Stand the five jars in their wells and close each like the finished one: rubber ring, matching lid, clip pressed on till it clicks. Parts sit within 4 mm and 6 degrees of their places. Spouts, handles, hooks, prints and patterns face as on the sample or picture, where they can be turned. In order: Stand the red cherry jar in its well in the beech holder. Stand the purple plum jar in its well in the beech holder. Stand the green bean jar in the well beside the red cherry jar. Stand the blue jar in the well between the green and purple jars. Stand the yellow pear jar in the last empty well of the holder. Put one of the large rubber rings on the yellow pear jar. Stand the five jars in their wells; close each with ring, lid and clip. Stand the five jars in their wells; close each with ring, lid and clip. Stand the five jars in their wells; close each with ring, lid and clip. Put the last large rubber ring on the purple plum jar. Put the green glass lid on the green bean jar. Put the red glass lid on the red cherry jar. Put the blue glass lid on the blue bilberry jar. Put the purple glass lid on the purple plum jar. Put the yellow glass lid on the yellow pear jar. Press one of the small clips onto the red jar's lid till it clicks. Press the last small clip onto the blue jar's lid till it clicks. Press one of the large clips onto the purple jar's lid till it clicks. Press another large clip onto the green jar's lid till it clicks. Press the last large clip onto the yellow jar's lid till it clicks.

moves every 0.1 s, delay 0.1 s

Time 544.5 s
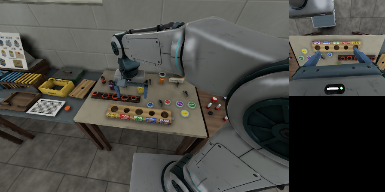C548 R488593334500600500400500505110e539517264

hold
B500500503
B499500510
B497500521
B495500532
R499500499 B494500543
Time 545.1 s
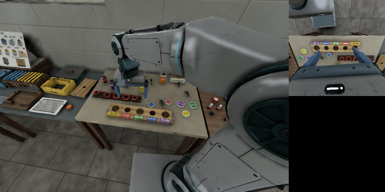C548 R488593334500600500400500505110e539517263

B493500552
B491500560
B490499567
B489499574
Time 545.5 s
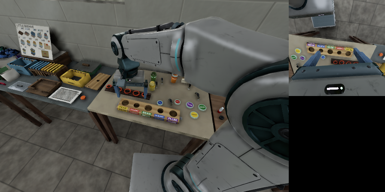C548 R488593334500600500400500505110e539517263

R500500499 B489499579
B488499583
B488499586
B487499588
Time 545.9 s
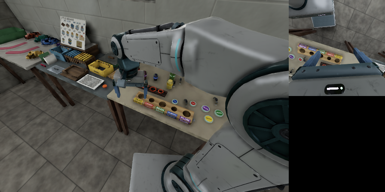C548 R488593334500600500400500505110e539517263

B487499587
B487499586
R500499500 B488499583
B489499579
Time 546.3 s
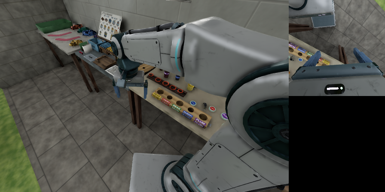C548 R488593334500600500400500505110e539517264

B490499574
B491499567
B491499559
B492499550
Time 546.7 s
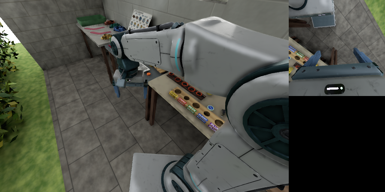C548 R488593334500600500400500505110e539517264

R501500500 B494499541
R501500501 B496499532
B497500521
B498500511
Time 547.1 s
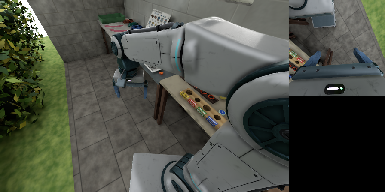C548 R488593334500600500400500505110e539517264

R501500500 B504500505
B515500508
B530500517
B544501527
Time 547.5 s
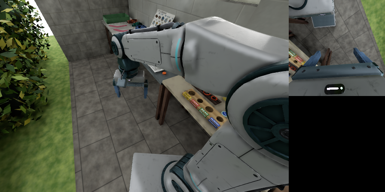C547 R488593334500600500400500505110e539517266

B555501534
B562502537
B565502538
R499500500 B565502540
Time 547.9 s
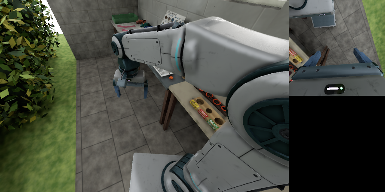C548 R488593334500600500400500505110e539517264

B562502536
B555502533
B545502527
B532501519
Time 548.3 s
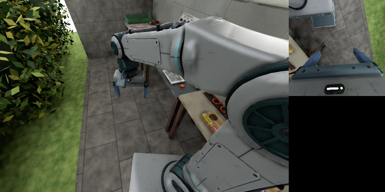C548 R488593334500600500400500505110e539517263

R501500499 B518501509
B506501500
B501501492
B501501482
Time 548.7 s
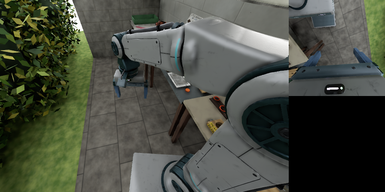C548 R488594334500600500400500505110e539517263

B503500472
R501500501 B504500463
B506500455
B507500448
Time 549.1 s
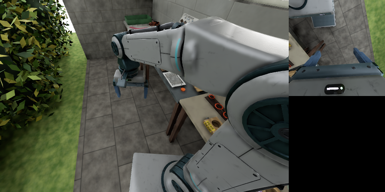C548 R488593334500600500400500505110e539517264

B508500441
B508500435
B509500429
R501500501 B510500424
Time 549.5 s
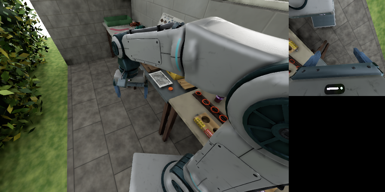C548 R488593334500600500400500505110e539517264

B511500419
B511500415
B511500411
B511499409
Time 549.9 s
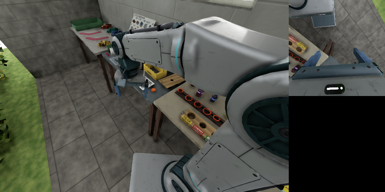C548 R488593334500600500400500505110e539517264

B511499408
B511499409
B512499411
B512499413
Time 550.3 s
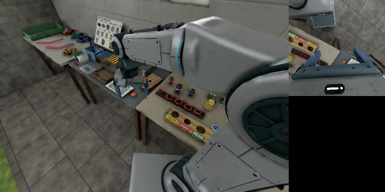C548 R488593334500600500400500505110e539517264

B511499416
B510499420
B509500425
B509500431
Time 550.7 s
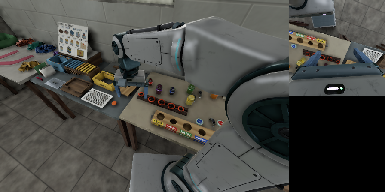C548 R488593334500600500400500505110e539517264

B508500437
B508500444
R500500499 B506500452
B505500461
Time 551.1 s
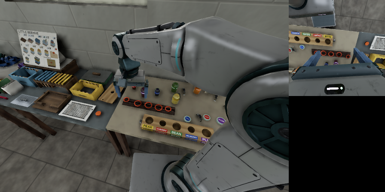C548 R488593334500600500400500505110e539517264

B504500470
R499499499 B503500479
B502500488
hold
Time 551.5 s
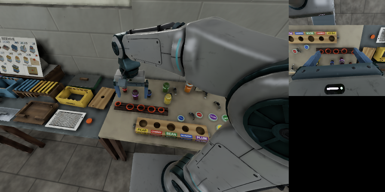C548 R488593334500600500400500505110e539517263

hold
hold
R500501500 B500500500
R500507500e500507500
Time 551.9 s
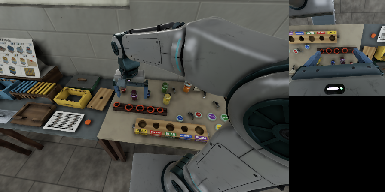C548 R488593334500600500400500505110e539517263

R500516500e500516500
R500524500e500522500
R500525500e500523500
R500524500e500523500
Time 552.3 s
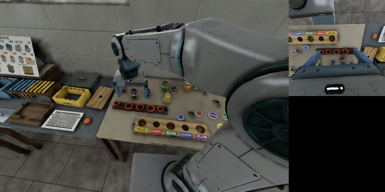C548 R488594334500600500400500505110e539517264

R500518500e501523499
R500510500e501515499
hold
hold
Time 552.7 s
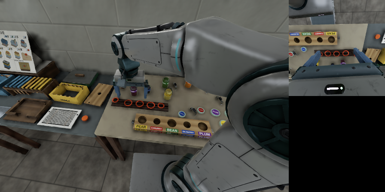C548 R488593334500600500400500505110e539517263

hold
hold
R499497504500500500493
R497495509500501500473
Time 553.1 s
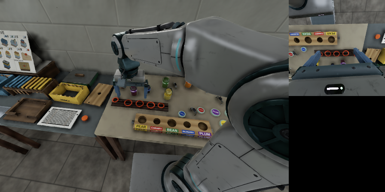C548 R488593334500600500400500505110e539517263

R492499522500503500500
R487507534499504500478
R483515545499505500500
R481519550500506500500
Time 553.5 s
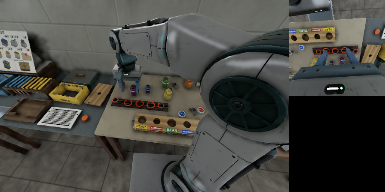C548 R483595347500600499401500510061e531518275

R481520551501506500500
R481521552501506500500
R481521552501506500500
R480521552501506501500
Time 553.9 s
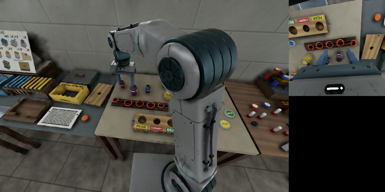C548 R476603367501600499402501519061e519526293

R480521551501506501500
R480521551501506500500
R480522551500506500500
R480523550500506500500
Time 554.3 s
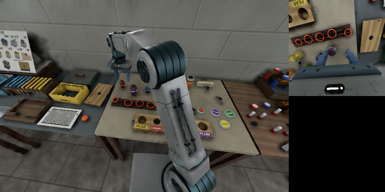C548 R468611386500600500403501526061e511535307

R482525549501506500500
R482527548501505500500
R483530544501505501500
R486533537501504501500
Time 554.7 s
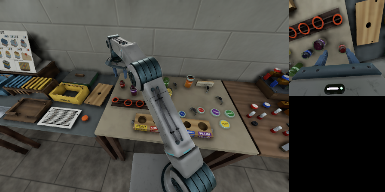C548 R460623407500600499406500534061e501561329

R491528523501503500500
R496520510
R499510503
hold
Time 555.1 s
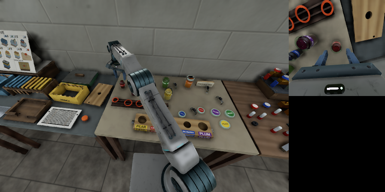C548 R458632414500600500407500537061e498573335

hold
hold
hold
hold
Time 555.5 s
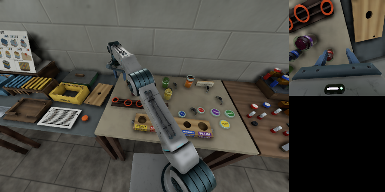C548 R458632414500600500407500537061e498573335

hold
R502495501
R505491502
R516491507
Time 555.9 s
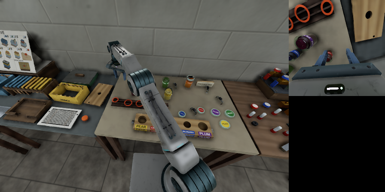C548 R458631414500600500407500537061e498573335

R526494512
R531499514
R529504513
R519508508
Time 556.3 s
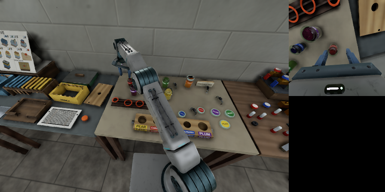C548 R468630418500600500407500537061e503572337

R510510504
R502507501
R500503500
hold
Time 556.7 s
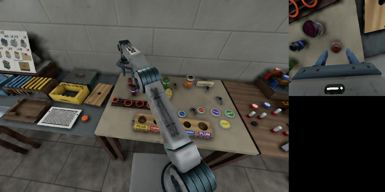C548 R472633420500600500407500537061e505571338

hold
R502504501
R505510502
R505519502
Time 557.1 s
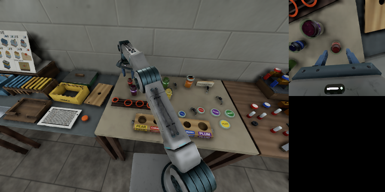C548 R472634420500600500407500537061e505571338

R503524501
R501522500
R500516500
R500508500500500501500
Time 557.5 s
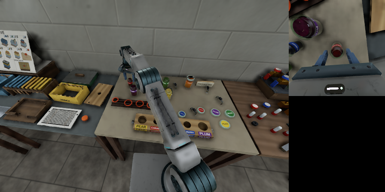C548 R474643421500600500407500537061e505573339

hold
hold
hold
R500500500500500500475
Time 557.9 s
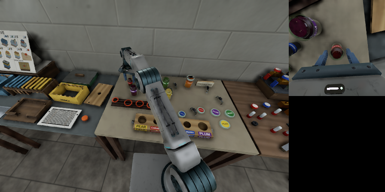C548 R473644421499600500407499537061e506573339

hold
hold
hold
R500495500
R500488500
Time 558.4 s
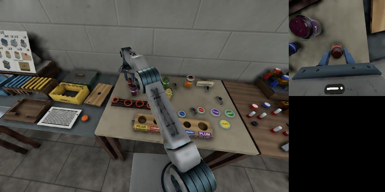C548 R473644421499600500407499537045e506573339

R500474500
R501459499
R504449494
R509448484
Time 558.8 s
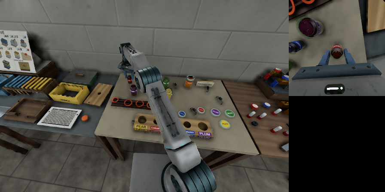C548 R473634420499600500407499537045e506571338

R516456472
R522468460
R527481452
R529491448
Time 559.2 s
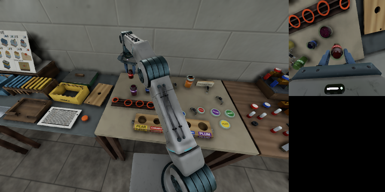C548 R480616408499600500407499537045e513546323

R529497446
R529502446
R529504447
R529506448
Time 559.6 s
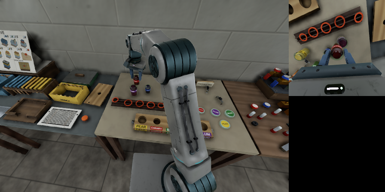C548 R490615389499600501407499537045e520533308

R529507448
R529508447
R529508447
R529508448
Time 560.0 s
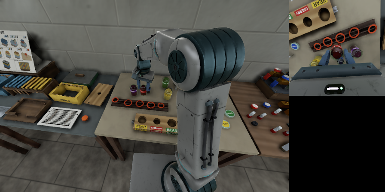C548 R504618365499600501407499537045e530521286

R528510448
R528513449
R526517452
R524522457
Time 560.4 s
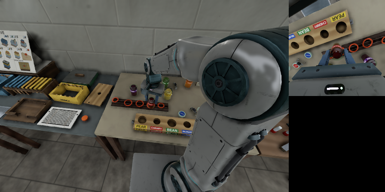C548 R515623344500600501407499537045e538517270

R518523468
R509521483
R503515495
R500508499
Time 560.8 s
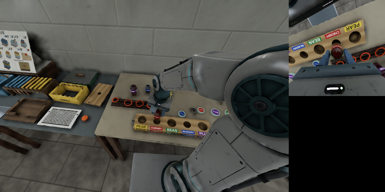C548 R521631333500600500407500537045e540517267

hold
hold
hold
R500500500500496500500
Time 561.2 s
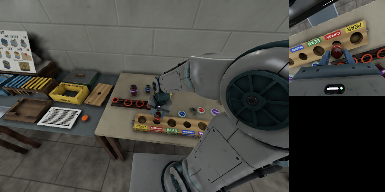C548 R521633333500600500407500537045e540517268

R500500500500491500500
R500502499500483500500
R500503499500477500500
R500505499500477500500
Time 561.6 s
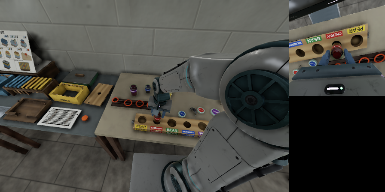C548 R521634333500600500401500516045e539517268

R500507499500482500500
R500512499500490500500
R500515500500496500500
R500515501
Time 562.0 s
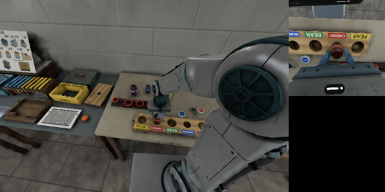C548 R521638332500600500400500499045e538518272

R500512500
R500507500
hold
hold
R500502500500500500511
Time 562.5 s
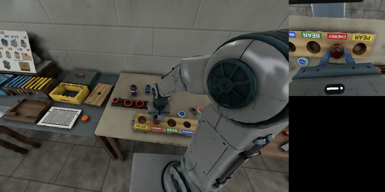C548 R521641332500600500400500499045e537518274

hold
hold
hold
R500493500
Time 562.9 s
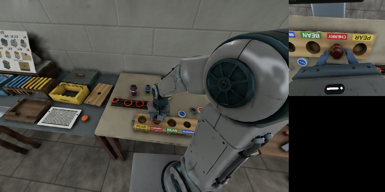C548 R521642332500600500400500499056e537518274

R500486501
R499478502
R497475505500502500500
R490477517500505500500
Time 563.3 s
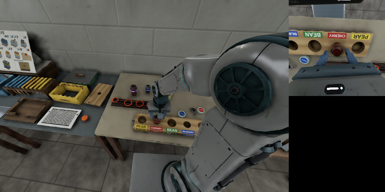C548 R521637333500600500400500499056e538517271

R482483528500509500507
R475489539499512500500
R472492544500513500507
R472495546500514500500
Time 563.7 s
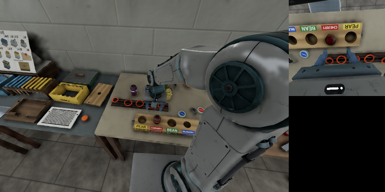C548 R514629343500600500400500510063e536518275

R471496546500514500500
R471496545500514500500
R471496546501513500500e476515534
R471497546501513500500
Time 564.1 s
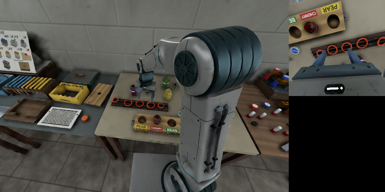C548 R503627361500600499404500529070e528523290

R471497546501514500500
R472497546500514500500
R472497544500514501500
R474500540501512501500
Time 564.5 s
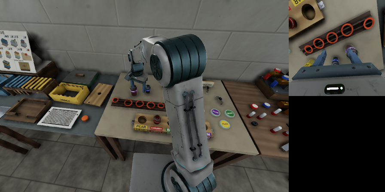C548 R491626380500600499412501547070e518531305

R478503533501510500500
R486507521501506500500
R494509511500503500500
R499506504
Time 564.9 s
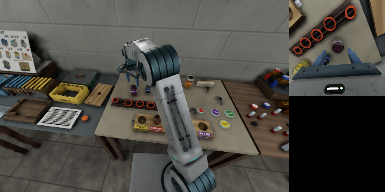C548 R482627394500600500419500559070e511541315

hold
hold
R501500499
R501501499
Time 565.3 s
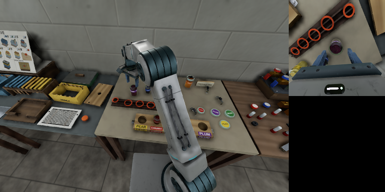C548 R482629395500600499420500560070e510542316

R502505500
R503510500
R503518500
R501523500
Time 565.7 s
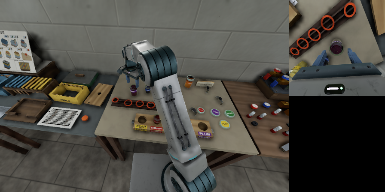C548 R482632395500600499420500560070e510542317

R500522500
R500515500
R500507500
hold
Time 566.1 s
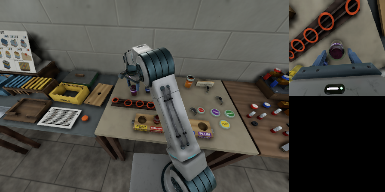C548 R483640395500600499420500560070e509544319

hold
R500500500501500500476
hold
hold
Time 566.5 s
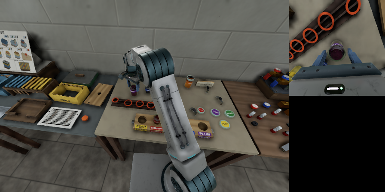C548 R482640395500600500420500560070e509544319

hold
R501496499
R502489498
R509479494500499500500
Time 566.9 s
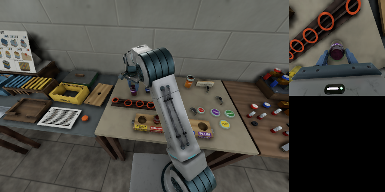C548 R483638394500600500420500560056e510543318

R522472486500498500500
R535471477500497500500
R543477471500496500500
R547484469499495500500
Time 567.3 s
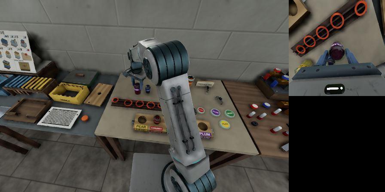C548 R492629388500600501418500557056e515536312

R549489468499495500500
R549491467500495500500
R549493467500495500500
R549494467499494500500
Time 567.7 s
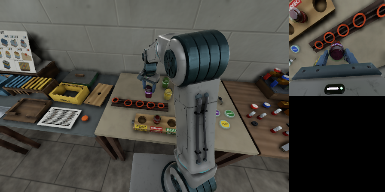C548 R512625375500600501414499551056e526526299

R549496468499495500500
R549497467500495500500
R549497467500495500500
R549497467500495500500
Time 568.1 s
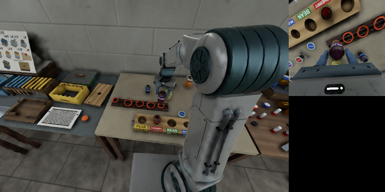C548 R535623360499600500410499544056e537520283

R549498468500495500500
R550498467500495499500
R550498467499495499500
R549498467499495500500
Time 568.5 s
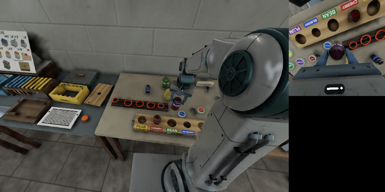C548 R552623348500600500407500538056e541518275

R549498468500495500500
R549498468500495500500
R549499467500495499500
R546503470500495499500
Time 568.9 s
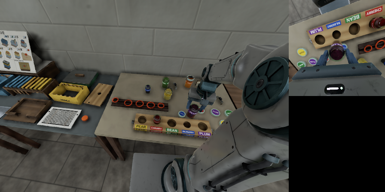C548 R572622335499600500405499531056e545517266

R541508473500495500500
R531512480
R517514489
R506511496500499499500
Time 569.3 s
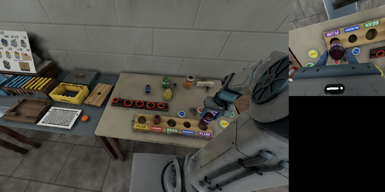C548 R587626325499600500403499526056e546517264

R501505500
hold
hold
R500505500
R500511499
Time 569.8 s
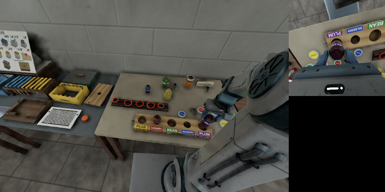C548 R588629324500600500403500525056e547517267

R500516499
R500517499
R500515500
R500512500
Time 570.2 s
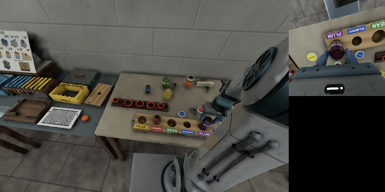C548 R588634324500600500403500525056e547518271

R500507500
hold
hold
R500502500500501500511
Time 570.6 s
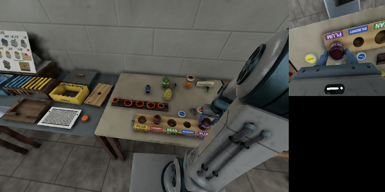C548 R588637324500600500403500525056e548518274

hold
hold
hold
hold
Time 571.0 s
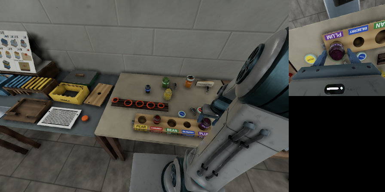C548 R588638324500600500403500526067e548518274

hold
R500493500
R500485500
R499477502
R496475507
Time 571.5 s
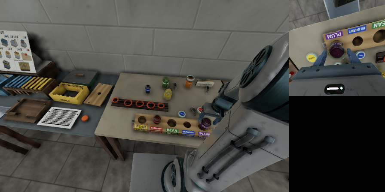C548 R588634324500600500403500526067e547518272

R490478522
R483484535499501500503
R479491546499502500500
R477495550500502500503
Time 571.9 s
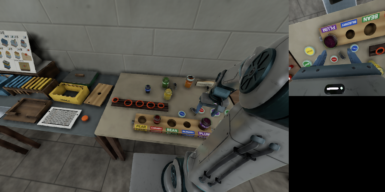C548 R583626334500600500404500527070e546517270

R476497551500502500500
R476498552500502500500
R475498552500502501500
R476498552501502501500e489512536
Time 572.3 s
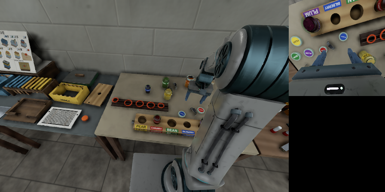C548 R573625355500600499404500529072e544520284

R476498551501502500500
R475498551501502500500
R476498551501502500500
R476499551500502500500
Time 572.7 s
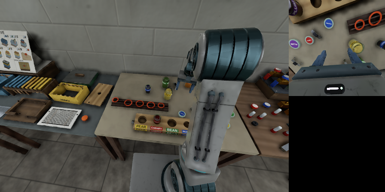C548 R562624379500600500405500533072e539527302

R476499551500502500500
R476499552500502500500
R476499551501502500500
R476502550501502500500
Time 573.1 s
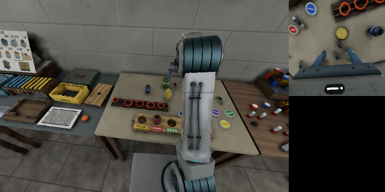C548 R554623397500600499406500535072e536534314

R478506546501502500500
R482510539
R488512525500501500500
R495513512
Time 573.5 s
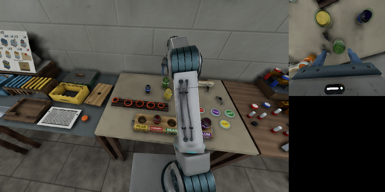C548 R545626415500600500407500537072e533546328

R499508504
R500503501
hold
hold
hold
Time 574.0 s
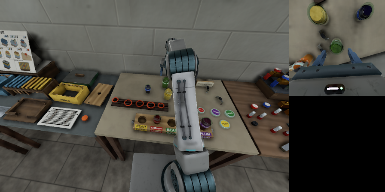C548 R545629417500600500407500538072e533550332

R501504499
R501510499
R500519499
R500524500
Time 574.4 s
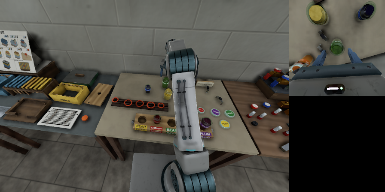C548 R545633416500600500407500538072e532550332

R500521499
R501514500
R500506500
hold
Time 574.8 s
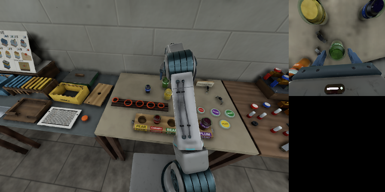C548 R545640416500600500407500538072e532552333

hold
R500500500500500500475
hold
hold
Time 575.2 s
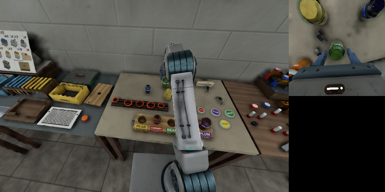C548 R545640416500600500407500538057e532552333

hold
R500496500
R500489500
R500475499
R500459497501499500500
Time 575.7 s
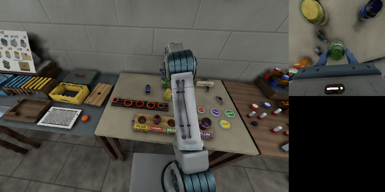C548 R545637416500600499407500538057e532552333

R500449489501497500500
R500448478500494500500
R500456465500491500500
R500467455500488500500
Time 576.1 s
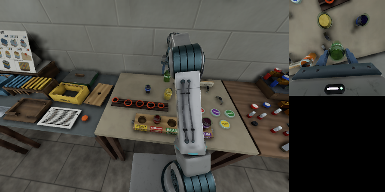C548 R545616408500600500405500530057e533540322

R500479446500485500500
R500488443499484500500
R499496441499484500500
R499501441499484500500
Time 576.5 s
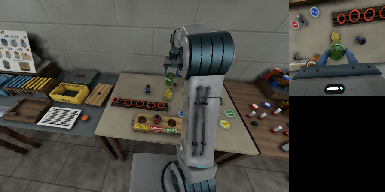C548 R544610386500600500400500509057e536526301

R499505441500483500500
R499507442500483500500
R499509442499484500500
R499510442499484500500
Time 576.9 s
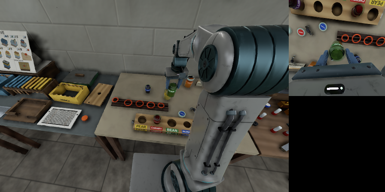C548 R544613362500600500401500486057e539519281

R500512443499484500500
R499514443500484500500
R499518447500486500500
R499523453499487500500
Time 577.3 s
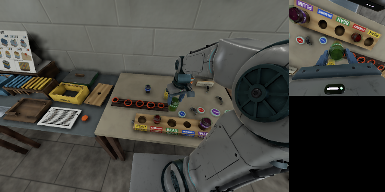C548 R543618342500600501406500467057e542517266

R500524466499490500500
R500521482
R500514494
hold
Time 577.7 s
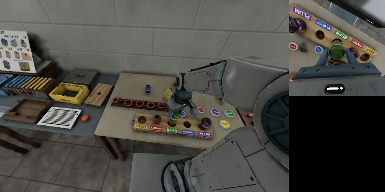C548 R543628330500600500410500456057e544517259

R500501500
hold
hold
R500504500
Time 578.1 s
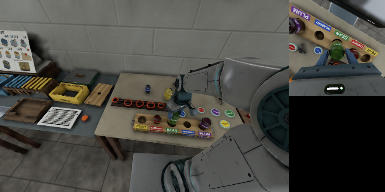C548 R543628330500600500410500456057e544517259

R500510500
R500515500
R500517500
R500515500
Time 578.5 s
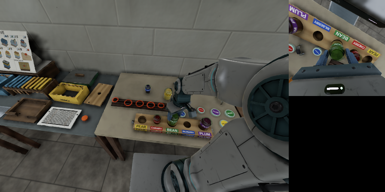C548 R543634330500600500410500456057e543517263

R500512500
R500506500
hold
hold
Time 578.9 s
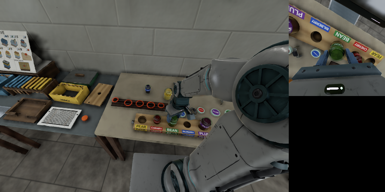C548 R543637330500600500410500456057e542517266

R500502500500499500511
hold
R500502500500500500500
hold
hold
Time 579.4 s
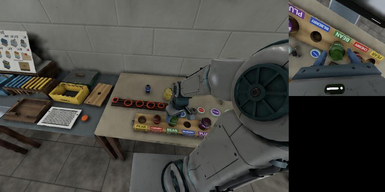C548 R543638330500600500410500456068e542517266

hold
R500493500
R500485500
R499478502
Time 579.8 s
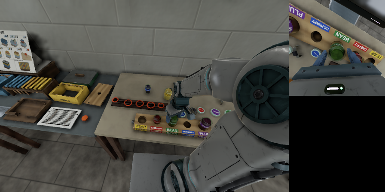C548 R543635330500600500410500456068e543517264

R497476507
R490480521
R484486535500501500496
R479493546
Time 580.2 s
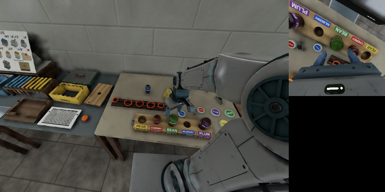C548 R541627335500600500410500456068e543517262

R477496549500501500497
R476499550
R475500551500501500500e482510545
R475501551e480512544
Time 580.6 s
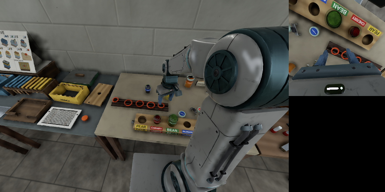C548 R531626355500600500410500457060e538519279

R475501551500502500500
R476501551
R476501551501501501500
R476502551501501501500
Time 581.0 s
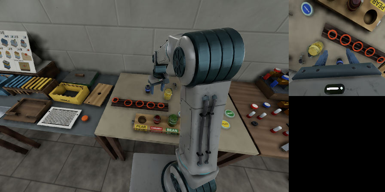C548 R520627378500600499409500460060e529527301

R477504550
R479508546501501500500
R482511538
R488513524
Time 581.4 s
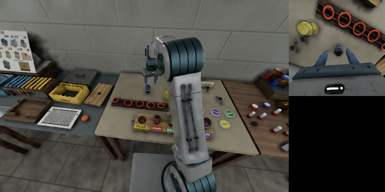C548 R511630397500600500408500461060e523537316

R494513511
R499509503
hold
hold
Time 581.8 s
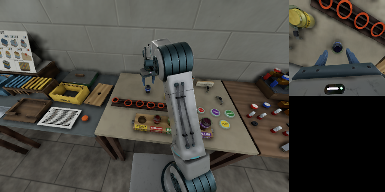C548 R510634400500600500408500461060e522540319

hold
R499504500
R497510500
R497518500
R499523500
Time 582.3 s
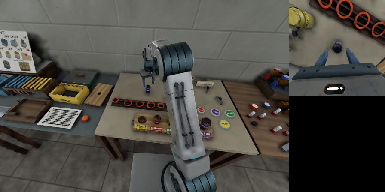C548 R509636400500600500408500461060e521541320

R501522500
R501516500
R500507500500501500500
hold
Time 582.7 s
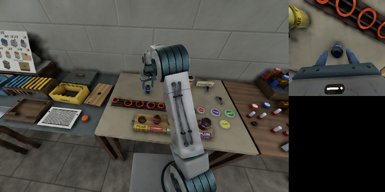C548 R509644400500600500408500461060e521543322

hold
hold
R500499500500500500475
hold
hold
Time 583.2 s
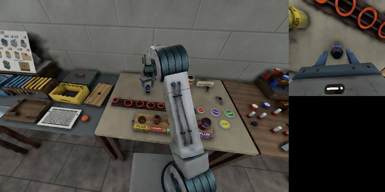C548 R509644400500600500408500462060e521543323

hold
R500496500
R500490500
R502478499
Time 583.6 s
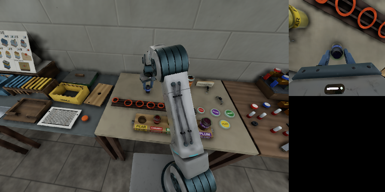C548 R509644400500600500408500462045e521543322

R504464496
R510454491500502500500
R517451485500504500500
R525458477500505500500
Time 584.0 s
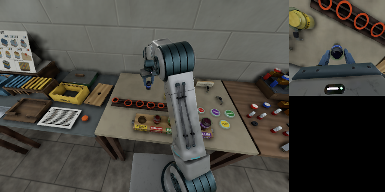C548 R511631398500600500407500462045e523538317

R531467470499507500500
R536479464499508500500
R538488462500509500500
R538495459500509500500
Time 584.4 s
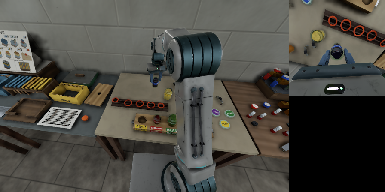C548 R523617387500600500404500471045e529529304

R537499458499509500500
R536501457499509500500
R535501457500509500500
R534501455500509500500
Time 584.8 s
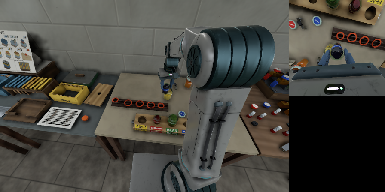C548 R538616370499600500401499483045e536522289

R533503454499509500500
R532505454499509500500
R530506454500509500500
R529509453500509499500
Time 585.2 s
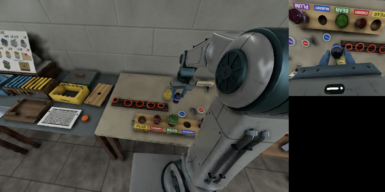C548 R551617352499600500400499496045e542518274

R527513453499508499500
R524519458499508500500
R519526465500507500500
R513528476
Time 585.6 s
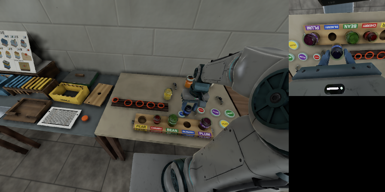C548 R562623333500600500400500508045e545517261

R506523488
R502514497499501500500
R500506500
hold
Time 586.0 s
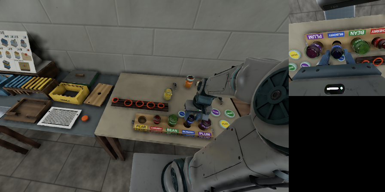C548 R566632327500600500401500512045e545517262

hold
R500505500
R500511500
R500516500
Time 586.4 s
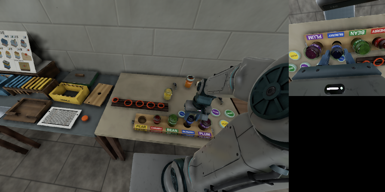C548 R566633327500600500401500512045e545517263

R500517500
R500516500
R500513500
R500507500
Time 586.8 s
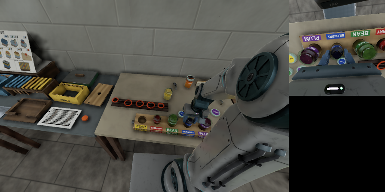C548 R566640327500600499401500512045e545517270

R500502499
hold
R500501500500500500500
R500501500500500500511
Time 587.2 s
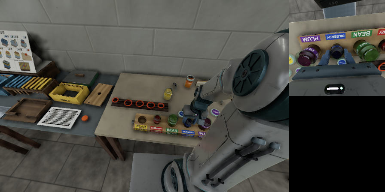C548 R566641327500600500401500512045e545517271

hold
hold
hold
hold
hold
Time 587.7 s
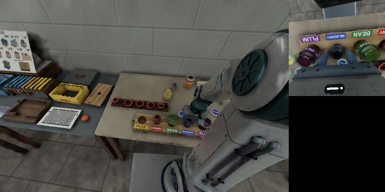C548 R566642327500600500401500512056e544518271

R500494500
R500486500
R499475502500499500500
R498467507500498500503
R493467519500495500500
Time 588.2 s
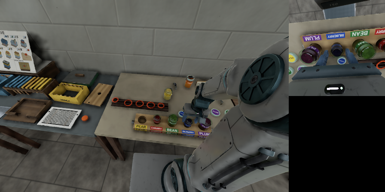C548 R565635327500600500401500512056e545517264

R488473533500492500506
R483481544500489500500
R482487549500487500506
R481491550500487500500
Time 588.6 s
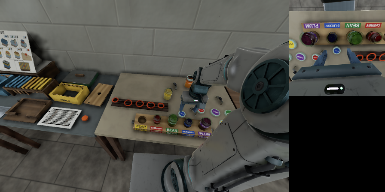C548 R561625339500600500400500502066e544517267

R481494551500487500500
R481495551500487500500e487510541
R481496551500486500500
R481499552501487500500
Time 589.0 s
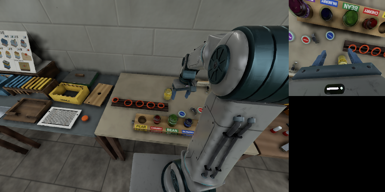C548 R554622359500600499401500483072e540520284

R482502551501487500500
R484509544501489500500
R487515535500491500500
R492517521500495501500
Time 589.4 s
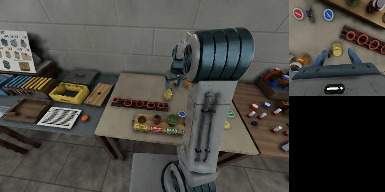C548 R545624381500600500407500464072e535528304

R497515510
R500509502501499500500
hold
hold
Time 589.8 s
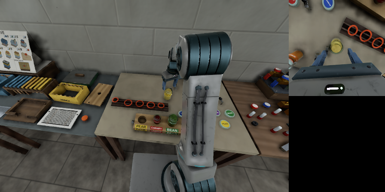C548 R544629385500600499408499461072e534530307

hold
hold
hold
R501505499
R502510499
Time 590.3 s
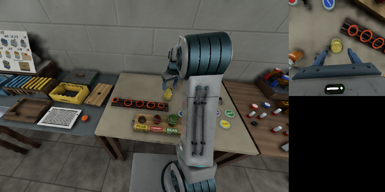C548 R544629385500600500408500461072e534530307

R502519499
R501523500
R500522500
R500515500
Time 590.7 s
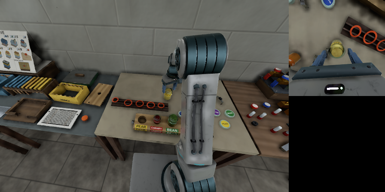C548 R545637385500600500408500461072e534531310

R500507500
hold
hold
R500500500500500500475
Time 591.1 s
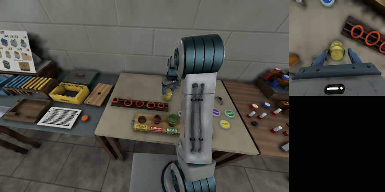C548 R545640385500600500408500461072e534532312

hold
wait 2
R500499500
R500492499
R498483497
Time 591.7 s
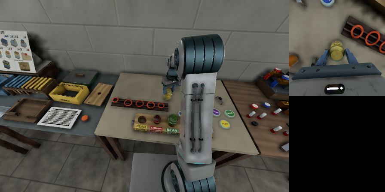C548 R545640385500600500408500461056e534532312

R493471489500501500500
R486463479
R479462467500502500500
R473467460
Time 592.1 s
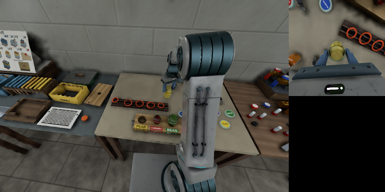C548 R541628379500600500408500462056e534525299

R469474458500502500500
R466478457500502500500
R464481457499502500500
R462484457499502500500
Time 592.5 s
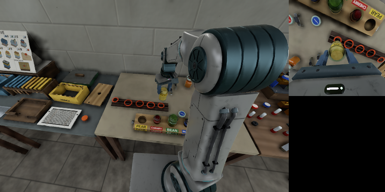C548 R530618364500600500407500464056e535520285

R460489459500502500500
R458493460500502501500
R457501462499502501500
R459511466499502500500
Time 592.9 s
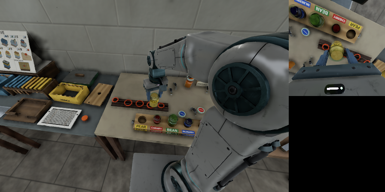C548 R514614347500600501406500467056e538517271

R467525474
R477534483500501500500
R489532492
R496523497
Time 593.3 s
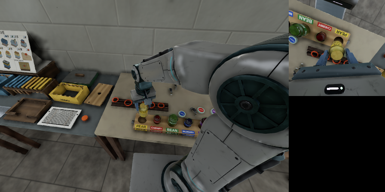C548 R500622336500600500405500469056e536517270

R500511500
hold
hold
hold
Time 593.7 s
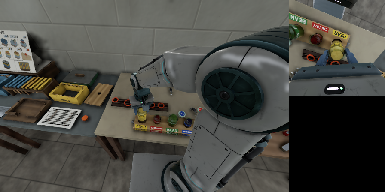C548 R499629335500600500405500469056e534518273

hold
R501504498
R501509497
R501515498
R500517500
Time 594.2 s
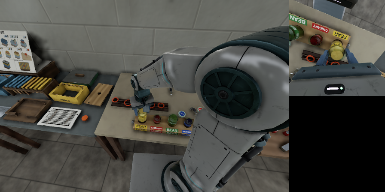C548 R499631335500600500405500469056e533518274

R500516500
R500512499
R500506499
R500502500
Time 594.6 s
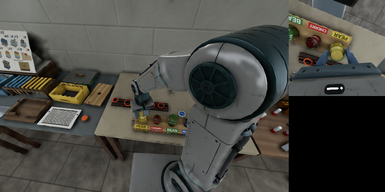C548 R499637335500600500405500469056e531519277

hold
hold
R500501500500500500511
hold
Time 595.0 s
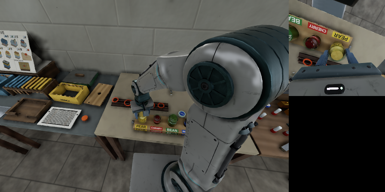C548 R499637335500600500405500469056e531519278

hold
hold
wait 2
R500492500
R500484500
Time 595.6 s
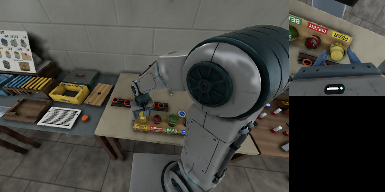C548 R499637335500600500405500469067e531519277

R498475502500497500500
R495472507500493500500
R486480520500482500500
R478493532500472500500
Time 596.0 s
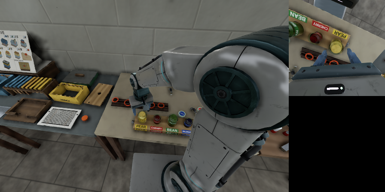C548 R496627338500600500409500458067e532518275

R471507542500464500500
R469515545500460500503e470516544
R469520546500459500500
R469523545500459500500
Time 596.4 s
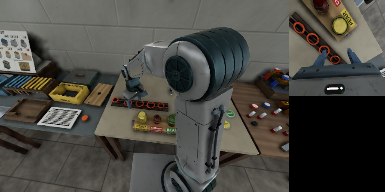C548 R486631353500600499437500422070e524522287

R471526542501462501500
R475528537501467501500
R483526524501479500500
R492520512501490500500
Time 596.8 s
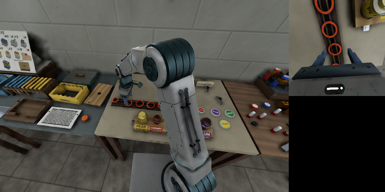C548 R475641369500600499483499402070e515533305

R498510503
hold
R500501500500500500500
hold
R500501500
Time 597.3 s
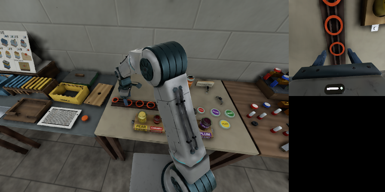C548 R474645371500600500488500401070e513536310

R500507499
R500513499
R500517499
R500515500
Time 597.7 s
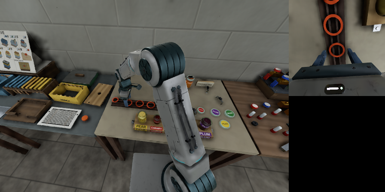C548 R474649371500600500487500401070e513537311

R500509500
R500504500500500500473
hold
hold
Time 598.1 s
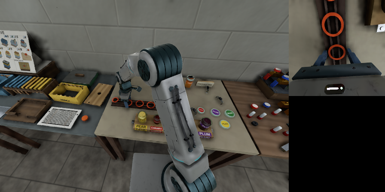C548 R474652371500600500487500401043e511539313

R500500500
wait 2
R500494500
R501485500
R503471497500502500500
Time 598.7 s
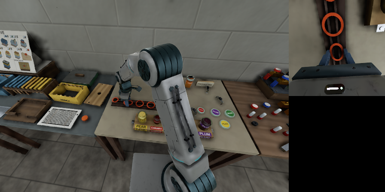C548 R474650371500600500487500401043e512538312

R507462493500506500500
R515458485500514500500
R523461476500523500500
R528467468500531500500
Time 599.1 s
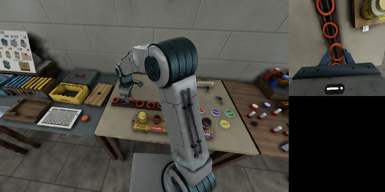C548 R478636367500600500474500403043e516532304

R529474464500536500500
R529480462499539500500
R528484461499541500500
R525487460499542500500
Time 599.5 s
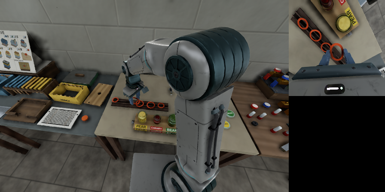C548 R489626352500600500430500428043e525522287

R522490462500542500500
R518496468500536500500
R513502475499529500500
R507508485499518500500
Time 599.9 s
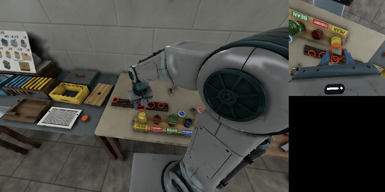C548 R498623338500600501403500475043e534518273

R503511493499508500500
R501508498500502500500
hold
hold
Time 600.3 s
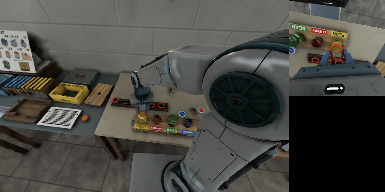C548 R499626335499600500401499487043e535518271

R500500500
R500501500
R500505500
R500509500
R500512500
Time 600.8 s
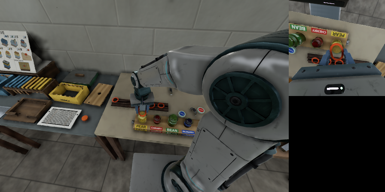C548 R499627335499600500401499486043e534518272

R500512500500500499506
R500510500
R500508500500500500500
R500505500
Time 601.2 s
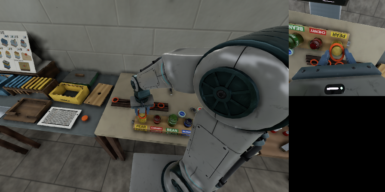C548 R499631335500600500401500486049e533518274

hold
hold
hold
R500500500500500500508
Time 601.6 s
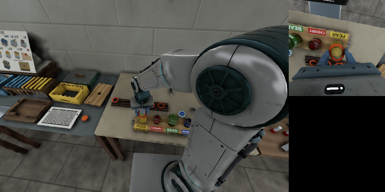C548 R499633335500600500401500486049e532518275

hold
hold
hold
hold
R500499500500500500508
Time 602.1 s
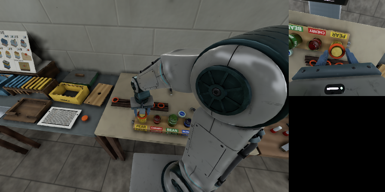C548 R499633335500600500401500486057e532518275

R500496500
R500491501500499500500
R497486503500497500500
R487484511500490500500
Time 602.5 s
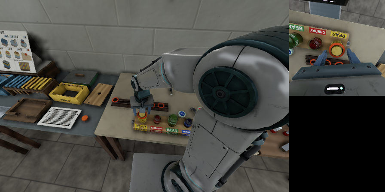C548 R499630335500600500401500485065e533518273

R475486520500481500505
R464493529500473500500
R458500534500468500507
R455506536500466500500
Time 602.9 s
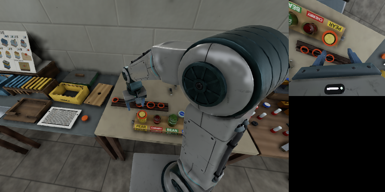C548 R486626346500600500412500452077e526521282

R455510536500466500500
R456512536500467500500
R456513535500467501500e471524537
R457516535501467501500
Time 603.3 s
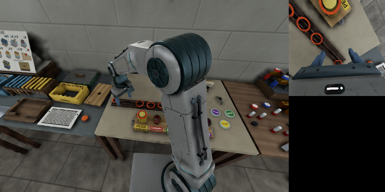C548 R470630359501600499439500421077e517527295

R458519534501468501500
R462524531501471500500
R468528526500476500500
R480526516500485500500
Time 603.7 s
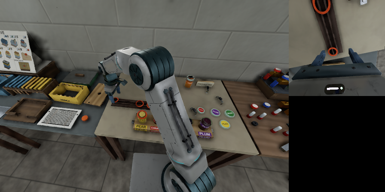C548 R453639372500600499478500402077e506539310

R492520508501493501500
R499510502501498501500
hold
hold
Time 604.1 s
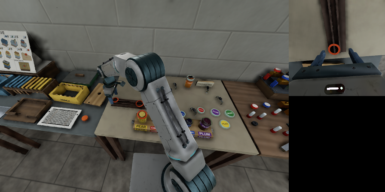C548 R450646375500600500488500401077e502546316

hold
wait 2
R500507500
R499513500
R499518500
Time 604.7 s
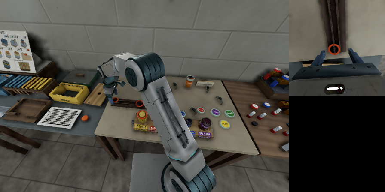C548 R450646375500600500488500401077e502546316

R500515500
R501510500
R500504500500500500460
R500501500500500500460
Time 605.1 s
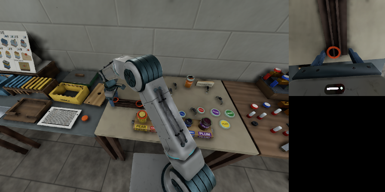C548 R450652375500600500488500401077e500549318

R500500500500500500463
hold
hold
hold
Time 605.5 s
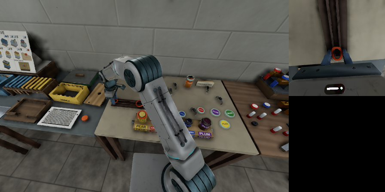C548 R450653375500600500488500401036e500549318

R500492500
R501483499
R507470496
R516463491500502500500
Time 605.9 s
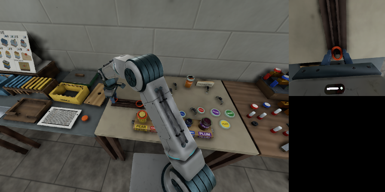C548 R450648375500600500488500401036e501548317

R528462484500504500500
R539467477500506500500
R546474472500509500500
R549479471500513500500
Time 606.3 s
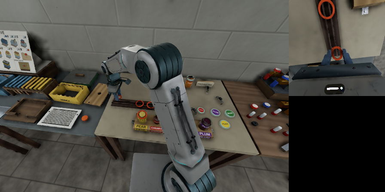C548 R462634368500600500481500402036e510536308

R549484471499517500500
R550487471499520500500
R550489470499523500500
R551489470500527499500
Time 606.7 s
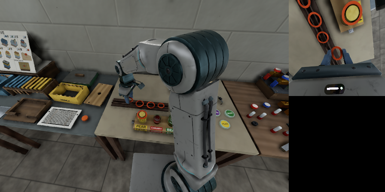C548 R485627354499600500454500411036e525523289

R551491470500531499500
R551493470499534500500
R551495470499537500500
R550498471499540500500
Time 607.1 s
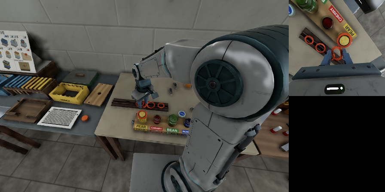C548 R503624343499600500423499436036e533519277

R545504473499539499500
R537511478499534499500
R523516487500522499500
R510516494500510500500
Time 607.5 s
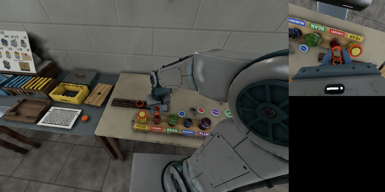C548 R520627333500600500401500484036e541517264

R503510499
hold
R500500500
hold
R499501500
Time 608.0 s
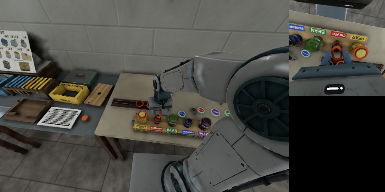C548 R521630332500600500401500487036e540517265

R500505498
R500509497
R500511498
R500512499500500500503
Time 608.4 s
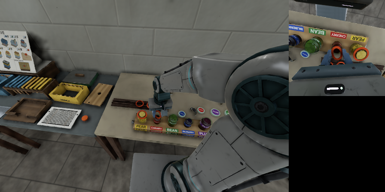C548 R521632332500600500401500486036e540517267

R500511500
R500508500
R500504500
hold
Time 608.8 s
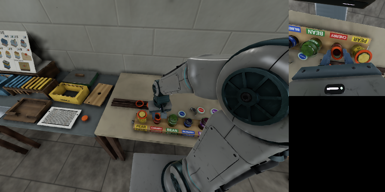C548 R521636332500600500401500486039e539517269

hold
hold
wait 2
R500501500500500500509
hold
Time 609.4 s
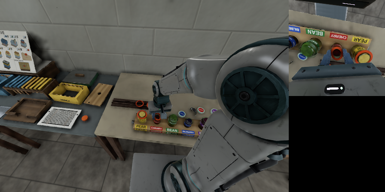C548 R521636331500600500401500486039e539517269

hold
hold
hold
R501499500500500500507
R501496500
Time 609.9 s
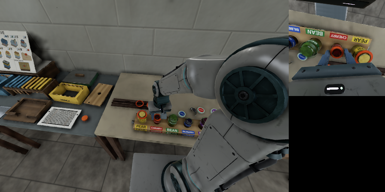C548 R521637331500600500401500486048e539517270

R500491500
R499486501500499500500
R496481506500494500500
R491480512500488500504
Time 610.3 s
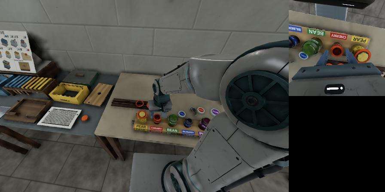C548 R521632332500600500401500485055e540517266

R483483524500476500500
R475487534500466500507
R471492541500460500500
R470496542500458500504
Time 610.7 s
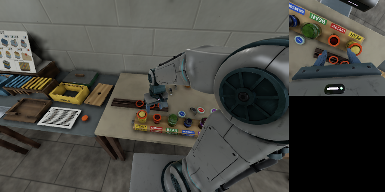C548 R513626343500600500413500450066e536518275

R470500542500457500500
R470506542500458500500
R472516540501461500500
R475527535501465500500
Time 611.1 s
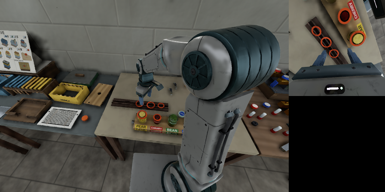C548 R501627360500600499456499410070e529523292

R483537525501474500500
R490540516501484500500e486517530
R496533507
R498522502500498501500
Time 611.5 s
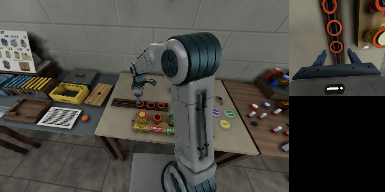C548 R494641369501600500487500401070e523530305

R500511500
R501503500500500500500
hold
hold
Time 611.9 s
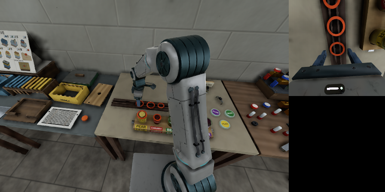C548 R494646369500600499488499401070e523531307

hold
hold
R500507499
R499514499
R499518499
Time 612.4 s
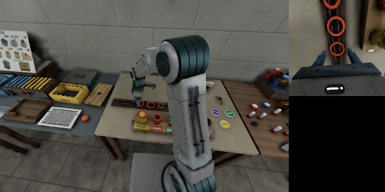C548 R494647369500600500488500401070e522532308

R499515500
R500509500
R500503500500500500474
R500500500
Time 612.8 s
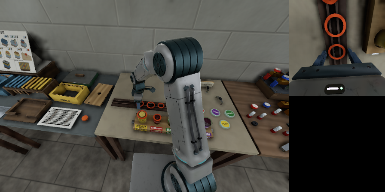C548 R494652369500600499488499401070e521534310

R501501500
hold
hold
hold
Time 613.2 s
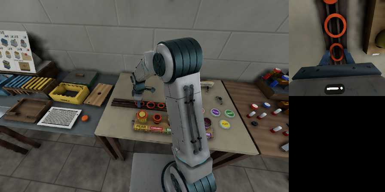C548 R494653369500600500488500401044e521534310

R500493500
R501485499500501500500
R507473494501505500500
R514466488500511500500
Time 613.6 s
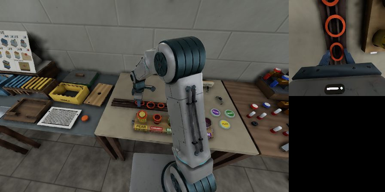C548 R494649369500600500487500401044e522533309

R524464481500518500500
R531468475500524500500
R536473470500527500500
R538477469500529500500
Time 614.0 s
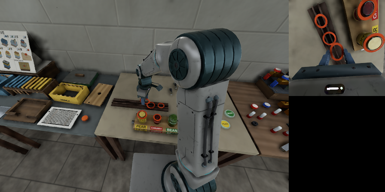C548 R505635360500600500460501408044e528525295

R540481468499530500500
R540484468499531500500
R541485467499531500500
R541486468500531500500
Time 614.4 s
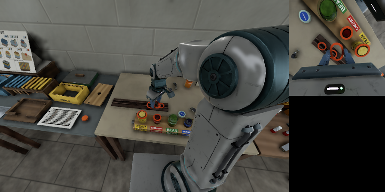C548 R523627346500600500422500437044e538518274

R541488467500531500500
R540490468499530500500
R535495472499527500500
R528502478499521500500
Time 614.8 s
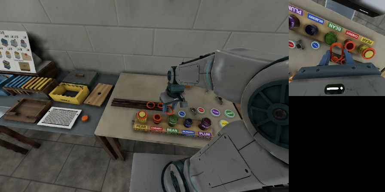C548 R539623333499600500403499475044e544517258

R517508486500513499500
R508511494500506499500
R502508499
hold
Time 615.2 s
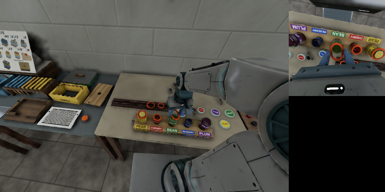C548 R543626329500600500401500487044e544517256

hold
hold
R499505501
R500509501
R500512501
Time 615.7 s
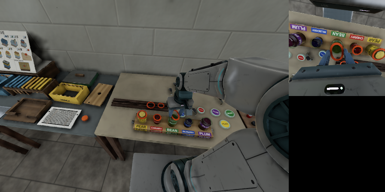C548 R543627330500600500401500487044e544517257

R500512500500500500506
R500511500
R500508500
R500504500
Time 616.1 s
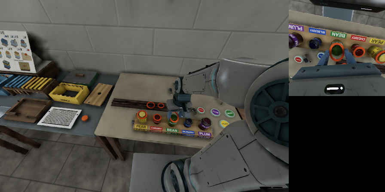C548 R543631330500600500401500486050e543517261

hold
hold
hold
hold
R500501500500500500508
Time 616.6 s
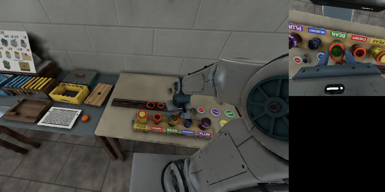C548 R543632330500600500401500486050e543517262

hold
hold
hold
hold
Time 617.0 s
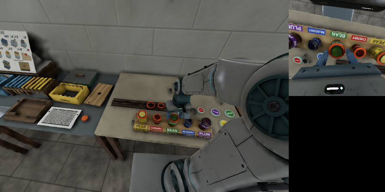C548 R543633330500600500401500486058e543517262

R500499500500500500508
R500496500
R500490501500499500500
R500485503500497500500
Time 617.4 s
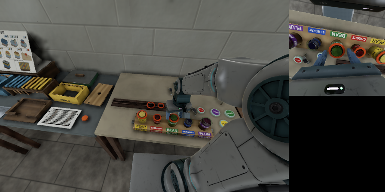C548 R543632330500600500401500486066e543517262

R497483511500488500500
R493484520500478500500
R489490531500467500497
R487497538500460500500
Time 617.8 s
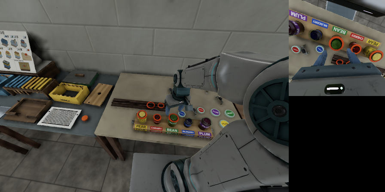C548 R541625335500600500406500466064e543517261

R486505541500456500500
R485510542500455500496
R486517541500455500500
R487524540500457500500
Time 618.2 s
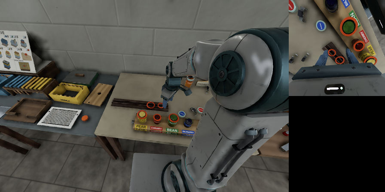C548 R536628352500600499443500418059e539518277

R489533533501465500500
R491538524501474501500
R496533513501485501500
R499523505
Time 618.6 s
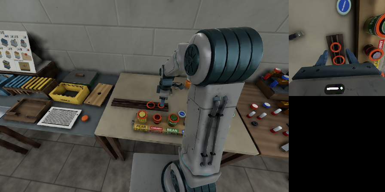C548 R531641364500600499485499401059e536524296

R500511500
hold
R500500500
hold
R500500500
R500506500
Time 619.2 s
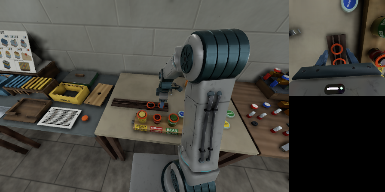C548 R531645365500600500488500401059e535526300

R499513500
R499517500
R499516500
R500510500
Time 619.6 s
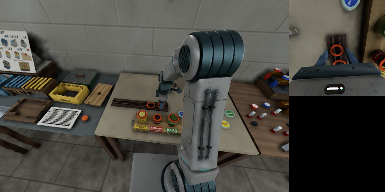C548 R531650364500600500487500401059e535527303

R500504500500500500477
hold
R500500500
hold
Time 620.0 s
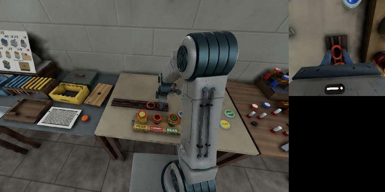C548 R531652365500600500487500401036e534528305

hold
hold
R500493500
R501484499500501500500
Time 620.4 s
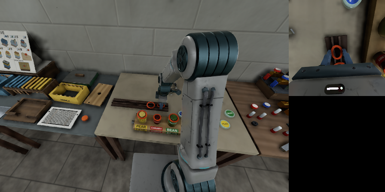C548 R531652364500600500487500401036e534528304

R504470496500504500500
R508460491500508500500
R516456483500516500500
R523459474500525500500
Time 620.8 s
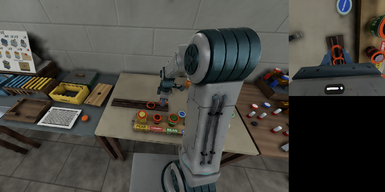C548 R534637361500600500476500403036e537523292

R530466467499532500500
R533474463499536500500
R536481461499539500500
R537487460500540500500
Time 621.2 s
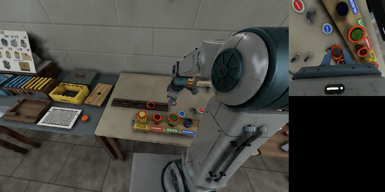C548 R545626349500600500438500421036e540518278

R538491459499541500500
R537496460499540500500
R532505465499535500500
R525513473499527499500
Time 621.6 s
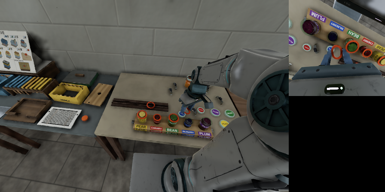C548 R562624331499600500404499472036e544517259

R515517485499516499500
R506516494500507500500
R501510498
R500504500
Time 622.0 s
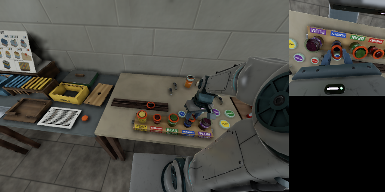C548 R566630327499600500401499487036e545517260

hold
hold
hold
R500504500
R500509501
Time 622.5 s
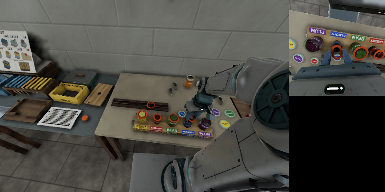C548 R566630327500600500401500486036e545517260

R500512501
R500512500500500499503
R501510500
R500508500
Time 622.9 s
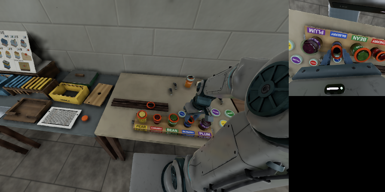C548 R566634327500600500401500486039e545517264

R500505500
hold
hold
hold
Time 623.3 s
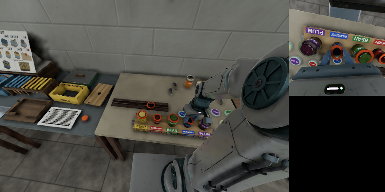C548 R566636327500600500401500486039e545517266

R500500500500500500508
hold
hold
hold
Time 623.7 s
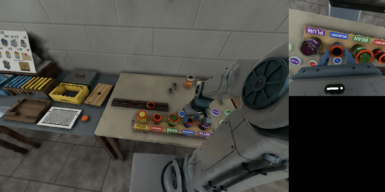C548 R566636327500600500401500486047e545517266

hold
R500499500500500500508
R500496500
R500490500
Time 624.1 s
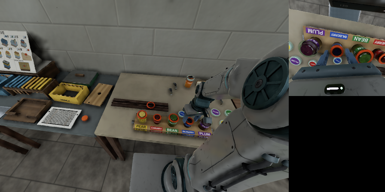C548 R566636327500600500401500486055e545517265

R499485501500499500500
R494480504500496500500
R487477510500491501505
R475481519499482500500
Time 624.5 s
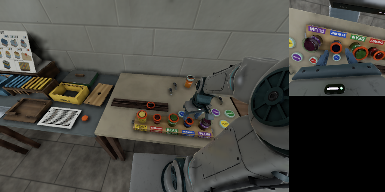C548 R563628329500600500402500480060e544517260

R464488527500474500507
R456496532500469500500
R455500533500468500500
R455504534500467500500
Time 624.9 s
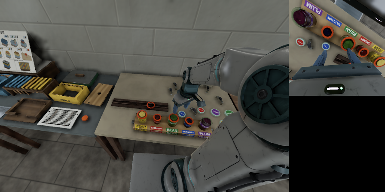C548 R549625339500600500414500448067e543517265

R455506534500468501500
R455508533500468501500
R456511533500468500503
R457516532501469500500e481510537
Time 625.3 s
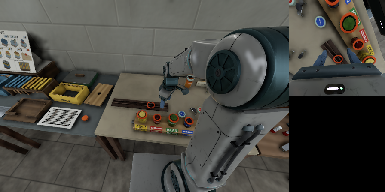C548 R531628353500600499446500416069e539519279

R459521530501471500500
R466528525501476500500
R475533519500482501500
R486529511500490501500
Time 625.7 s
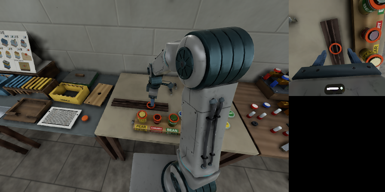C548 R516638364501600500481500402070e531524294

R495521505
R499510501501499500500
R501504500
hold
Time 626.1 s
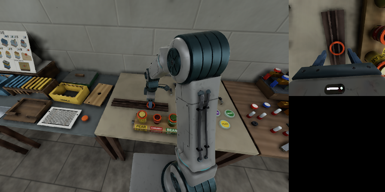C548 R513645366500600500488500401070e528528302

hold
R500499500
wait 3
R500499500
hold
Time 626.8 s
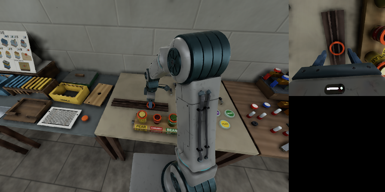C548 R513645366500600500488500401070e528527302

hold
hold
R500507500
R501514499
R501518499
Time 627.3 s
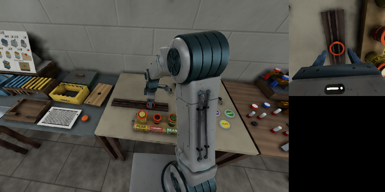C548 R513647366500600500488500401070e528528302

R501516500
R500510500
R500504500500500500474
R500501500
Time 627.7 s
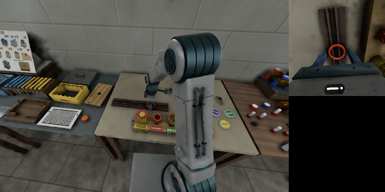C548 R513652366500600500488500401070e527530305

hold
R500501500500500500497
hold
hold
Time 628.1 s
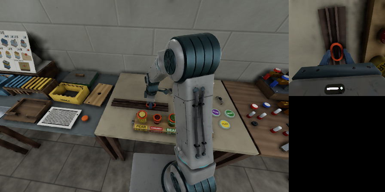C548 R513652366500600500488500401041e527530306

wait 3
R501500500500500500503
hold
R500500500500500500497
hold
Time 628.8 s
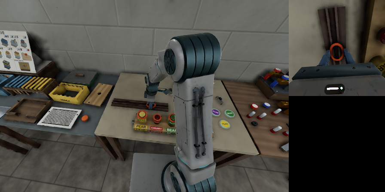C548 R513652366500600500488500401044e527530306

hold
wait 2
R501493499
R502483498500501500503
R509468495500506500500
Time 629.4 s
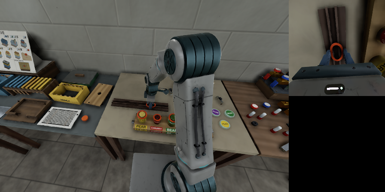C548 R513652365500600500488500401041e528529305

R518459490500511500500
R530458483500518500497
R539464478500523500500
R545472475499527500509
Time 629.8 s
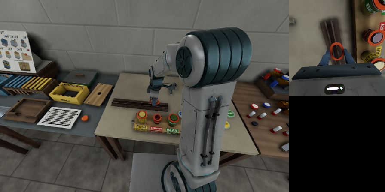C548 R520637362500600500474501404044e532523293

R548479473499529500500
R550484472499531500500
R551487471500531500500
R552490471500531500500
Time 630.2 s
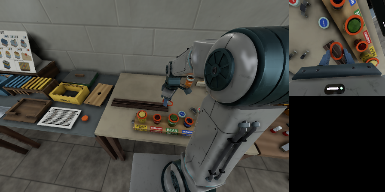C548 R539627351500600500438500422043e539519278

R552491471500531500500
R552492471499532500500
R552492471499531500500
R552494471499531500500
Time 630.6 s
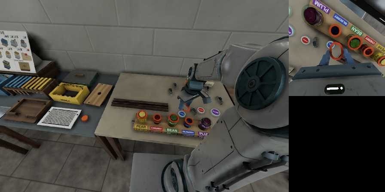C548 R560623339499600500410500456043e544517267

R551495471500531499500
R547500474500529499500
R540505478499524499500
R526511487499515500500
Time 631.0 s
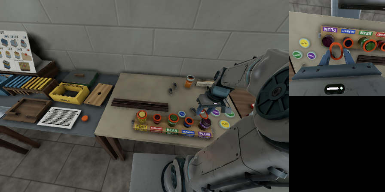C548 R581622328500600501400500498043e546517261

R512513494500507500500
R503509498
hold
hold
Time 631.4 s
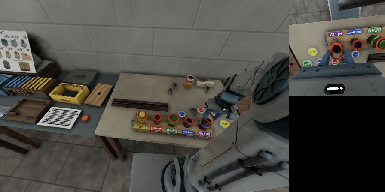C548 R588626324499600500401499513043e547517264

hold
hold
R500505501
R501510501
R501512501
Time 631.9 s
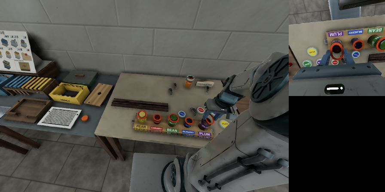C548 R588627324500600500401500512043e547517265

R500512500500500500506
R499510500
R500508500
R500505500
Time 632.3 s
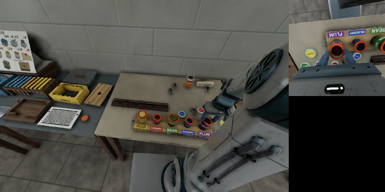C548 R588632324500600500401500512049e547517268

hold
hold
hold
hold
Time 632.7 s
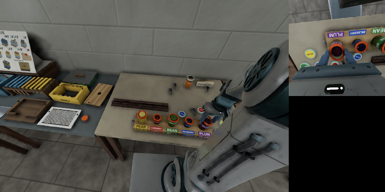C548 R588633324500600500401500512049e547517269

hold
R500500500500500500509
hold
R500501500
hold
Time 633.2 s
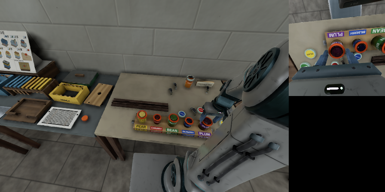C548 R588633324500600500401500512058e547517269

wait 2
R500498500500500500507
R501495500
R501490500
R504486502
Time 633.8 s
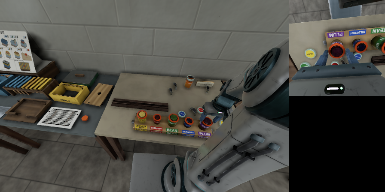C548 R588632324500600500401500512058e547517269

R516483508
R529484513500500500505
R542490519
R549497523500500500503
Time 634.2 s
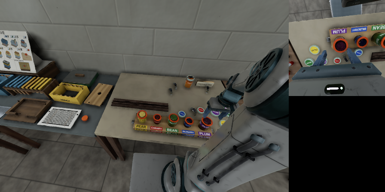C548 R596625328500600500401500512068e549518274

R553504525
R552507525
R552510524e523521548
R551512523500500499500
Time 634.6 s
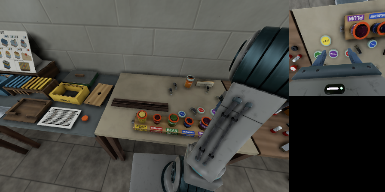C548 R614626336499600500401499512071e555522289

R550517523
R547522522
R540530519
R530535514
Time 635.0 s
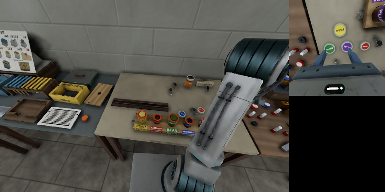C548 R635633346500600499401500512071e567533307

R517531508
R506523503
R500511501
hold
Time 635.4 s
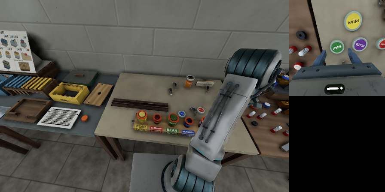C548 R643645349500600500401500512071e575541314

R500500500
hold
hold
R500503499
R500507498
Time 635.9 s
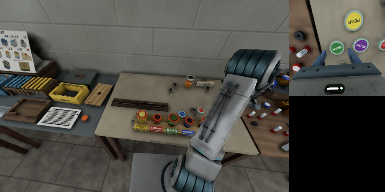C548 R643646349500600500401500512071e575542315

R500514498
R500518499
R499517499
R499512500
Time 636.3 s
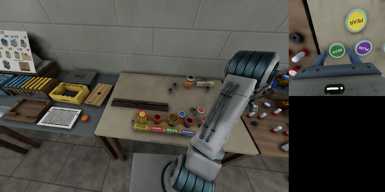C548 R643653349500600500401500512071e577544316

R500506500
hold
hold
R500499500500500500475
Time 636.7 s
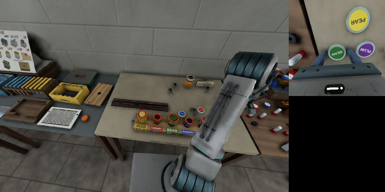C548 R643654349500600500401500512071e578545317

hold
hold
hold
R500499500
R500492499
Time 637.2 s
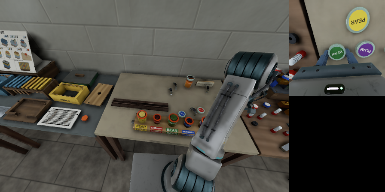C548 R643654349500600500401500512056e578545317

R499483499
R494469496
R486460492500501500500
R474457485500502500500
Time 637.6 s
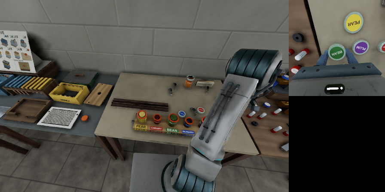C548 R641646348500600500401500512056e575541314

R465462479500503500500
R457470477500504501500
R452476476499504501500e465473464
R449481478499504501500e466476461
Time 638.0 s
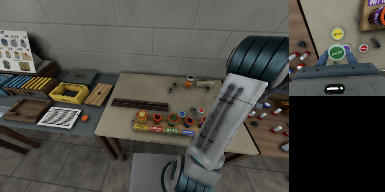C548 R627631340500600501401500517056e563529301

R447484479499504500500
R446487481500504500500
R445489483500504501500
R444491486499504501500
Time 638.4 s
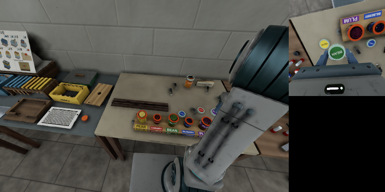C548 R603624331501600501403500523056e549519278

R443492488499504501500
R442492491499504500500
R442492494500504500500
R442494497500504501500
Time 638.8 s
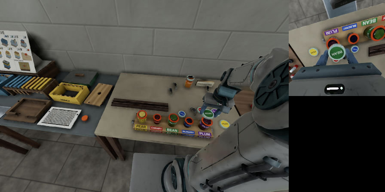C548 R579621327501600500404501529056e546517259

R441495499500504501500
R441497502500504501500
R442500505500504501500
R448507506500503501500
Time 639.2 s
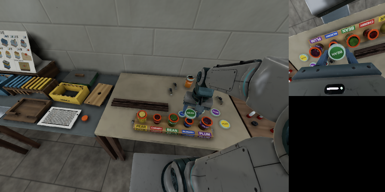C548 R558620327501600500406500533056e546517252

R457513507500503501500
R473516505
R488516503
R497510501
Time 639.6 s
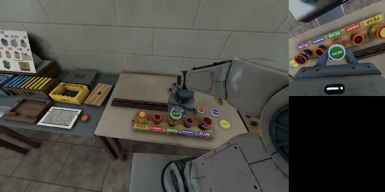C548 R544625329500600500407500536056e544517255

R500504501500500500500
hold
hold
R500505500
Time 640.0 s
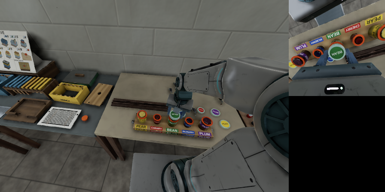C548 R543627329500600500407500536056e544517257

R500511500
R501514501
R501512501
hold
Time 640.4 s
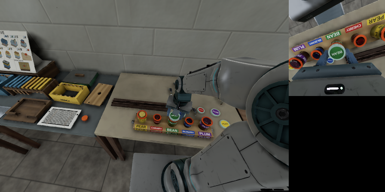C548 R543631330500600500407500536056e543517261

R500502500
hold
hold
R500500500500500500510
hold
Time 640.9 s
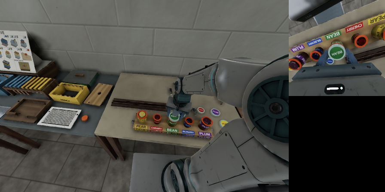C548 R543632330500600500407500536056e543517261

hold
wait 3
R500492500
R503485501
R513481506
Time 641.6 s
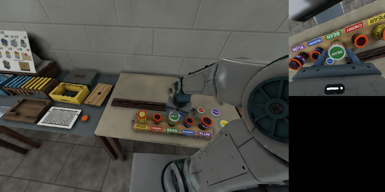C548 R543630330500600500407500536066e543517259

R525482512500500500497
R539489519
R548497523500501500500
R553504525
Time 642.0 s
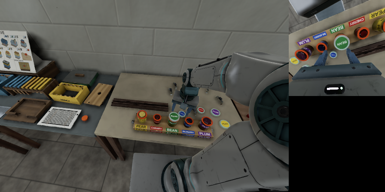C548 R553624334500600500407500536063e544517261

R553507526
R552510525
R552513525500500499497
R551518525500500499497
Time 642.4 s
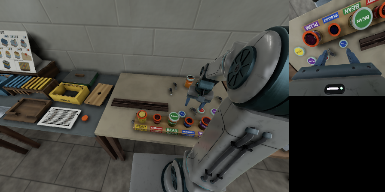C548 R574627344499600500407499537063e545518277

R548523524
R540532519
R531536515
R517532509
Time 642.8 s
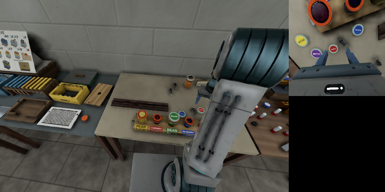C548 R595638354500600499407500537060e552527301

R506523504
R500512500
hold
R500500500
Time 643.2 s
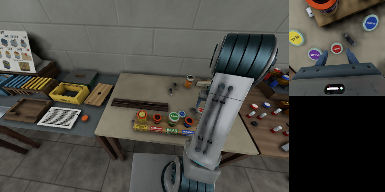C548 R598646356500600500407500537060e555529305

R500499500500501500500
hold
R500500500
R500501500
R500508500
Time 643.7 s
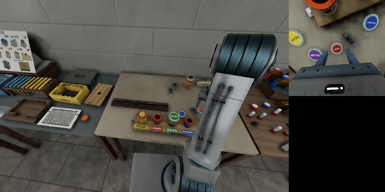C548 R598646356500600500408500538060e554529305

R500515499
R500520499
R500518500
R500512500
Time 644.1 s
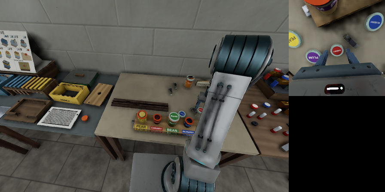C548 R598651355500600500408500538060e556531308

hold
hold
R500499500500500500476
hold
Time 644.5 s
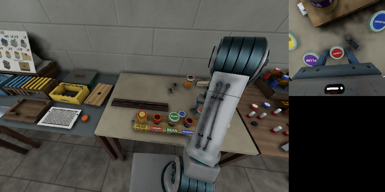C548 R598654355500600500408500538060e556532310

hold
R500500500
R500499500
R500492500
R498483499
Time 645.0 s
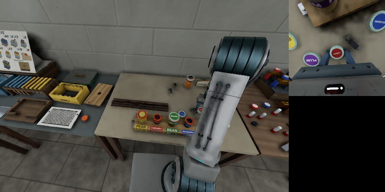C548 R598654355500600500408500538045e556532309

R491469495500499500500
R482460491
R471457485500498500500
R462462481500498500500
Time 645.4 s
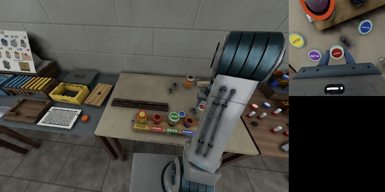C548 R591639352500600500407500537045e550524296

R455468479500498500500
R451474479500498500500
R449479480499497501500
R447482481499497501500
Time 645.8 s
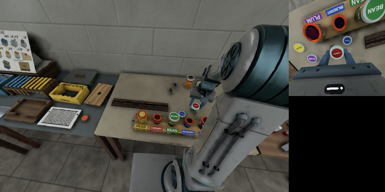C548 R575628345501600501406500534045e545519281

R446485482499497501500
R444487483500497500500
R443489485500497500500
R443492487500497500500
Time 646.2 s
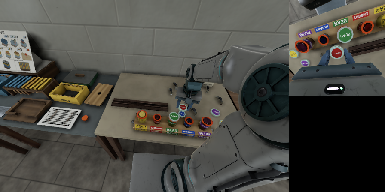C548 R552622338501600500405501530045e544517265

R442496489499497501500
R443502491
R451512493500498501500
R461521495500498501500
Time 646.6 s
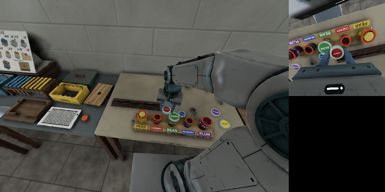C548 R529622333501600500404501527045e543517259

R477523498
R490520500
R499512500
hold
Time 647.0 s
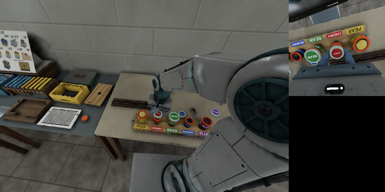C548 R521631332500600500403500525045e540517266

hold
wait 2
R500505501
R500511501
R500513500
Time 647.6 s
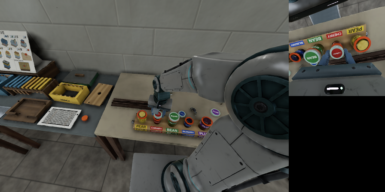C548 R521631333500600500403500525045e540517266

R500511500
R500507500
R500503500
hold
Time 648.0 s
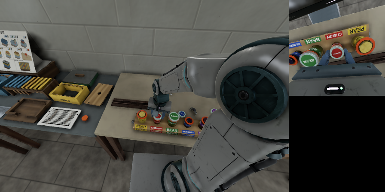C548 R521636333500600500403500525045e539517270

hold
R500500500500500499510
hold
hold
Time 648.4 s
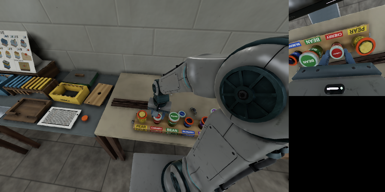C548 R521636332500600500403500525055e539517270

hold
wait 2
R500493500
R501486501
R507476502500499501500
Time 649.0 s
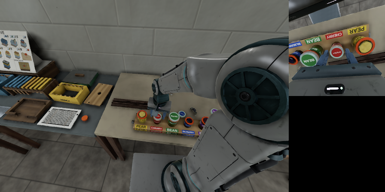C548 R521633333500600500403500525055e539517268

R515471505500498501503
R527474510500498500500
R539483514500497500500
R547495517500496500500
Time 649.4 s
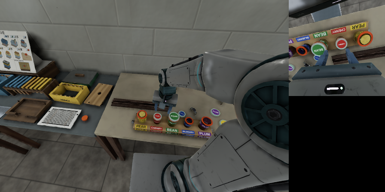C548 R529624336500600500403500523058e541517263

R550503518500496500500
R549510518500496499500
R548515518500496499503
R545523517500496499500
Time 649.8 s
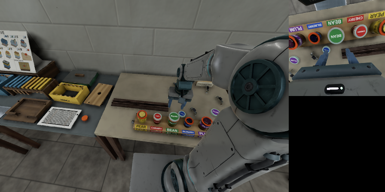C548 R549626343500600500401500517060e542517268

R540530515500496500500
R528537511
R517539506e499510537
R507532502
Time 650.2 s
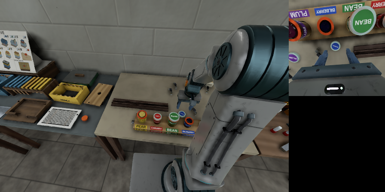C548 R563641348499600499401499513061e543521287

R501521501
R500510500
hold
hold
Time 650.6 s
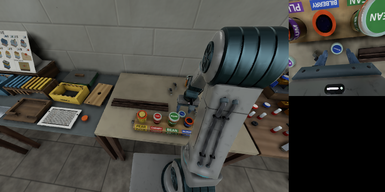C548 R564646348500600500401500513061e543522292

hold
hold
R500508500
R500516500
R500520501
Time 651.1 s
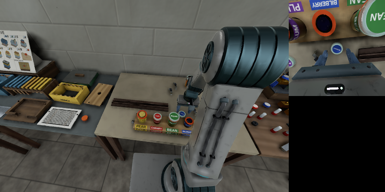C548 R564648348500600500401500513061e543523295

R500518500
R500511500
R500504500501499500474
R500500500
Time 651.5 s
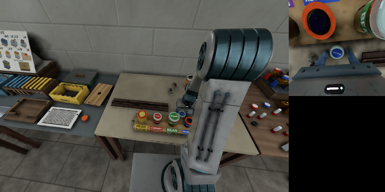C548 R564654348500600500401500513061e543525299

R500500500500500500500
hold
R500499500
R500494500
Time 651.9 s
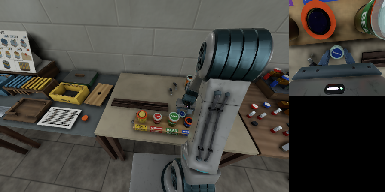C548 R564654348500600500401500512045e543525299

R500485500
R500471499500499500500
R500460496500498500500
R501453489500494500500
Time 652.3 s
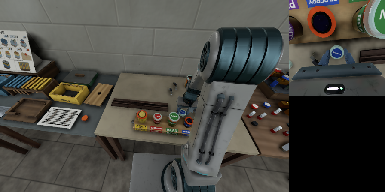C548 R564646348500600500401500512045e543522290

R502453481500490500500
R503463470500483500500
R503476462500478500500
R503490460499476500500
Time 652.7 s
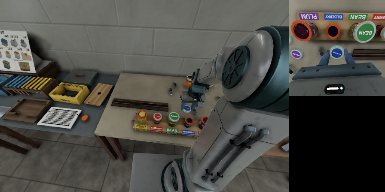C548 R565630341500600501400500498045e544518274

R502498465499479500500
R501506478499487500500
R501509490500494500500
R501507498
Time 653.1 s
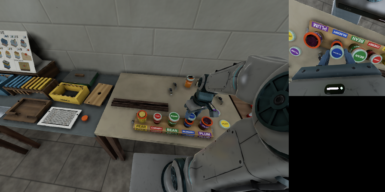C548 R565628328500600500404500470045e545517260

R500503500
hold
hold
R500500500
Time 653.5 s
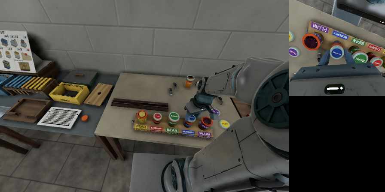C548 R565630327500600500405500469045e545517261

hold
R500503500
R500508500
R501512500
R501513500
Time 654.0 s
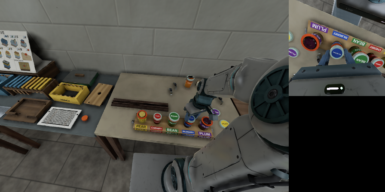C548 R565633327500600500405500469045e545517262

R500509501
hold
R500501500
hold
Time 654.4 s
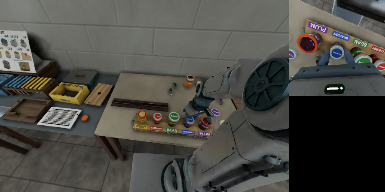C548 R566636327500600500405500469045e545517265

hold
R500500500500500500510
hold
hold
hold
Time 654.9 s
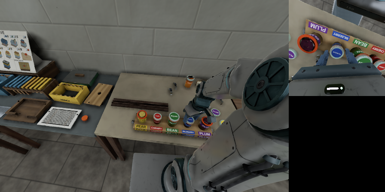C548 R566636327500600500405500469055e545517265

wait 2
R500493500
R502487501
R510480504
R520478509500499500505
R533481515
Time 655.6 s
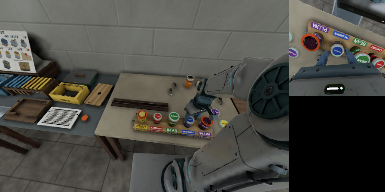C548 R567631328500600500405500469055e545517262

R542487519500498500508
R548493521
R549496522500498499503
R549499522500498499500
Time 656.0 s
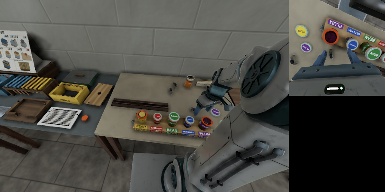C548 R585625335500600500406500467072e547518275

R549502522500497500500
R549507521
R548512521501498499500
R544520519500498499500
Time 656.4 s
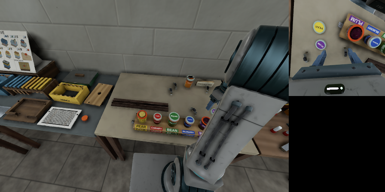C548 R603626343499600500407499464072e551522288

R538528517
R528536513500499500500
R517539509
R508531504
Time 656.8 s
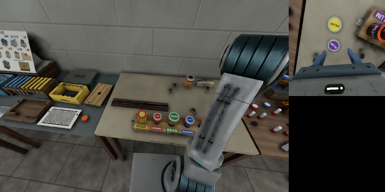C548 R619639350499600499408499461072e562532306

R503521502501500499500
R500510500
hold
hold
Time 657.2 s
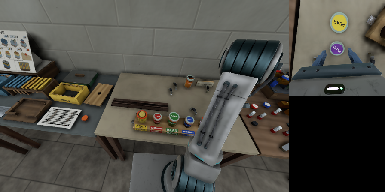C548 R620647351500600500408500461072e564534309

hold
R500507500
R500515501
R500519501
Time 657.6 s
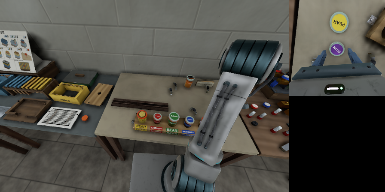C548 R620649351500600500408500461072e565535310

R500517500
R500511499
R500505500
Re497501503
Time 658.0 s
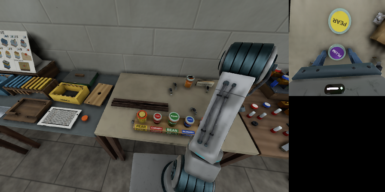C548 R620654351500600500408500461072e567537312

R500499500500500500475
hold
hold
hold
R500499500
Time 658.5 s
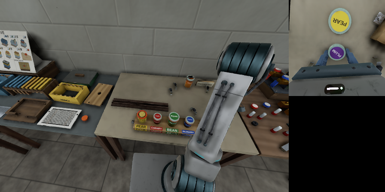C548 R620654351500600500408500461056e566537313

R500492500
R499482500
R497466497500499500500
R493455493500497500500
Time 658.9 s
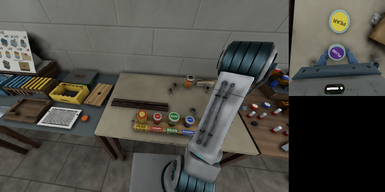C548 R620647351500600500408500461056e564534309

R484450486500495500500
R475454479500493500500
R466462472499490500500
R461472467499487500500
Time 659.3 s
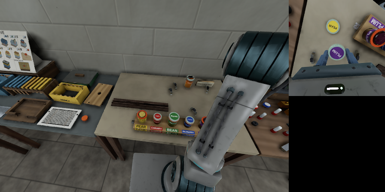C548 R613630345501600501411501454056e557526297

R457481464499486501500
R456487463500486501500
R459494466500488501500
R466501471500489500500
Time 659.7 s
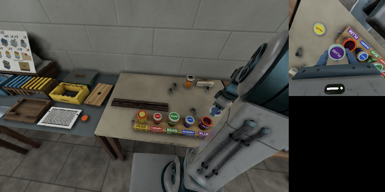C548 R596623331500600501422501438056e549518275

R479509482499493500500
R490512492
R497509498
R499504499
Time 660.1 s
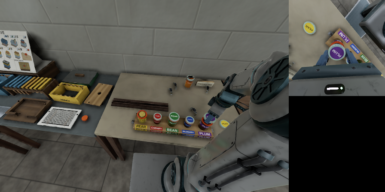C548 R588626324500600500427500432056e546517264

hold
hold
R501505501
R501511501
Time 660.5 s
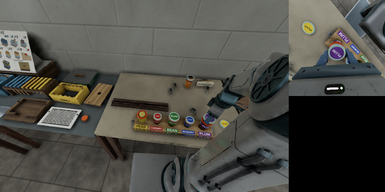C548 R588627324500600500427500432056e546517264

R500513501500499500500
R500512500
hold
hold
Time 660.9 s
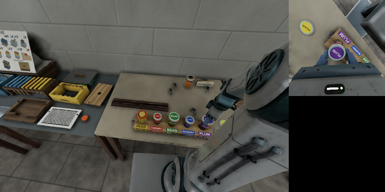C548 R588632324500600500427500431056e547517269

R500500500
hold
R500500500500500500510
hold
hold
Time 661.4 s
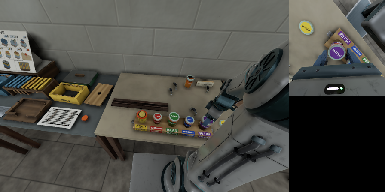C548 R588632324500600500427500431066e547517269

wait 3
R500494500
R502488500
R512484502500499500500
R524485503500497500503
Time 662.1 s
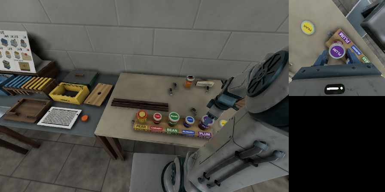C548 R589629324500600500427500431066e547517267

R538489506500495500500
R548494507500494500503
R553501508500493500500
R553508508500493500500
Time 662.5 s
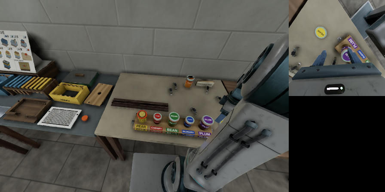C548 R605625326500600500432500426070e550518273

R547520507500494500500
R540531506500495499500
R527540504
R516541502501498499500
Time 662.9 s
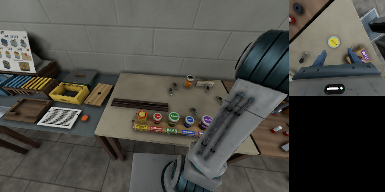C548 R623634329500600499439499421070e559523290

R507533501
R502522500
R500510500
R499503500500500500500
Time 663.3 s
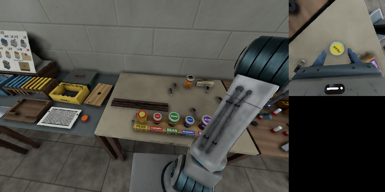C548 R626646329500600500440500420070e566528298

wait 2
R500500500
hold
R500504500e500502505
R500511501
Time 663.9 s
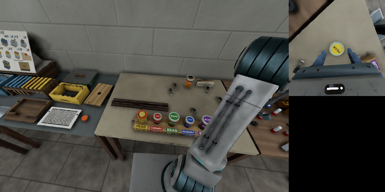C548 R625647329500600500440500420070e567529299

R500517501
R500519500
R500514499
R500507500
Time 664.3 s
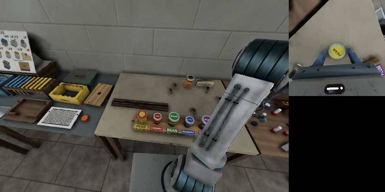C548 R625653329500600500440500420070e569531302

hold
hold
R500500500500500500476
hold
hold
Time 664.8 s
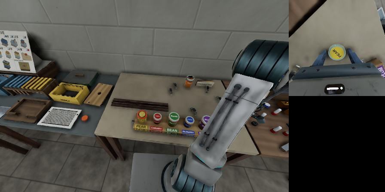C548 R625654329500600500440500420056e570532303

hold
R500496500
R500488500
R498475500
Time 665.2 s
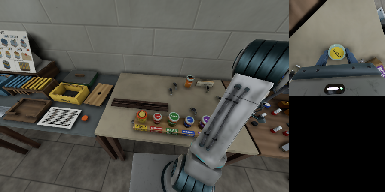C548 R625653329500600500440500420056e569532303

R495460500
R487451500
R476450500500501500500
R464457501
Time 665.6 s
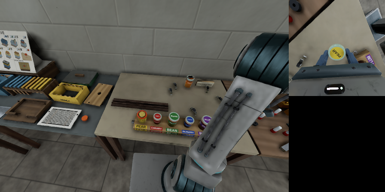C548 R622637330500600500440500420056e563526295

R454465501500501500500
R447474502499502501500
R443481502
R442487502500502501500
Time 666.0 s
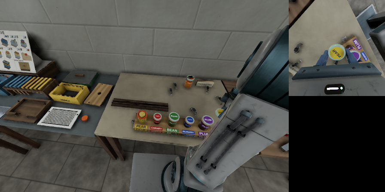C548 R603624331500600500438500422056e551519278

R442491502
R441494502500502500500
R440497503
R440498503499501501500
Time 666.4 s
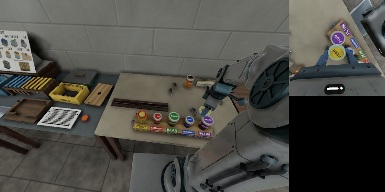C548 R579620331501600500436501423056e546517264

R440499502500502501500
R441500503500502501500
R440500502500502501500
R440500503
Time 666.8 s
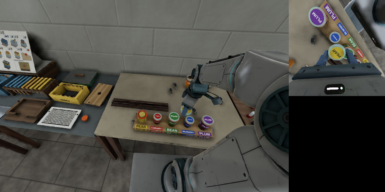C548 R555620333501600500434501425056e544517257

R440500503500501501500
R441501503500502500500
R441500503
R440501503500502501500
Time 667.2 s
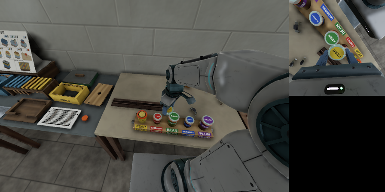C548 R531620333501600500432501426056e542517257

R440502503
R443506503500502501500
R449509503
R462513502
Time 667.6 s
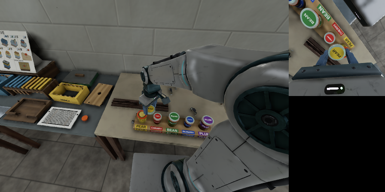C548 R507621334501600500431501428056e539517264

R480515502
R493512501
R499506501
hold
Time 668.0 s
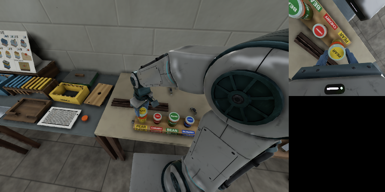C548 R499627335500600500431500428056e536518271

R501500500
hold
hold
R500505500
R500511500
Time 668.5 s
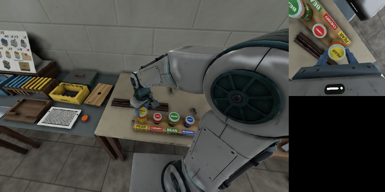C548 R499627335500600500431500428056e536518272

R500514500
R500511500
R500506500
hold
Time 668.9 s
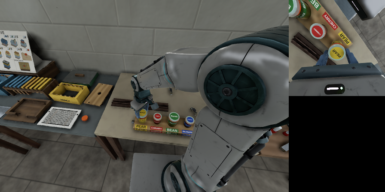C548 R499631335500600500431500428056e535518275

hold
hold
R500500500500501500510
hold
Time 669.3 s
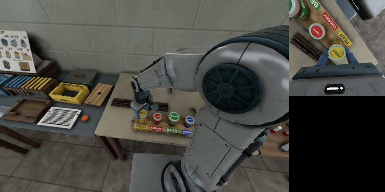C548 R499632335500600500430500428066e535518275

hold
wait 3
R501493500
R502486502500499500500
R509481510500496500500
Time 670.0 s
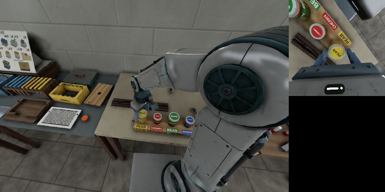C548 R499630335500600500430500428066e535518274

R517482521500492500488
R526487532500488500500
R532494539500485500471
R536499544500484500500
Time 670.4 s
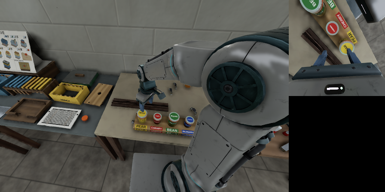C548 R507624344500600500440500420065e536518274

R537502545500484500481
R536504544500483500500
R536506543500483499500
R536507543501483499500e504512535
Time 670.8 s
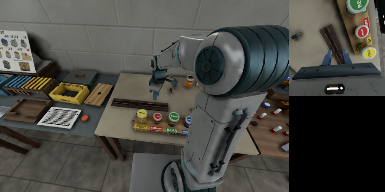C548 R522625362499600499460499408033e537521286

R536508544501484500500e505513535
R536509544501484500500
R536510544500484500500
R535512543500484500500
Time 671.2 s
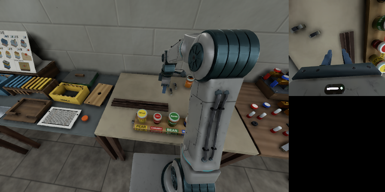C548 R537629380500600500482500402033e540526301

R534514541501484500500
R531519538501485500500
R527523532501488500500
R517523520500492499500
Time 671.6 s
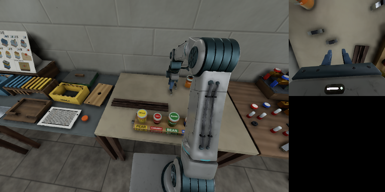C548 R551637398499600500505500400033e548538319

R507518509
R500509502501499500500
hold
hold
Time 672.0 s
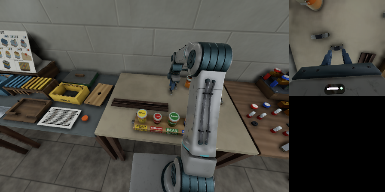C548 R553642400500600500509500400033e549541323

R500500499
R500502500
R501507500500496500500
R502514500500493500500
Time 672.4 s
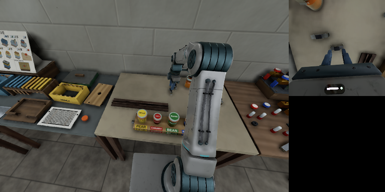C548 R553643400500600500510500401033e549541323

R502518499500494500500
R501518500
R500511500
R500504500500500500467
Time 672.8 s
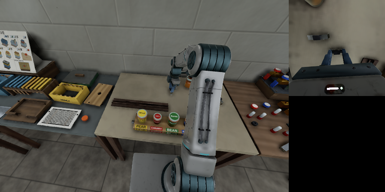C548 R553649400500600500516500401033e550543325

hold
hold
hold
R499499500
R499493498500501500500
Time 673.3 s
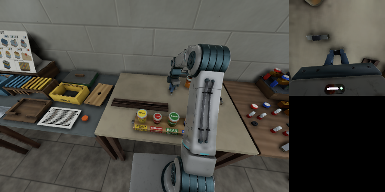C548 R553649400500600500516500401021e550543325

R498485495500504500500
R492476483500513500500
R486472471500523500500
R480471459500532500500
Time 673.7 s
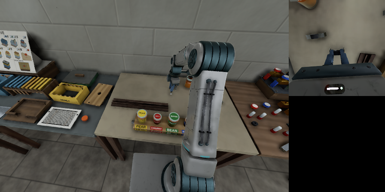C548 R550641394500600501499501400021e547536317

R478474454499536500500
R476478451499538500500
R476481450499539500500
R476482449499540500500
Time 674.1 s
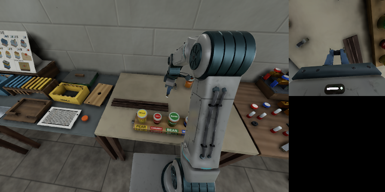C548 R541631375500600501449501414021e540525299

R476483449499541500500
R475484449499541500500
R476485448500540500500
R476486448500540500500
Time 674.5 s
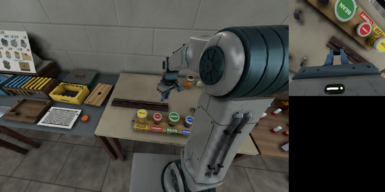C548 R532625357500600500414501450021e538520284

R476487449499540501500
R478493455499536501500
R482499463499530500500
R488507477499519500500
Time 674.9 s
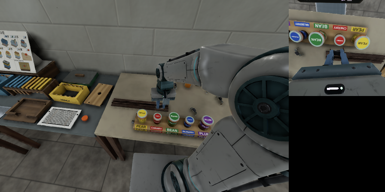C548 R523621337500600501400500499021e541517265

R494511489499509500500
R499509497500503500500
R500503499500501500500
hold
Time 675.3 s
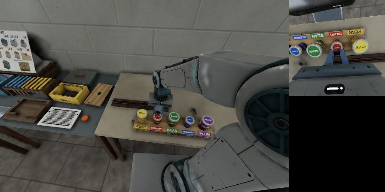C548 R521625332500600500401501513021e541517262

hold
R500500501
hold
R500500501
R500500501
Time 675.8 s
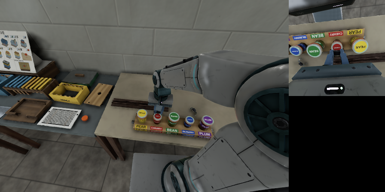C548 R521625333500600500401500513021e541517262

hold
hold
R500506500
R500513501500499500500
R500518501
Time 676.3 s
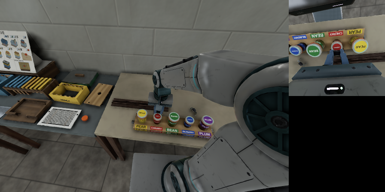C548 R521625333500600500401500513021e541517263

R500519500
R500517499
R500514500
R500512501
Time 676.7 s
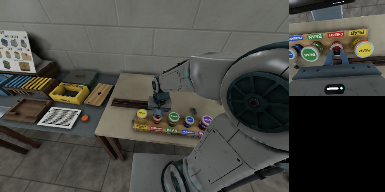C548 R521633333500600500401500512021e539517268

R500513501
R500514502
hold
hold
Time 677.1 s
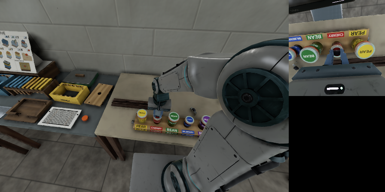C547 R521634333500600500401500512021e539517269

R500504502
R500495502
R500494501
hold
hold
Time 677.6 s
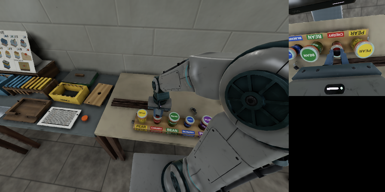C548 R521632333500600499401500512021e539517267

R500498501
R500499501
R500502501
R500505501
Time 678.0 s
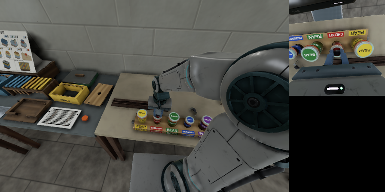C548 R521632333500600499401500512021e539517267

hold
R500501501501500500512
hold
hold
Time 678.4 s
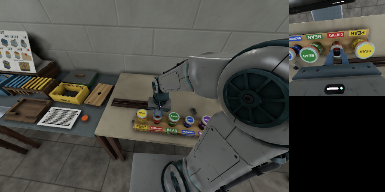C548 R521633333500600499401500512033e539517268

hold
hold
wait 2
R501494500
R502487500500501500500
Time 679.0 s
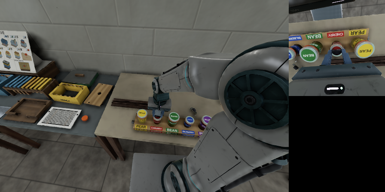C548 R521633333500600500401500512033e539517268

R510480503500505500500
R520479506500510500500
R535483511500517500500
R545489515500522500500
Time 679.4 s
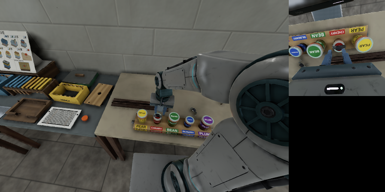C548 R526625334500600500402500521033e541517263

R551495517500525500500
R552499517500526500500
R553502516500526500500
R553504517500526500500
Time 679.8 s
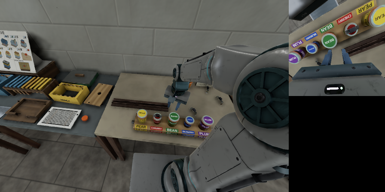C548 R544623340500600500413500550033e542517266

R552507517500525500500
R551509517500525499500
R550514516500525499500
R548519516500524499500
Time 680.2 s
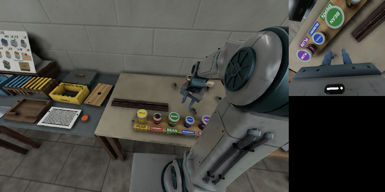C548 R565626347499600500436500577033e544518277

R540527513500519500500
R529532510500514500500
R516528505501508500500
R506520502501503499500
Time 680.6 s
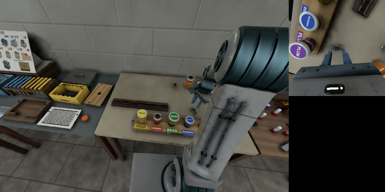C548 R582636352499600499460500592033e548523292

R501510500
hold
R500500500500500500500
hold
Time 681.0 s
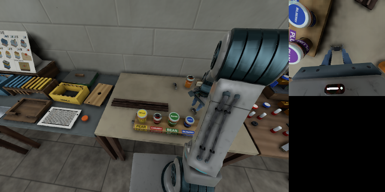C548 R584642353500600500463500593033e549524296

hold
hold
R500507501
R501514501
R501519501
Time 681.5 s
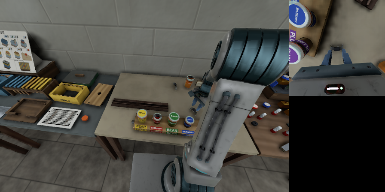C548 R584643353500600500463500593033e550525298

R501517501
R501510500
R500504500500500500467
R500500500
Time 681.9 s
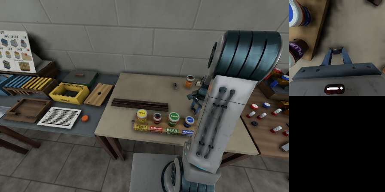C548 R584649353500600500463500593028e551527301

hold
hold
R500499500
R500494500
R500486499
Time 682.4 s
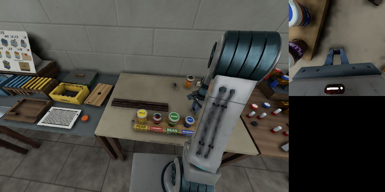C548 R584649353500600500463500593021e551527301

R498473497500497500500
R495462493500492500500
R489457484500482500500
R483459475500472500500
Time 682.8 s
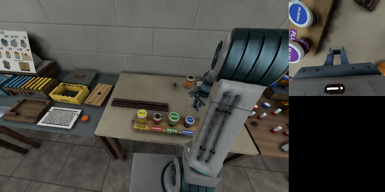C548 R583639352500600500459500591021e549523293

R478467469500464500500
R476474465499460500500
R475481464499459500500
R476486465499460500500
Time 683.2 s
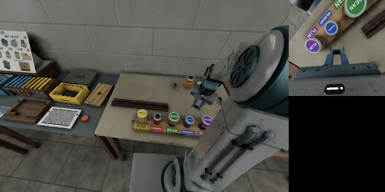C548 R575625341500600501422500563021e546518272

R479494471500466500500
R485501478500473500500
R491508487499484501500
R496511494499493501500
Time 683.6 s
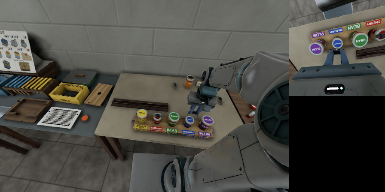C548 R567621329501600501402500519021e544517256

R499509499
hold
hold
hold
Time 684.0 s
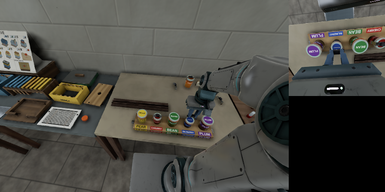C548 R565625327500600500401500512021e544517257

R500506500
R500512500500499500500
R500518500
R500519500
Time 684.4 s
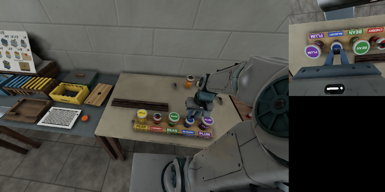C548 R566628327500600500401500512021e544517259

R500518500
R500515500
R500512500
R500513500
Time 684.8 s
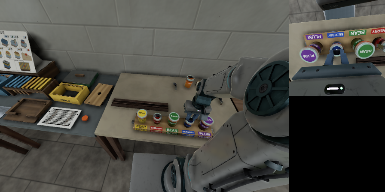C548 R566633327500600500401500512021e544517264

R500514500500500500500
hold
hold
R500504500
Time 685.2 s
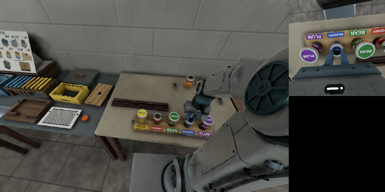C547 R566633328500600500401500512021e544517265

R500496500
R500494500
R500494500
hold
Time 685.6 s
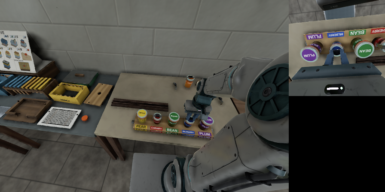C548 R565632327500600500401500512021e544517263

hold
hold
R500502500
R500505500
hold
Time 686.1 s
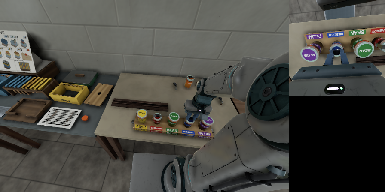C548 R565632327500600500401500512021e544517263

R501501500500500500512
R501500500
hold
hold
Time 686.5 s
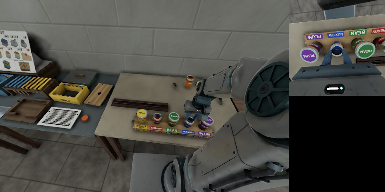C548 R566633327500600500401500512033e544517264

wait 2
R500493500
R502485502500501500500
R511480508500506500500
R522481515500511500500
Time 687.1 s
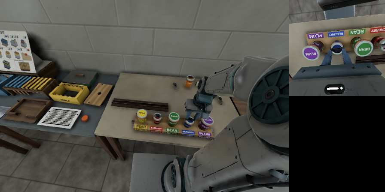C548 R567628328500600500401500515033e544517262

R534486524500517500500
R543492530500522500500
R548499533500524500500
R549502534500524500500
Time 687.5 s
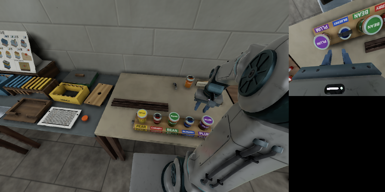C548 R581624338500600500407500538033e546517270

R548504534500524500500
R548505534500524499500e513516550
R548507534500524499500
R548507534501524499500
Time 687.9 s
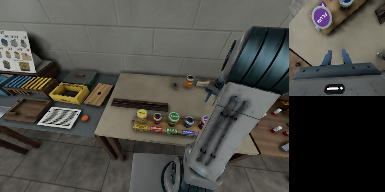C548 R600626351500600499425500567033e551522290

R549508533501524500500
R548509533501524500500
R547511533500524500500
R546514532500524499500
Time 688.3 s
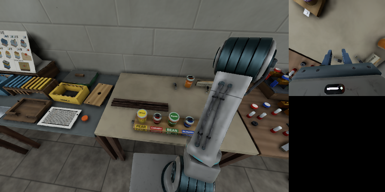C548 R620630365499600500452500588033e560532309

R542519530500521499500
R536522526501518500500
R523522517501512500500
R511519507
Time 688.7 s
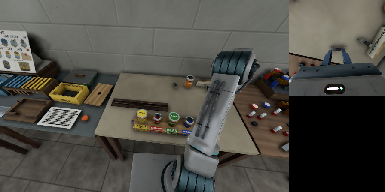C548 R637638376499600500479500598033e570547323

R502510502
hold
R500500500
hold
hold
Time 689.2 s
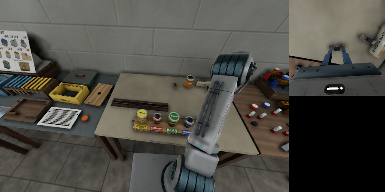C548 R638641377500600500481500598033e573551326

hold
R500500499
hold
hold
R500499500
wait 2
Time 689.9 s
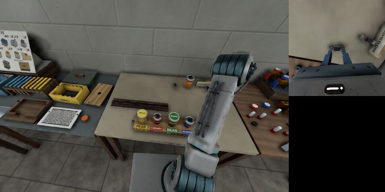C548 R638641377500600500481500598033e573551326

R500507500500498500500
R500515501500496500500
R500519501
R499517500
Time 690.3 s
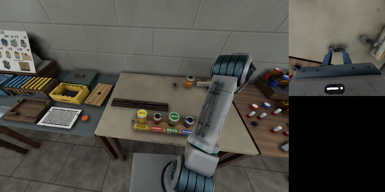C548 R638645377500600500478500597033e573552326

R499511500
R500505500500500500467
hold
hold
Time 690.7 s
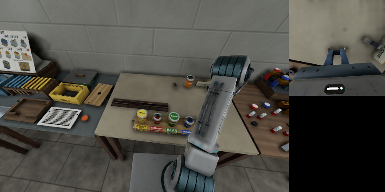C548 R638649377500600500477500597021e574553328

hold
R499498500
R499492499500499500500
R496485496500497500500
R488476487500492500500
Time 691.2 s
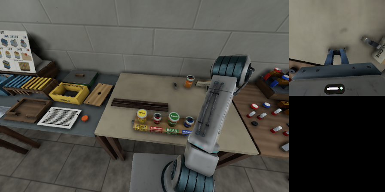C548 R637646377500600500476500597021e573552326

R479470476500485500500
R470468468500480500500
R466472463500476500500
R464476461499475500500
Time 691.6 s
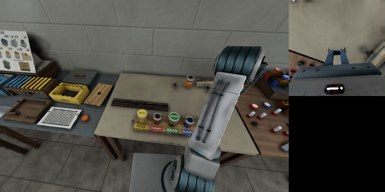C548 R628635367500600501456500590021e568541318

R463478460499474500500
R462479460499474500500
R462481459499474500500
R462481459499474501500
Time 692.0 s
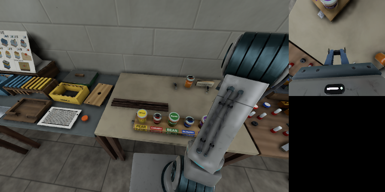C548 R613626351501600500427500568021e558527299

R462482459500473501500
R462482459500473501500
R462485459499474500500
R466491464499476500500
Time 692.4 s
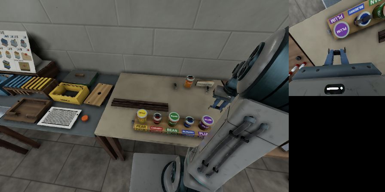C548 R596618333500600501405500532021e548518271

R472497471499480500500
R483505482499488501500
R492510492500494501500
R498509498
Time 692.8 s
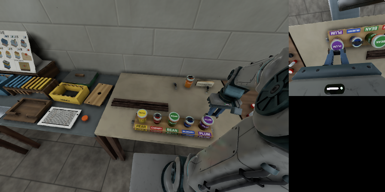C548 R588619324500600500401500513021e545517260

R500503499500500500500
hold
hold
R500506501
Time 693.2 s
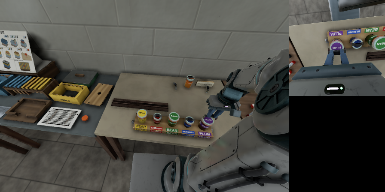C548 R588620324500600500401500513021e545517261

R500513501500499500500
R500518501
R500519500
R500518500
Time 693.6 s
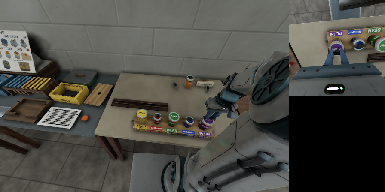C548 R588626324500600500401500512021e546517264

R500515500
R500512500
R500513500
R500514500
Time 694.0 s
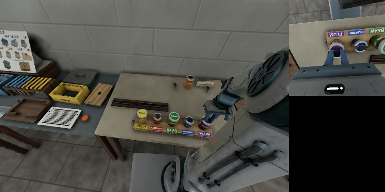C547 R588629324500600500401500512021e547517267

hold
hold
R500504500
R500495500
R500493500
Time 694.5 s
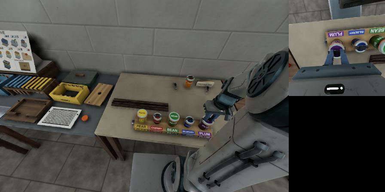C548 R588629324500600501401500512021e547517267

hold
hold
hold
hold
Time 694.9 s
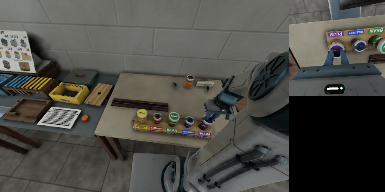C548 R588628324500600500401500512021e546517265

R500502500
R500504500
R500504500
R500501500500500500512
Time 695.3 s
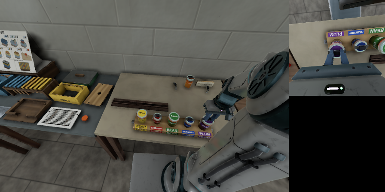C548 R588629324500600500401500512021e547517266

hold
hold
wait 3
R500494500
R501487502500499500500
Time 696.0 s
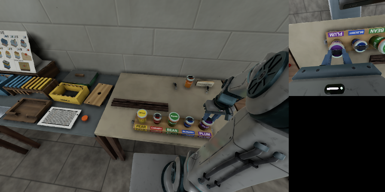C548 R588629324500600500401500512033e547517266

R505482509500495500500
R509483520500491500500
R515489533500485500500
R520495543500480500500
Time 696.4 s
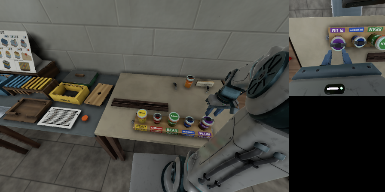C548 R591622332500600500400500500033e547517270

R523501549500477500500
R523505550500476500500
R523508549501476499500
R524509549501477499500
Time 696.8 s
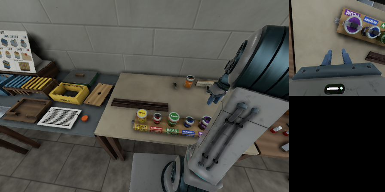C548 R601623351500600499406500467033e553522290

R523509549501477500500
R523510549500477500500
R523510549500477500500
R523510549501477499500
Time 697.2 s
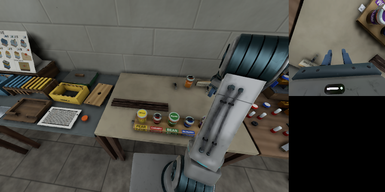C548 R610627371500600499421499438033e562532307

R523510548501477499500
R523511548501476500500
R523512549500477500500
R523514547501478500500
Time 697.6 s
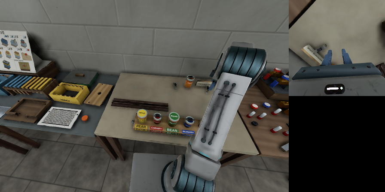C548 R618631389499600500442499418033e569542318

R519516543501480499500
R517518536501482499500
R511518524501489500500
R506515511501495500500
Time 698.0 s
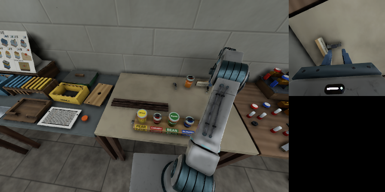C548 R626638405500600500467500406033e579560330

R501508503
hold
hold
hold
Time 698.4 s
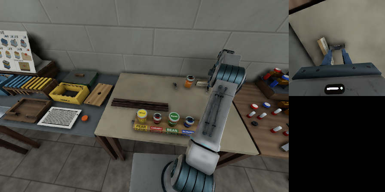C548 R626641406500600500468500405033e581565333

R502507499500499500500
R503515498500497500500
R502520498
R500517499
R499511500
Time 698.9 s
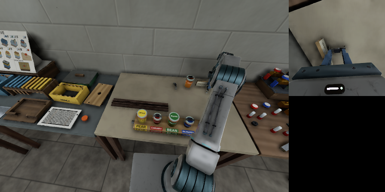C548 R627647406500600500471500404033e582566333

hold
hold
R500499500500500500467
hold
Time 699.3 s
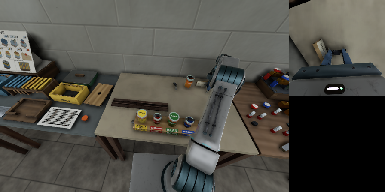C548 R627649406500600500471500404033e582567334

hold
hold
R500499500
R499493499e495496501
R496485496500502500500e492489497
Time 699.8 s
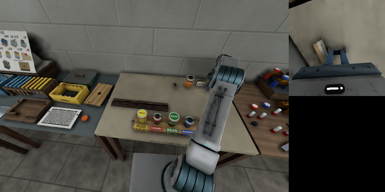C548 R627649406500600500471500404021e582567334

R485476486500507500500
R474473475500513500500
R464473467500517500500
R460477464499519500500
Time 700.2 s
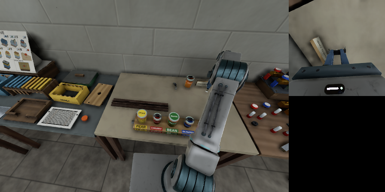C548 R621641401500600501462501407021e576556329

R459481462499520500500
R458483461499520500500
R457485460499520501500
R457487461499521501500
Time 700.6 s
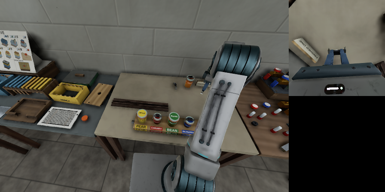C548 R603632384501600500436501423021e560535313

R457487461500521501500
R457487461500521500500
R457487461499520500500
R458488461499520500500
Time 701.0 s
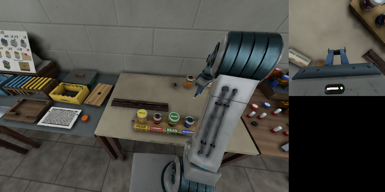C548 R588627370500600501418501443021e551526300

R458487461499520501500
R457487461499521501500
R457487461499521501500
R457487461499521500500
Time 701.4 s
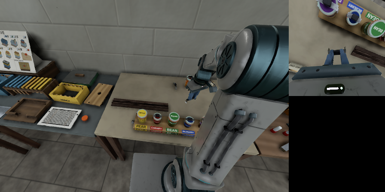C548 R570622354500600500405500468021e545519281

R457488461500521500500
R458490461500520500500
R462496465499518501500
R468501471499516501500
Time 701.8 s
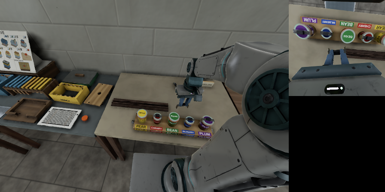C548 R553617338501600501400501497021e543517260

R479508482499510500500
R490511492500505500500
R497509498
hold
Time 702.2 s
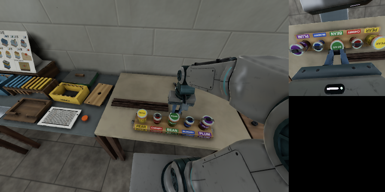C548 R543619330501600500401501512021e543517253

hold
hold
hold
hold
R500506501500499500500
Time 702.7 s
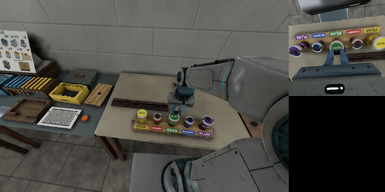C548 R543620329500600500401500513021e543517253

R500513501
R500518501500499500500
R501519500
R501517500
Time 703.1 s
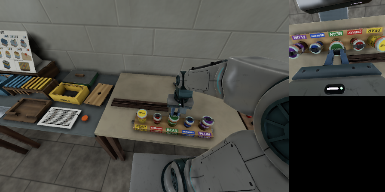C548 R543626330500600500401500512021e543517256

R500514500
R500512500
R500513500
R500514500
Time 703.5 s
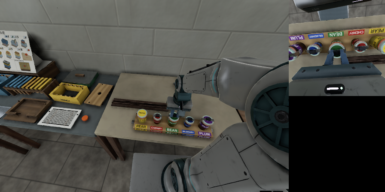C547 R543629330500600501401500512021e543517260

hold
hold
R500504500
R500495500
R500493500
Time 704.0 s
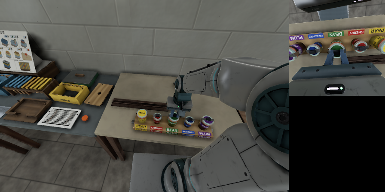C548 R543629330500600500401500512021e543517258

hold
hold
hold
hold
R500502499
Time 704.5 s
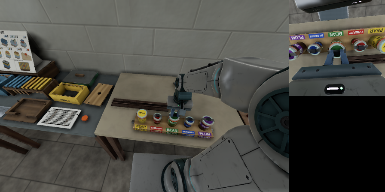C548 R543628330500600500401500512021e543517258

R500505500
hold
R500501500500500500512
hold
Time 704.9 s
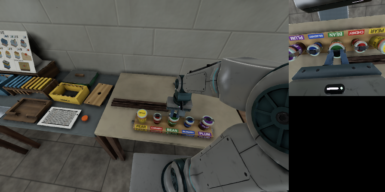C548 R543629330500600500401500512021e543517259

hold
hold
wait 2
R501493501
R501485503500501500500
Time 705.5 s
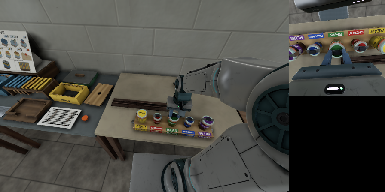C548 R543628330500600500401500512033e543517258

R504481513500505500500
R506483526500511500500
R510491541499517500500
R513498551500522500500
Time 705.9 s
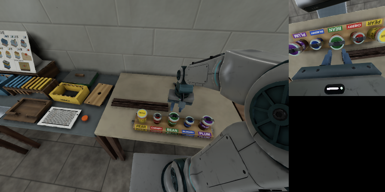C548 R545622337500600500402500522033e543517260

R515504557500524500500
R514506558500524500500
R514509557500524500500
R514511557501524500500
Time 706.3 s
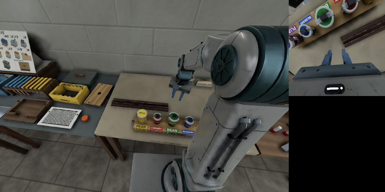C548 R551623359500600499415500552033e542519281

R514511557501524500500
R514511557501524500500e495523552
R513512557501524500500e495527551
R513512557501524499500e497530550
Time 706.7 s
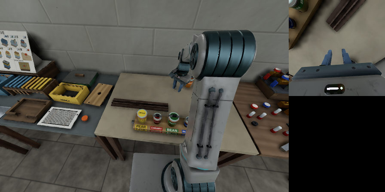C548 R556628382500600499437500578033e541527303

R514513556500524500500
R514514555500523500500
R512517552501522500500
R511519545501519499500
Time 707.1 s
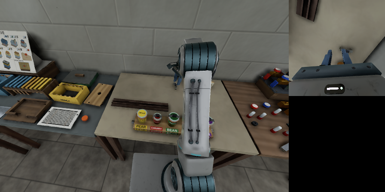C548 R562635407500600499470501595033e541545328

R508519529501512500500
R503517514501506500500
R501509504
hold
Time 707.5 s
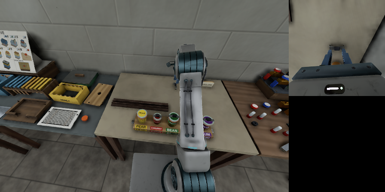C548 R565641415500600500481500598033e542553335

hold
R500500500
R500501500
R500508500500503500500
R500515500500505500500
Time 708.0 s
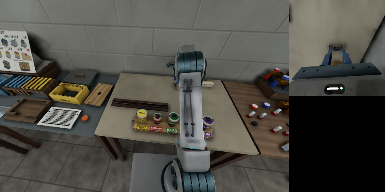C548 R565642416500600500481500598033e542553335

R500519500500504500500
R500517500500502500500
R500511500
hold
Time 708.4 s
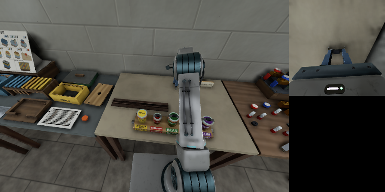C548 R565648416500600500486500599033e541556337

hold
R501499499500500500467
hold
R500500500
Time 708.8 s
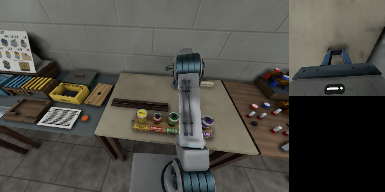C548 R565649416500600500486500599024e542556337

hold
R500499500
R499493499
R497486496500498500500
R489478487500494500500
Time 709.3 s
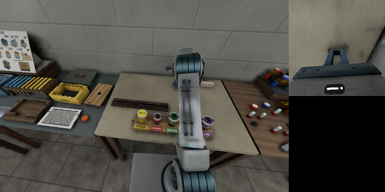C548 R565648415500600500487500599021e541556337

R481474476500489500500
R473474467500485500500
R470477461500482500500
R467481459499481500500
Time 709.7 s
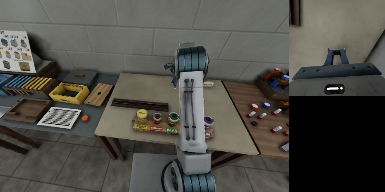C548 R558639407500600501473499596021e538545328

R467482458499481500500
R467485458499481500500
R467486458499481500500
R466486458499481500500
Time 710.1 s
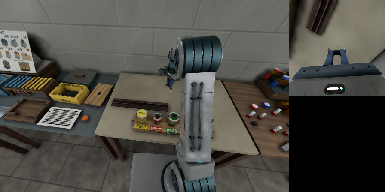C548 R544632390500600500448500586021e535532312

R466486458500481501500
R466487458500480500500
R466487458499480500500
R466487459499481500500
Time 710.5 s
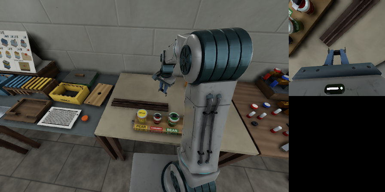C548 R530626373500600501427500568021e534524296

R466487458499481500500
R466487457500480500500
R466487458500480500500
R466489458499481501500
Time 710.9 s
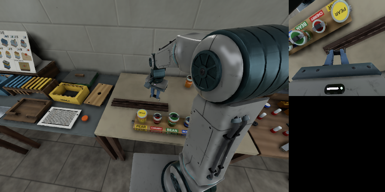C548 R516621356501600500411500545021e535519281

R467491459499481501500
R470496463499483500500
R476502470500486500500
R485509482500492500500
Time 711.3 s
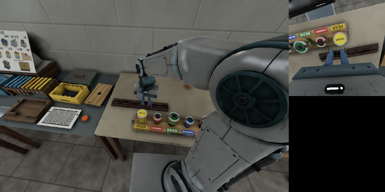C548 R503617340500600500402500520021e537517269

R494511493500496500500
R499508498
hold
hold
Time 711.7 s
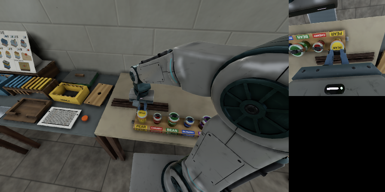C548 R499621335501600500401501512021e537517268

hold
hold
hold
R500506500
R499513501
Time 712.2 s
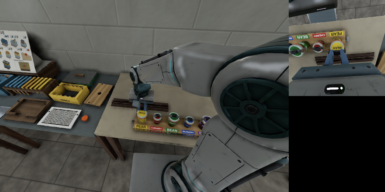C548 R499621335500600500401500512021e537517268

R499518501
R500519500
R500517500
R500514500
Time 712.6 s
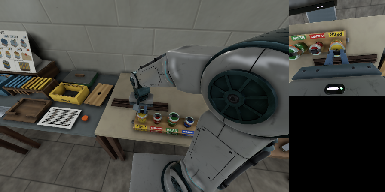C548 R499628335500600500401500512021e535518272

R500512500
R500513500
hold
R500513499499499500500
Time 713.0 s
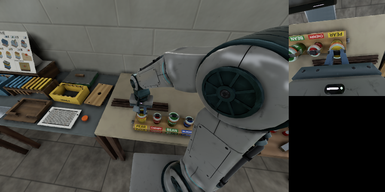C547 R499630336500600501401500513021e534518274

hold
hold
R500503499
R500495499
R500493499
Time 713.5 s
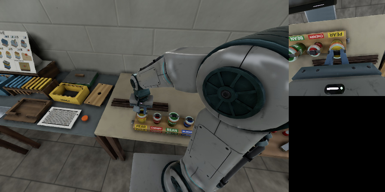C548 R499629335500600500401500512021e534518273

hold
hold
hold
hold
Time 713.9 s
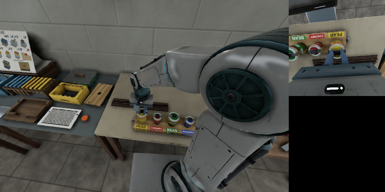C548 R499628335500600500401500512021e535518272

R501502500
R500504500
R500504500
R500501500500500500512
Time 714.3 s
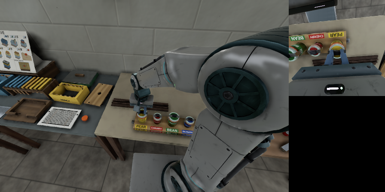C548 R499629335500600500401500512021e534518273

hold
hold
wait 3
R500492500
R500482500
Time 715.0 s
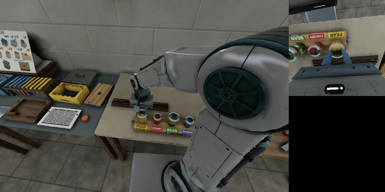C548 R499629335500600500401500512033e534518273

R500467501
R501456502500500500540
R501453507500500500540
R502460510500500500540
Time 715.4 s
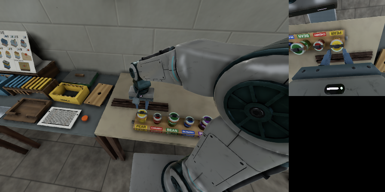C548 R499615336500600500401500512053e537517267

R502480510500500500540
R501497507500500500532
R500504504
hold
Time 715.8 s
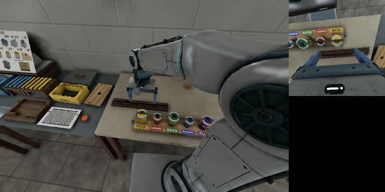C548 R499608339500600500401500512109e538517266

hold
hold
hold
hold
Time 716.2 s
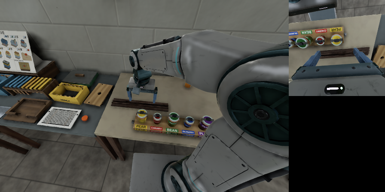C548 R499608339500600500401500512109e538517266

hold
hold
hold
hold
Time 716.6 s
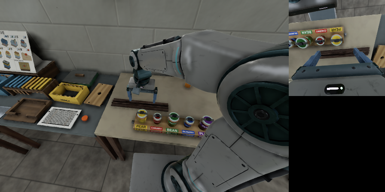C548 R499608339500600500401500512109e538517266

done
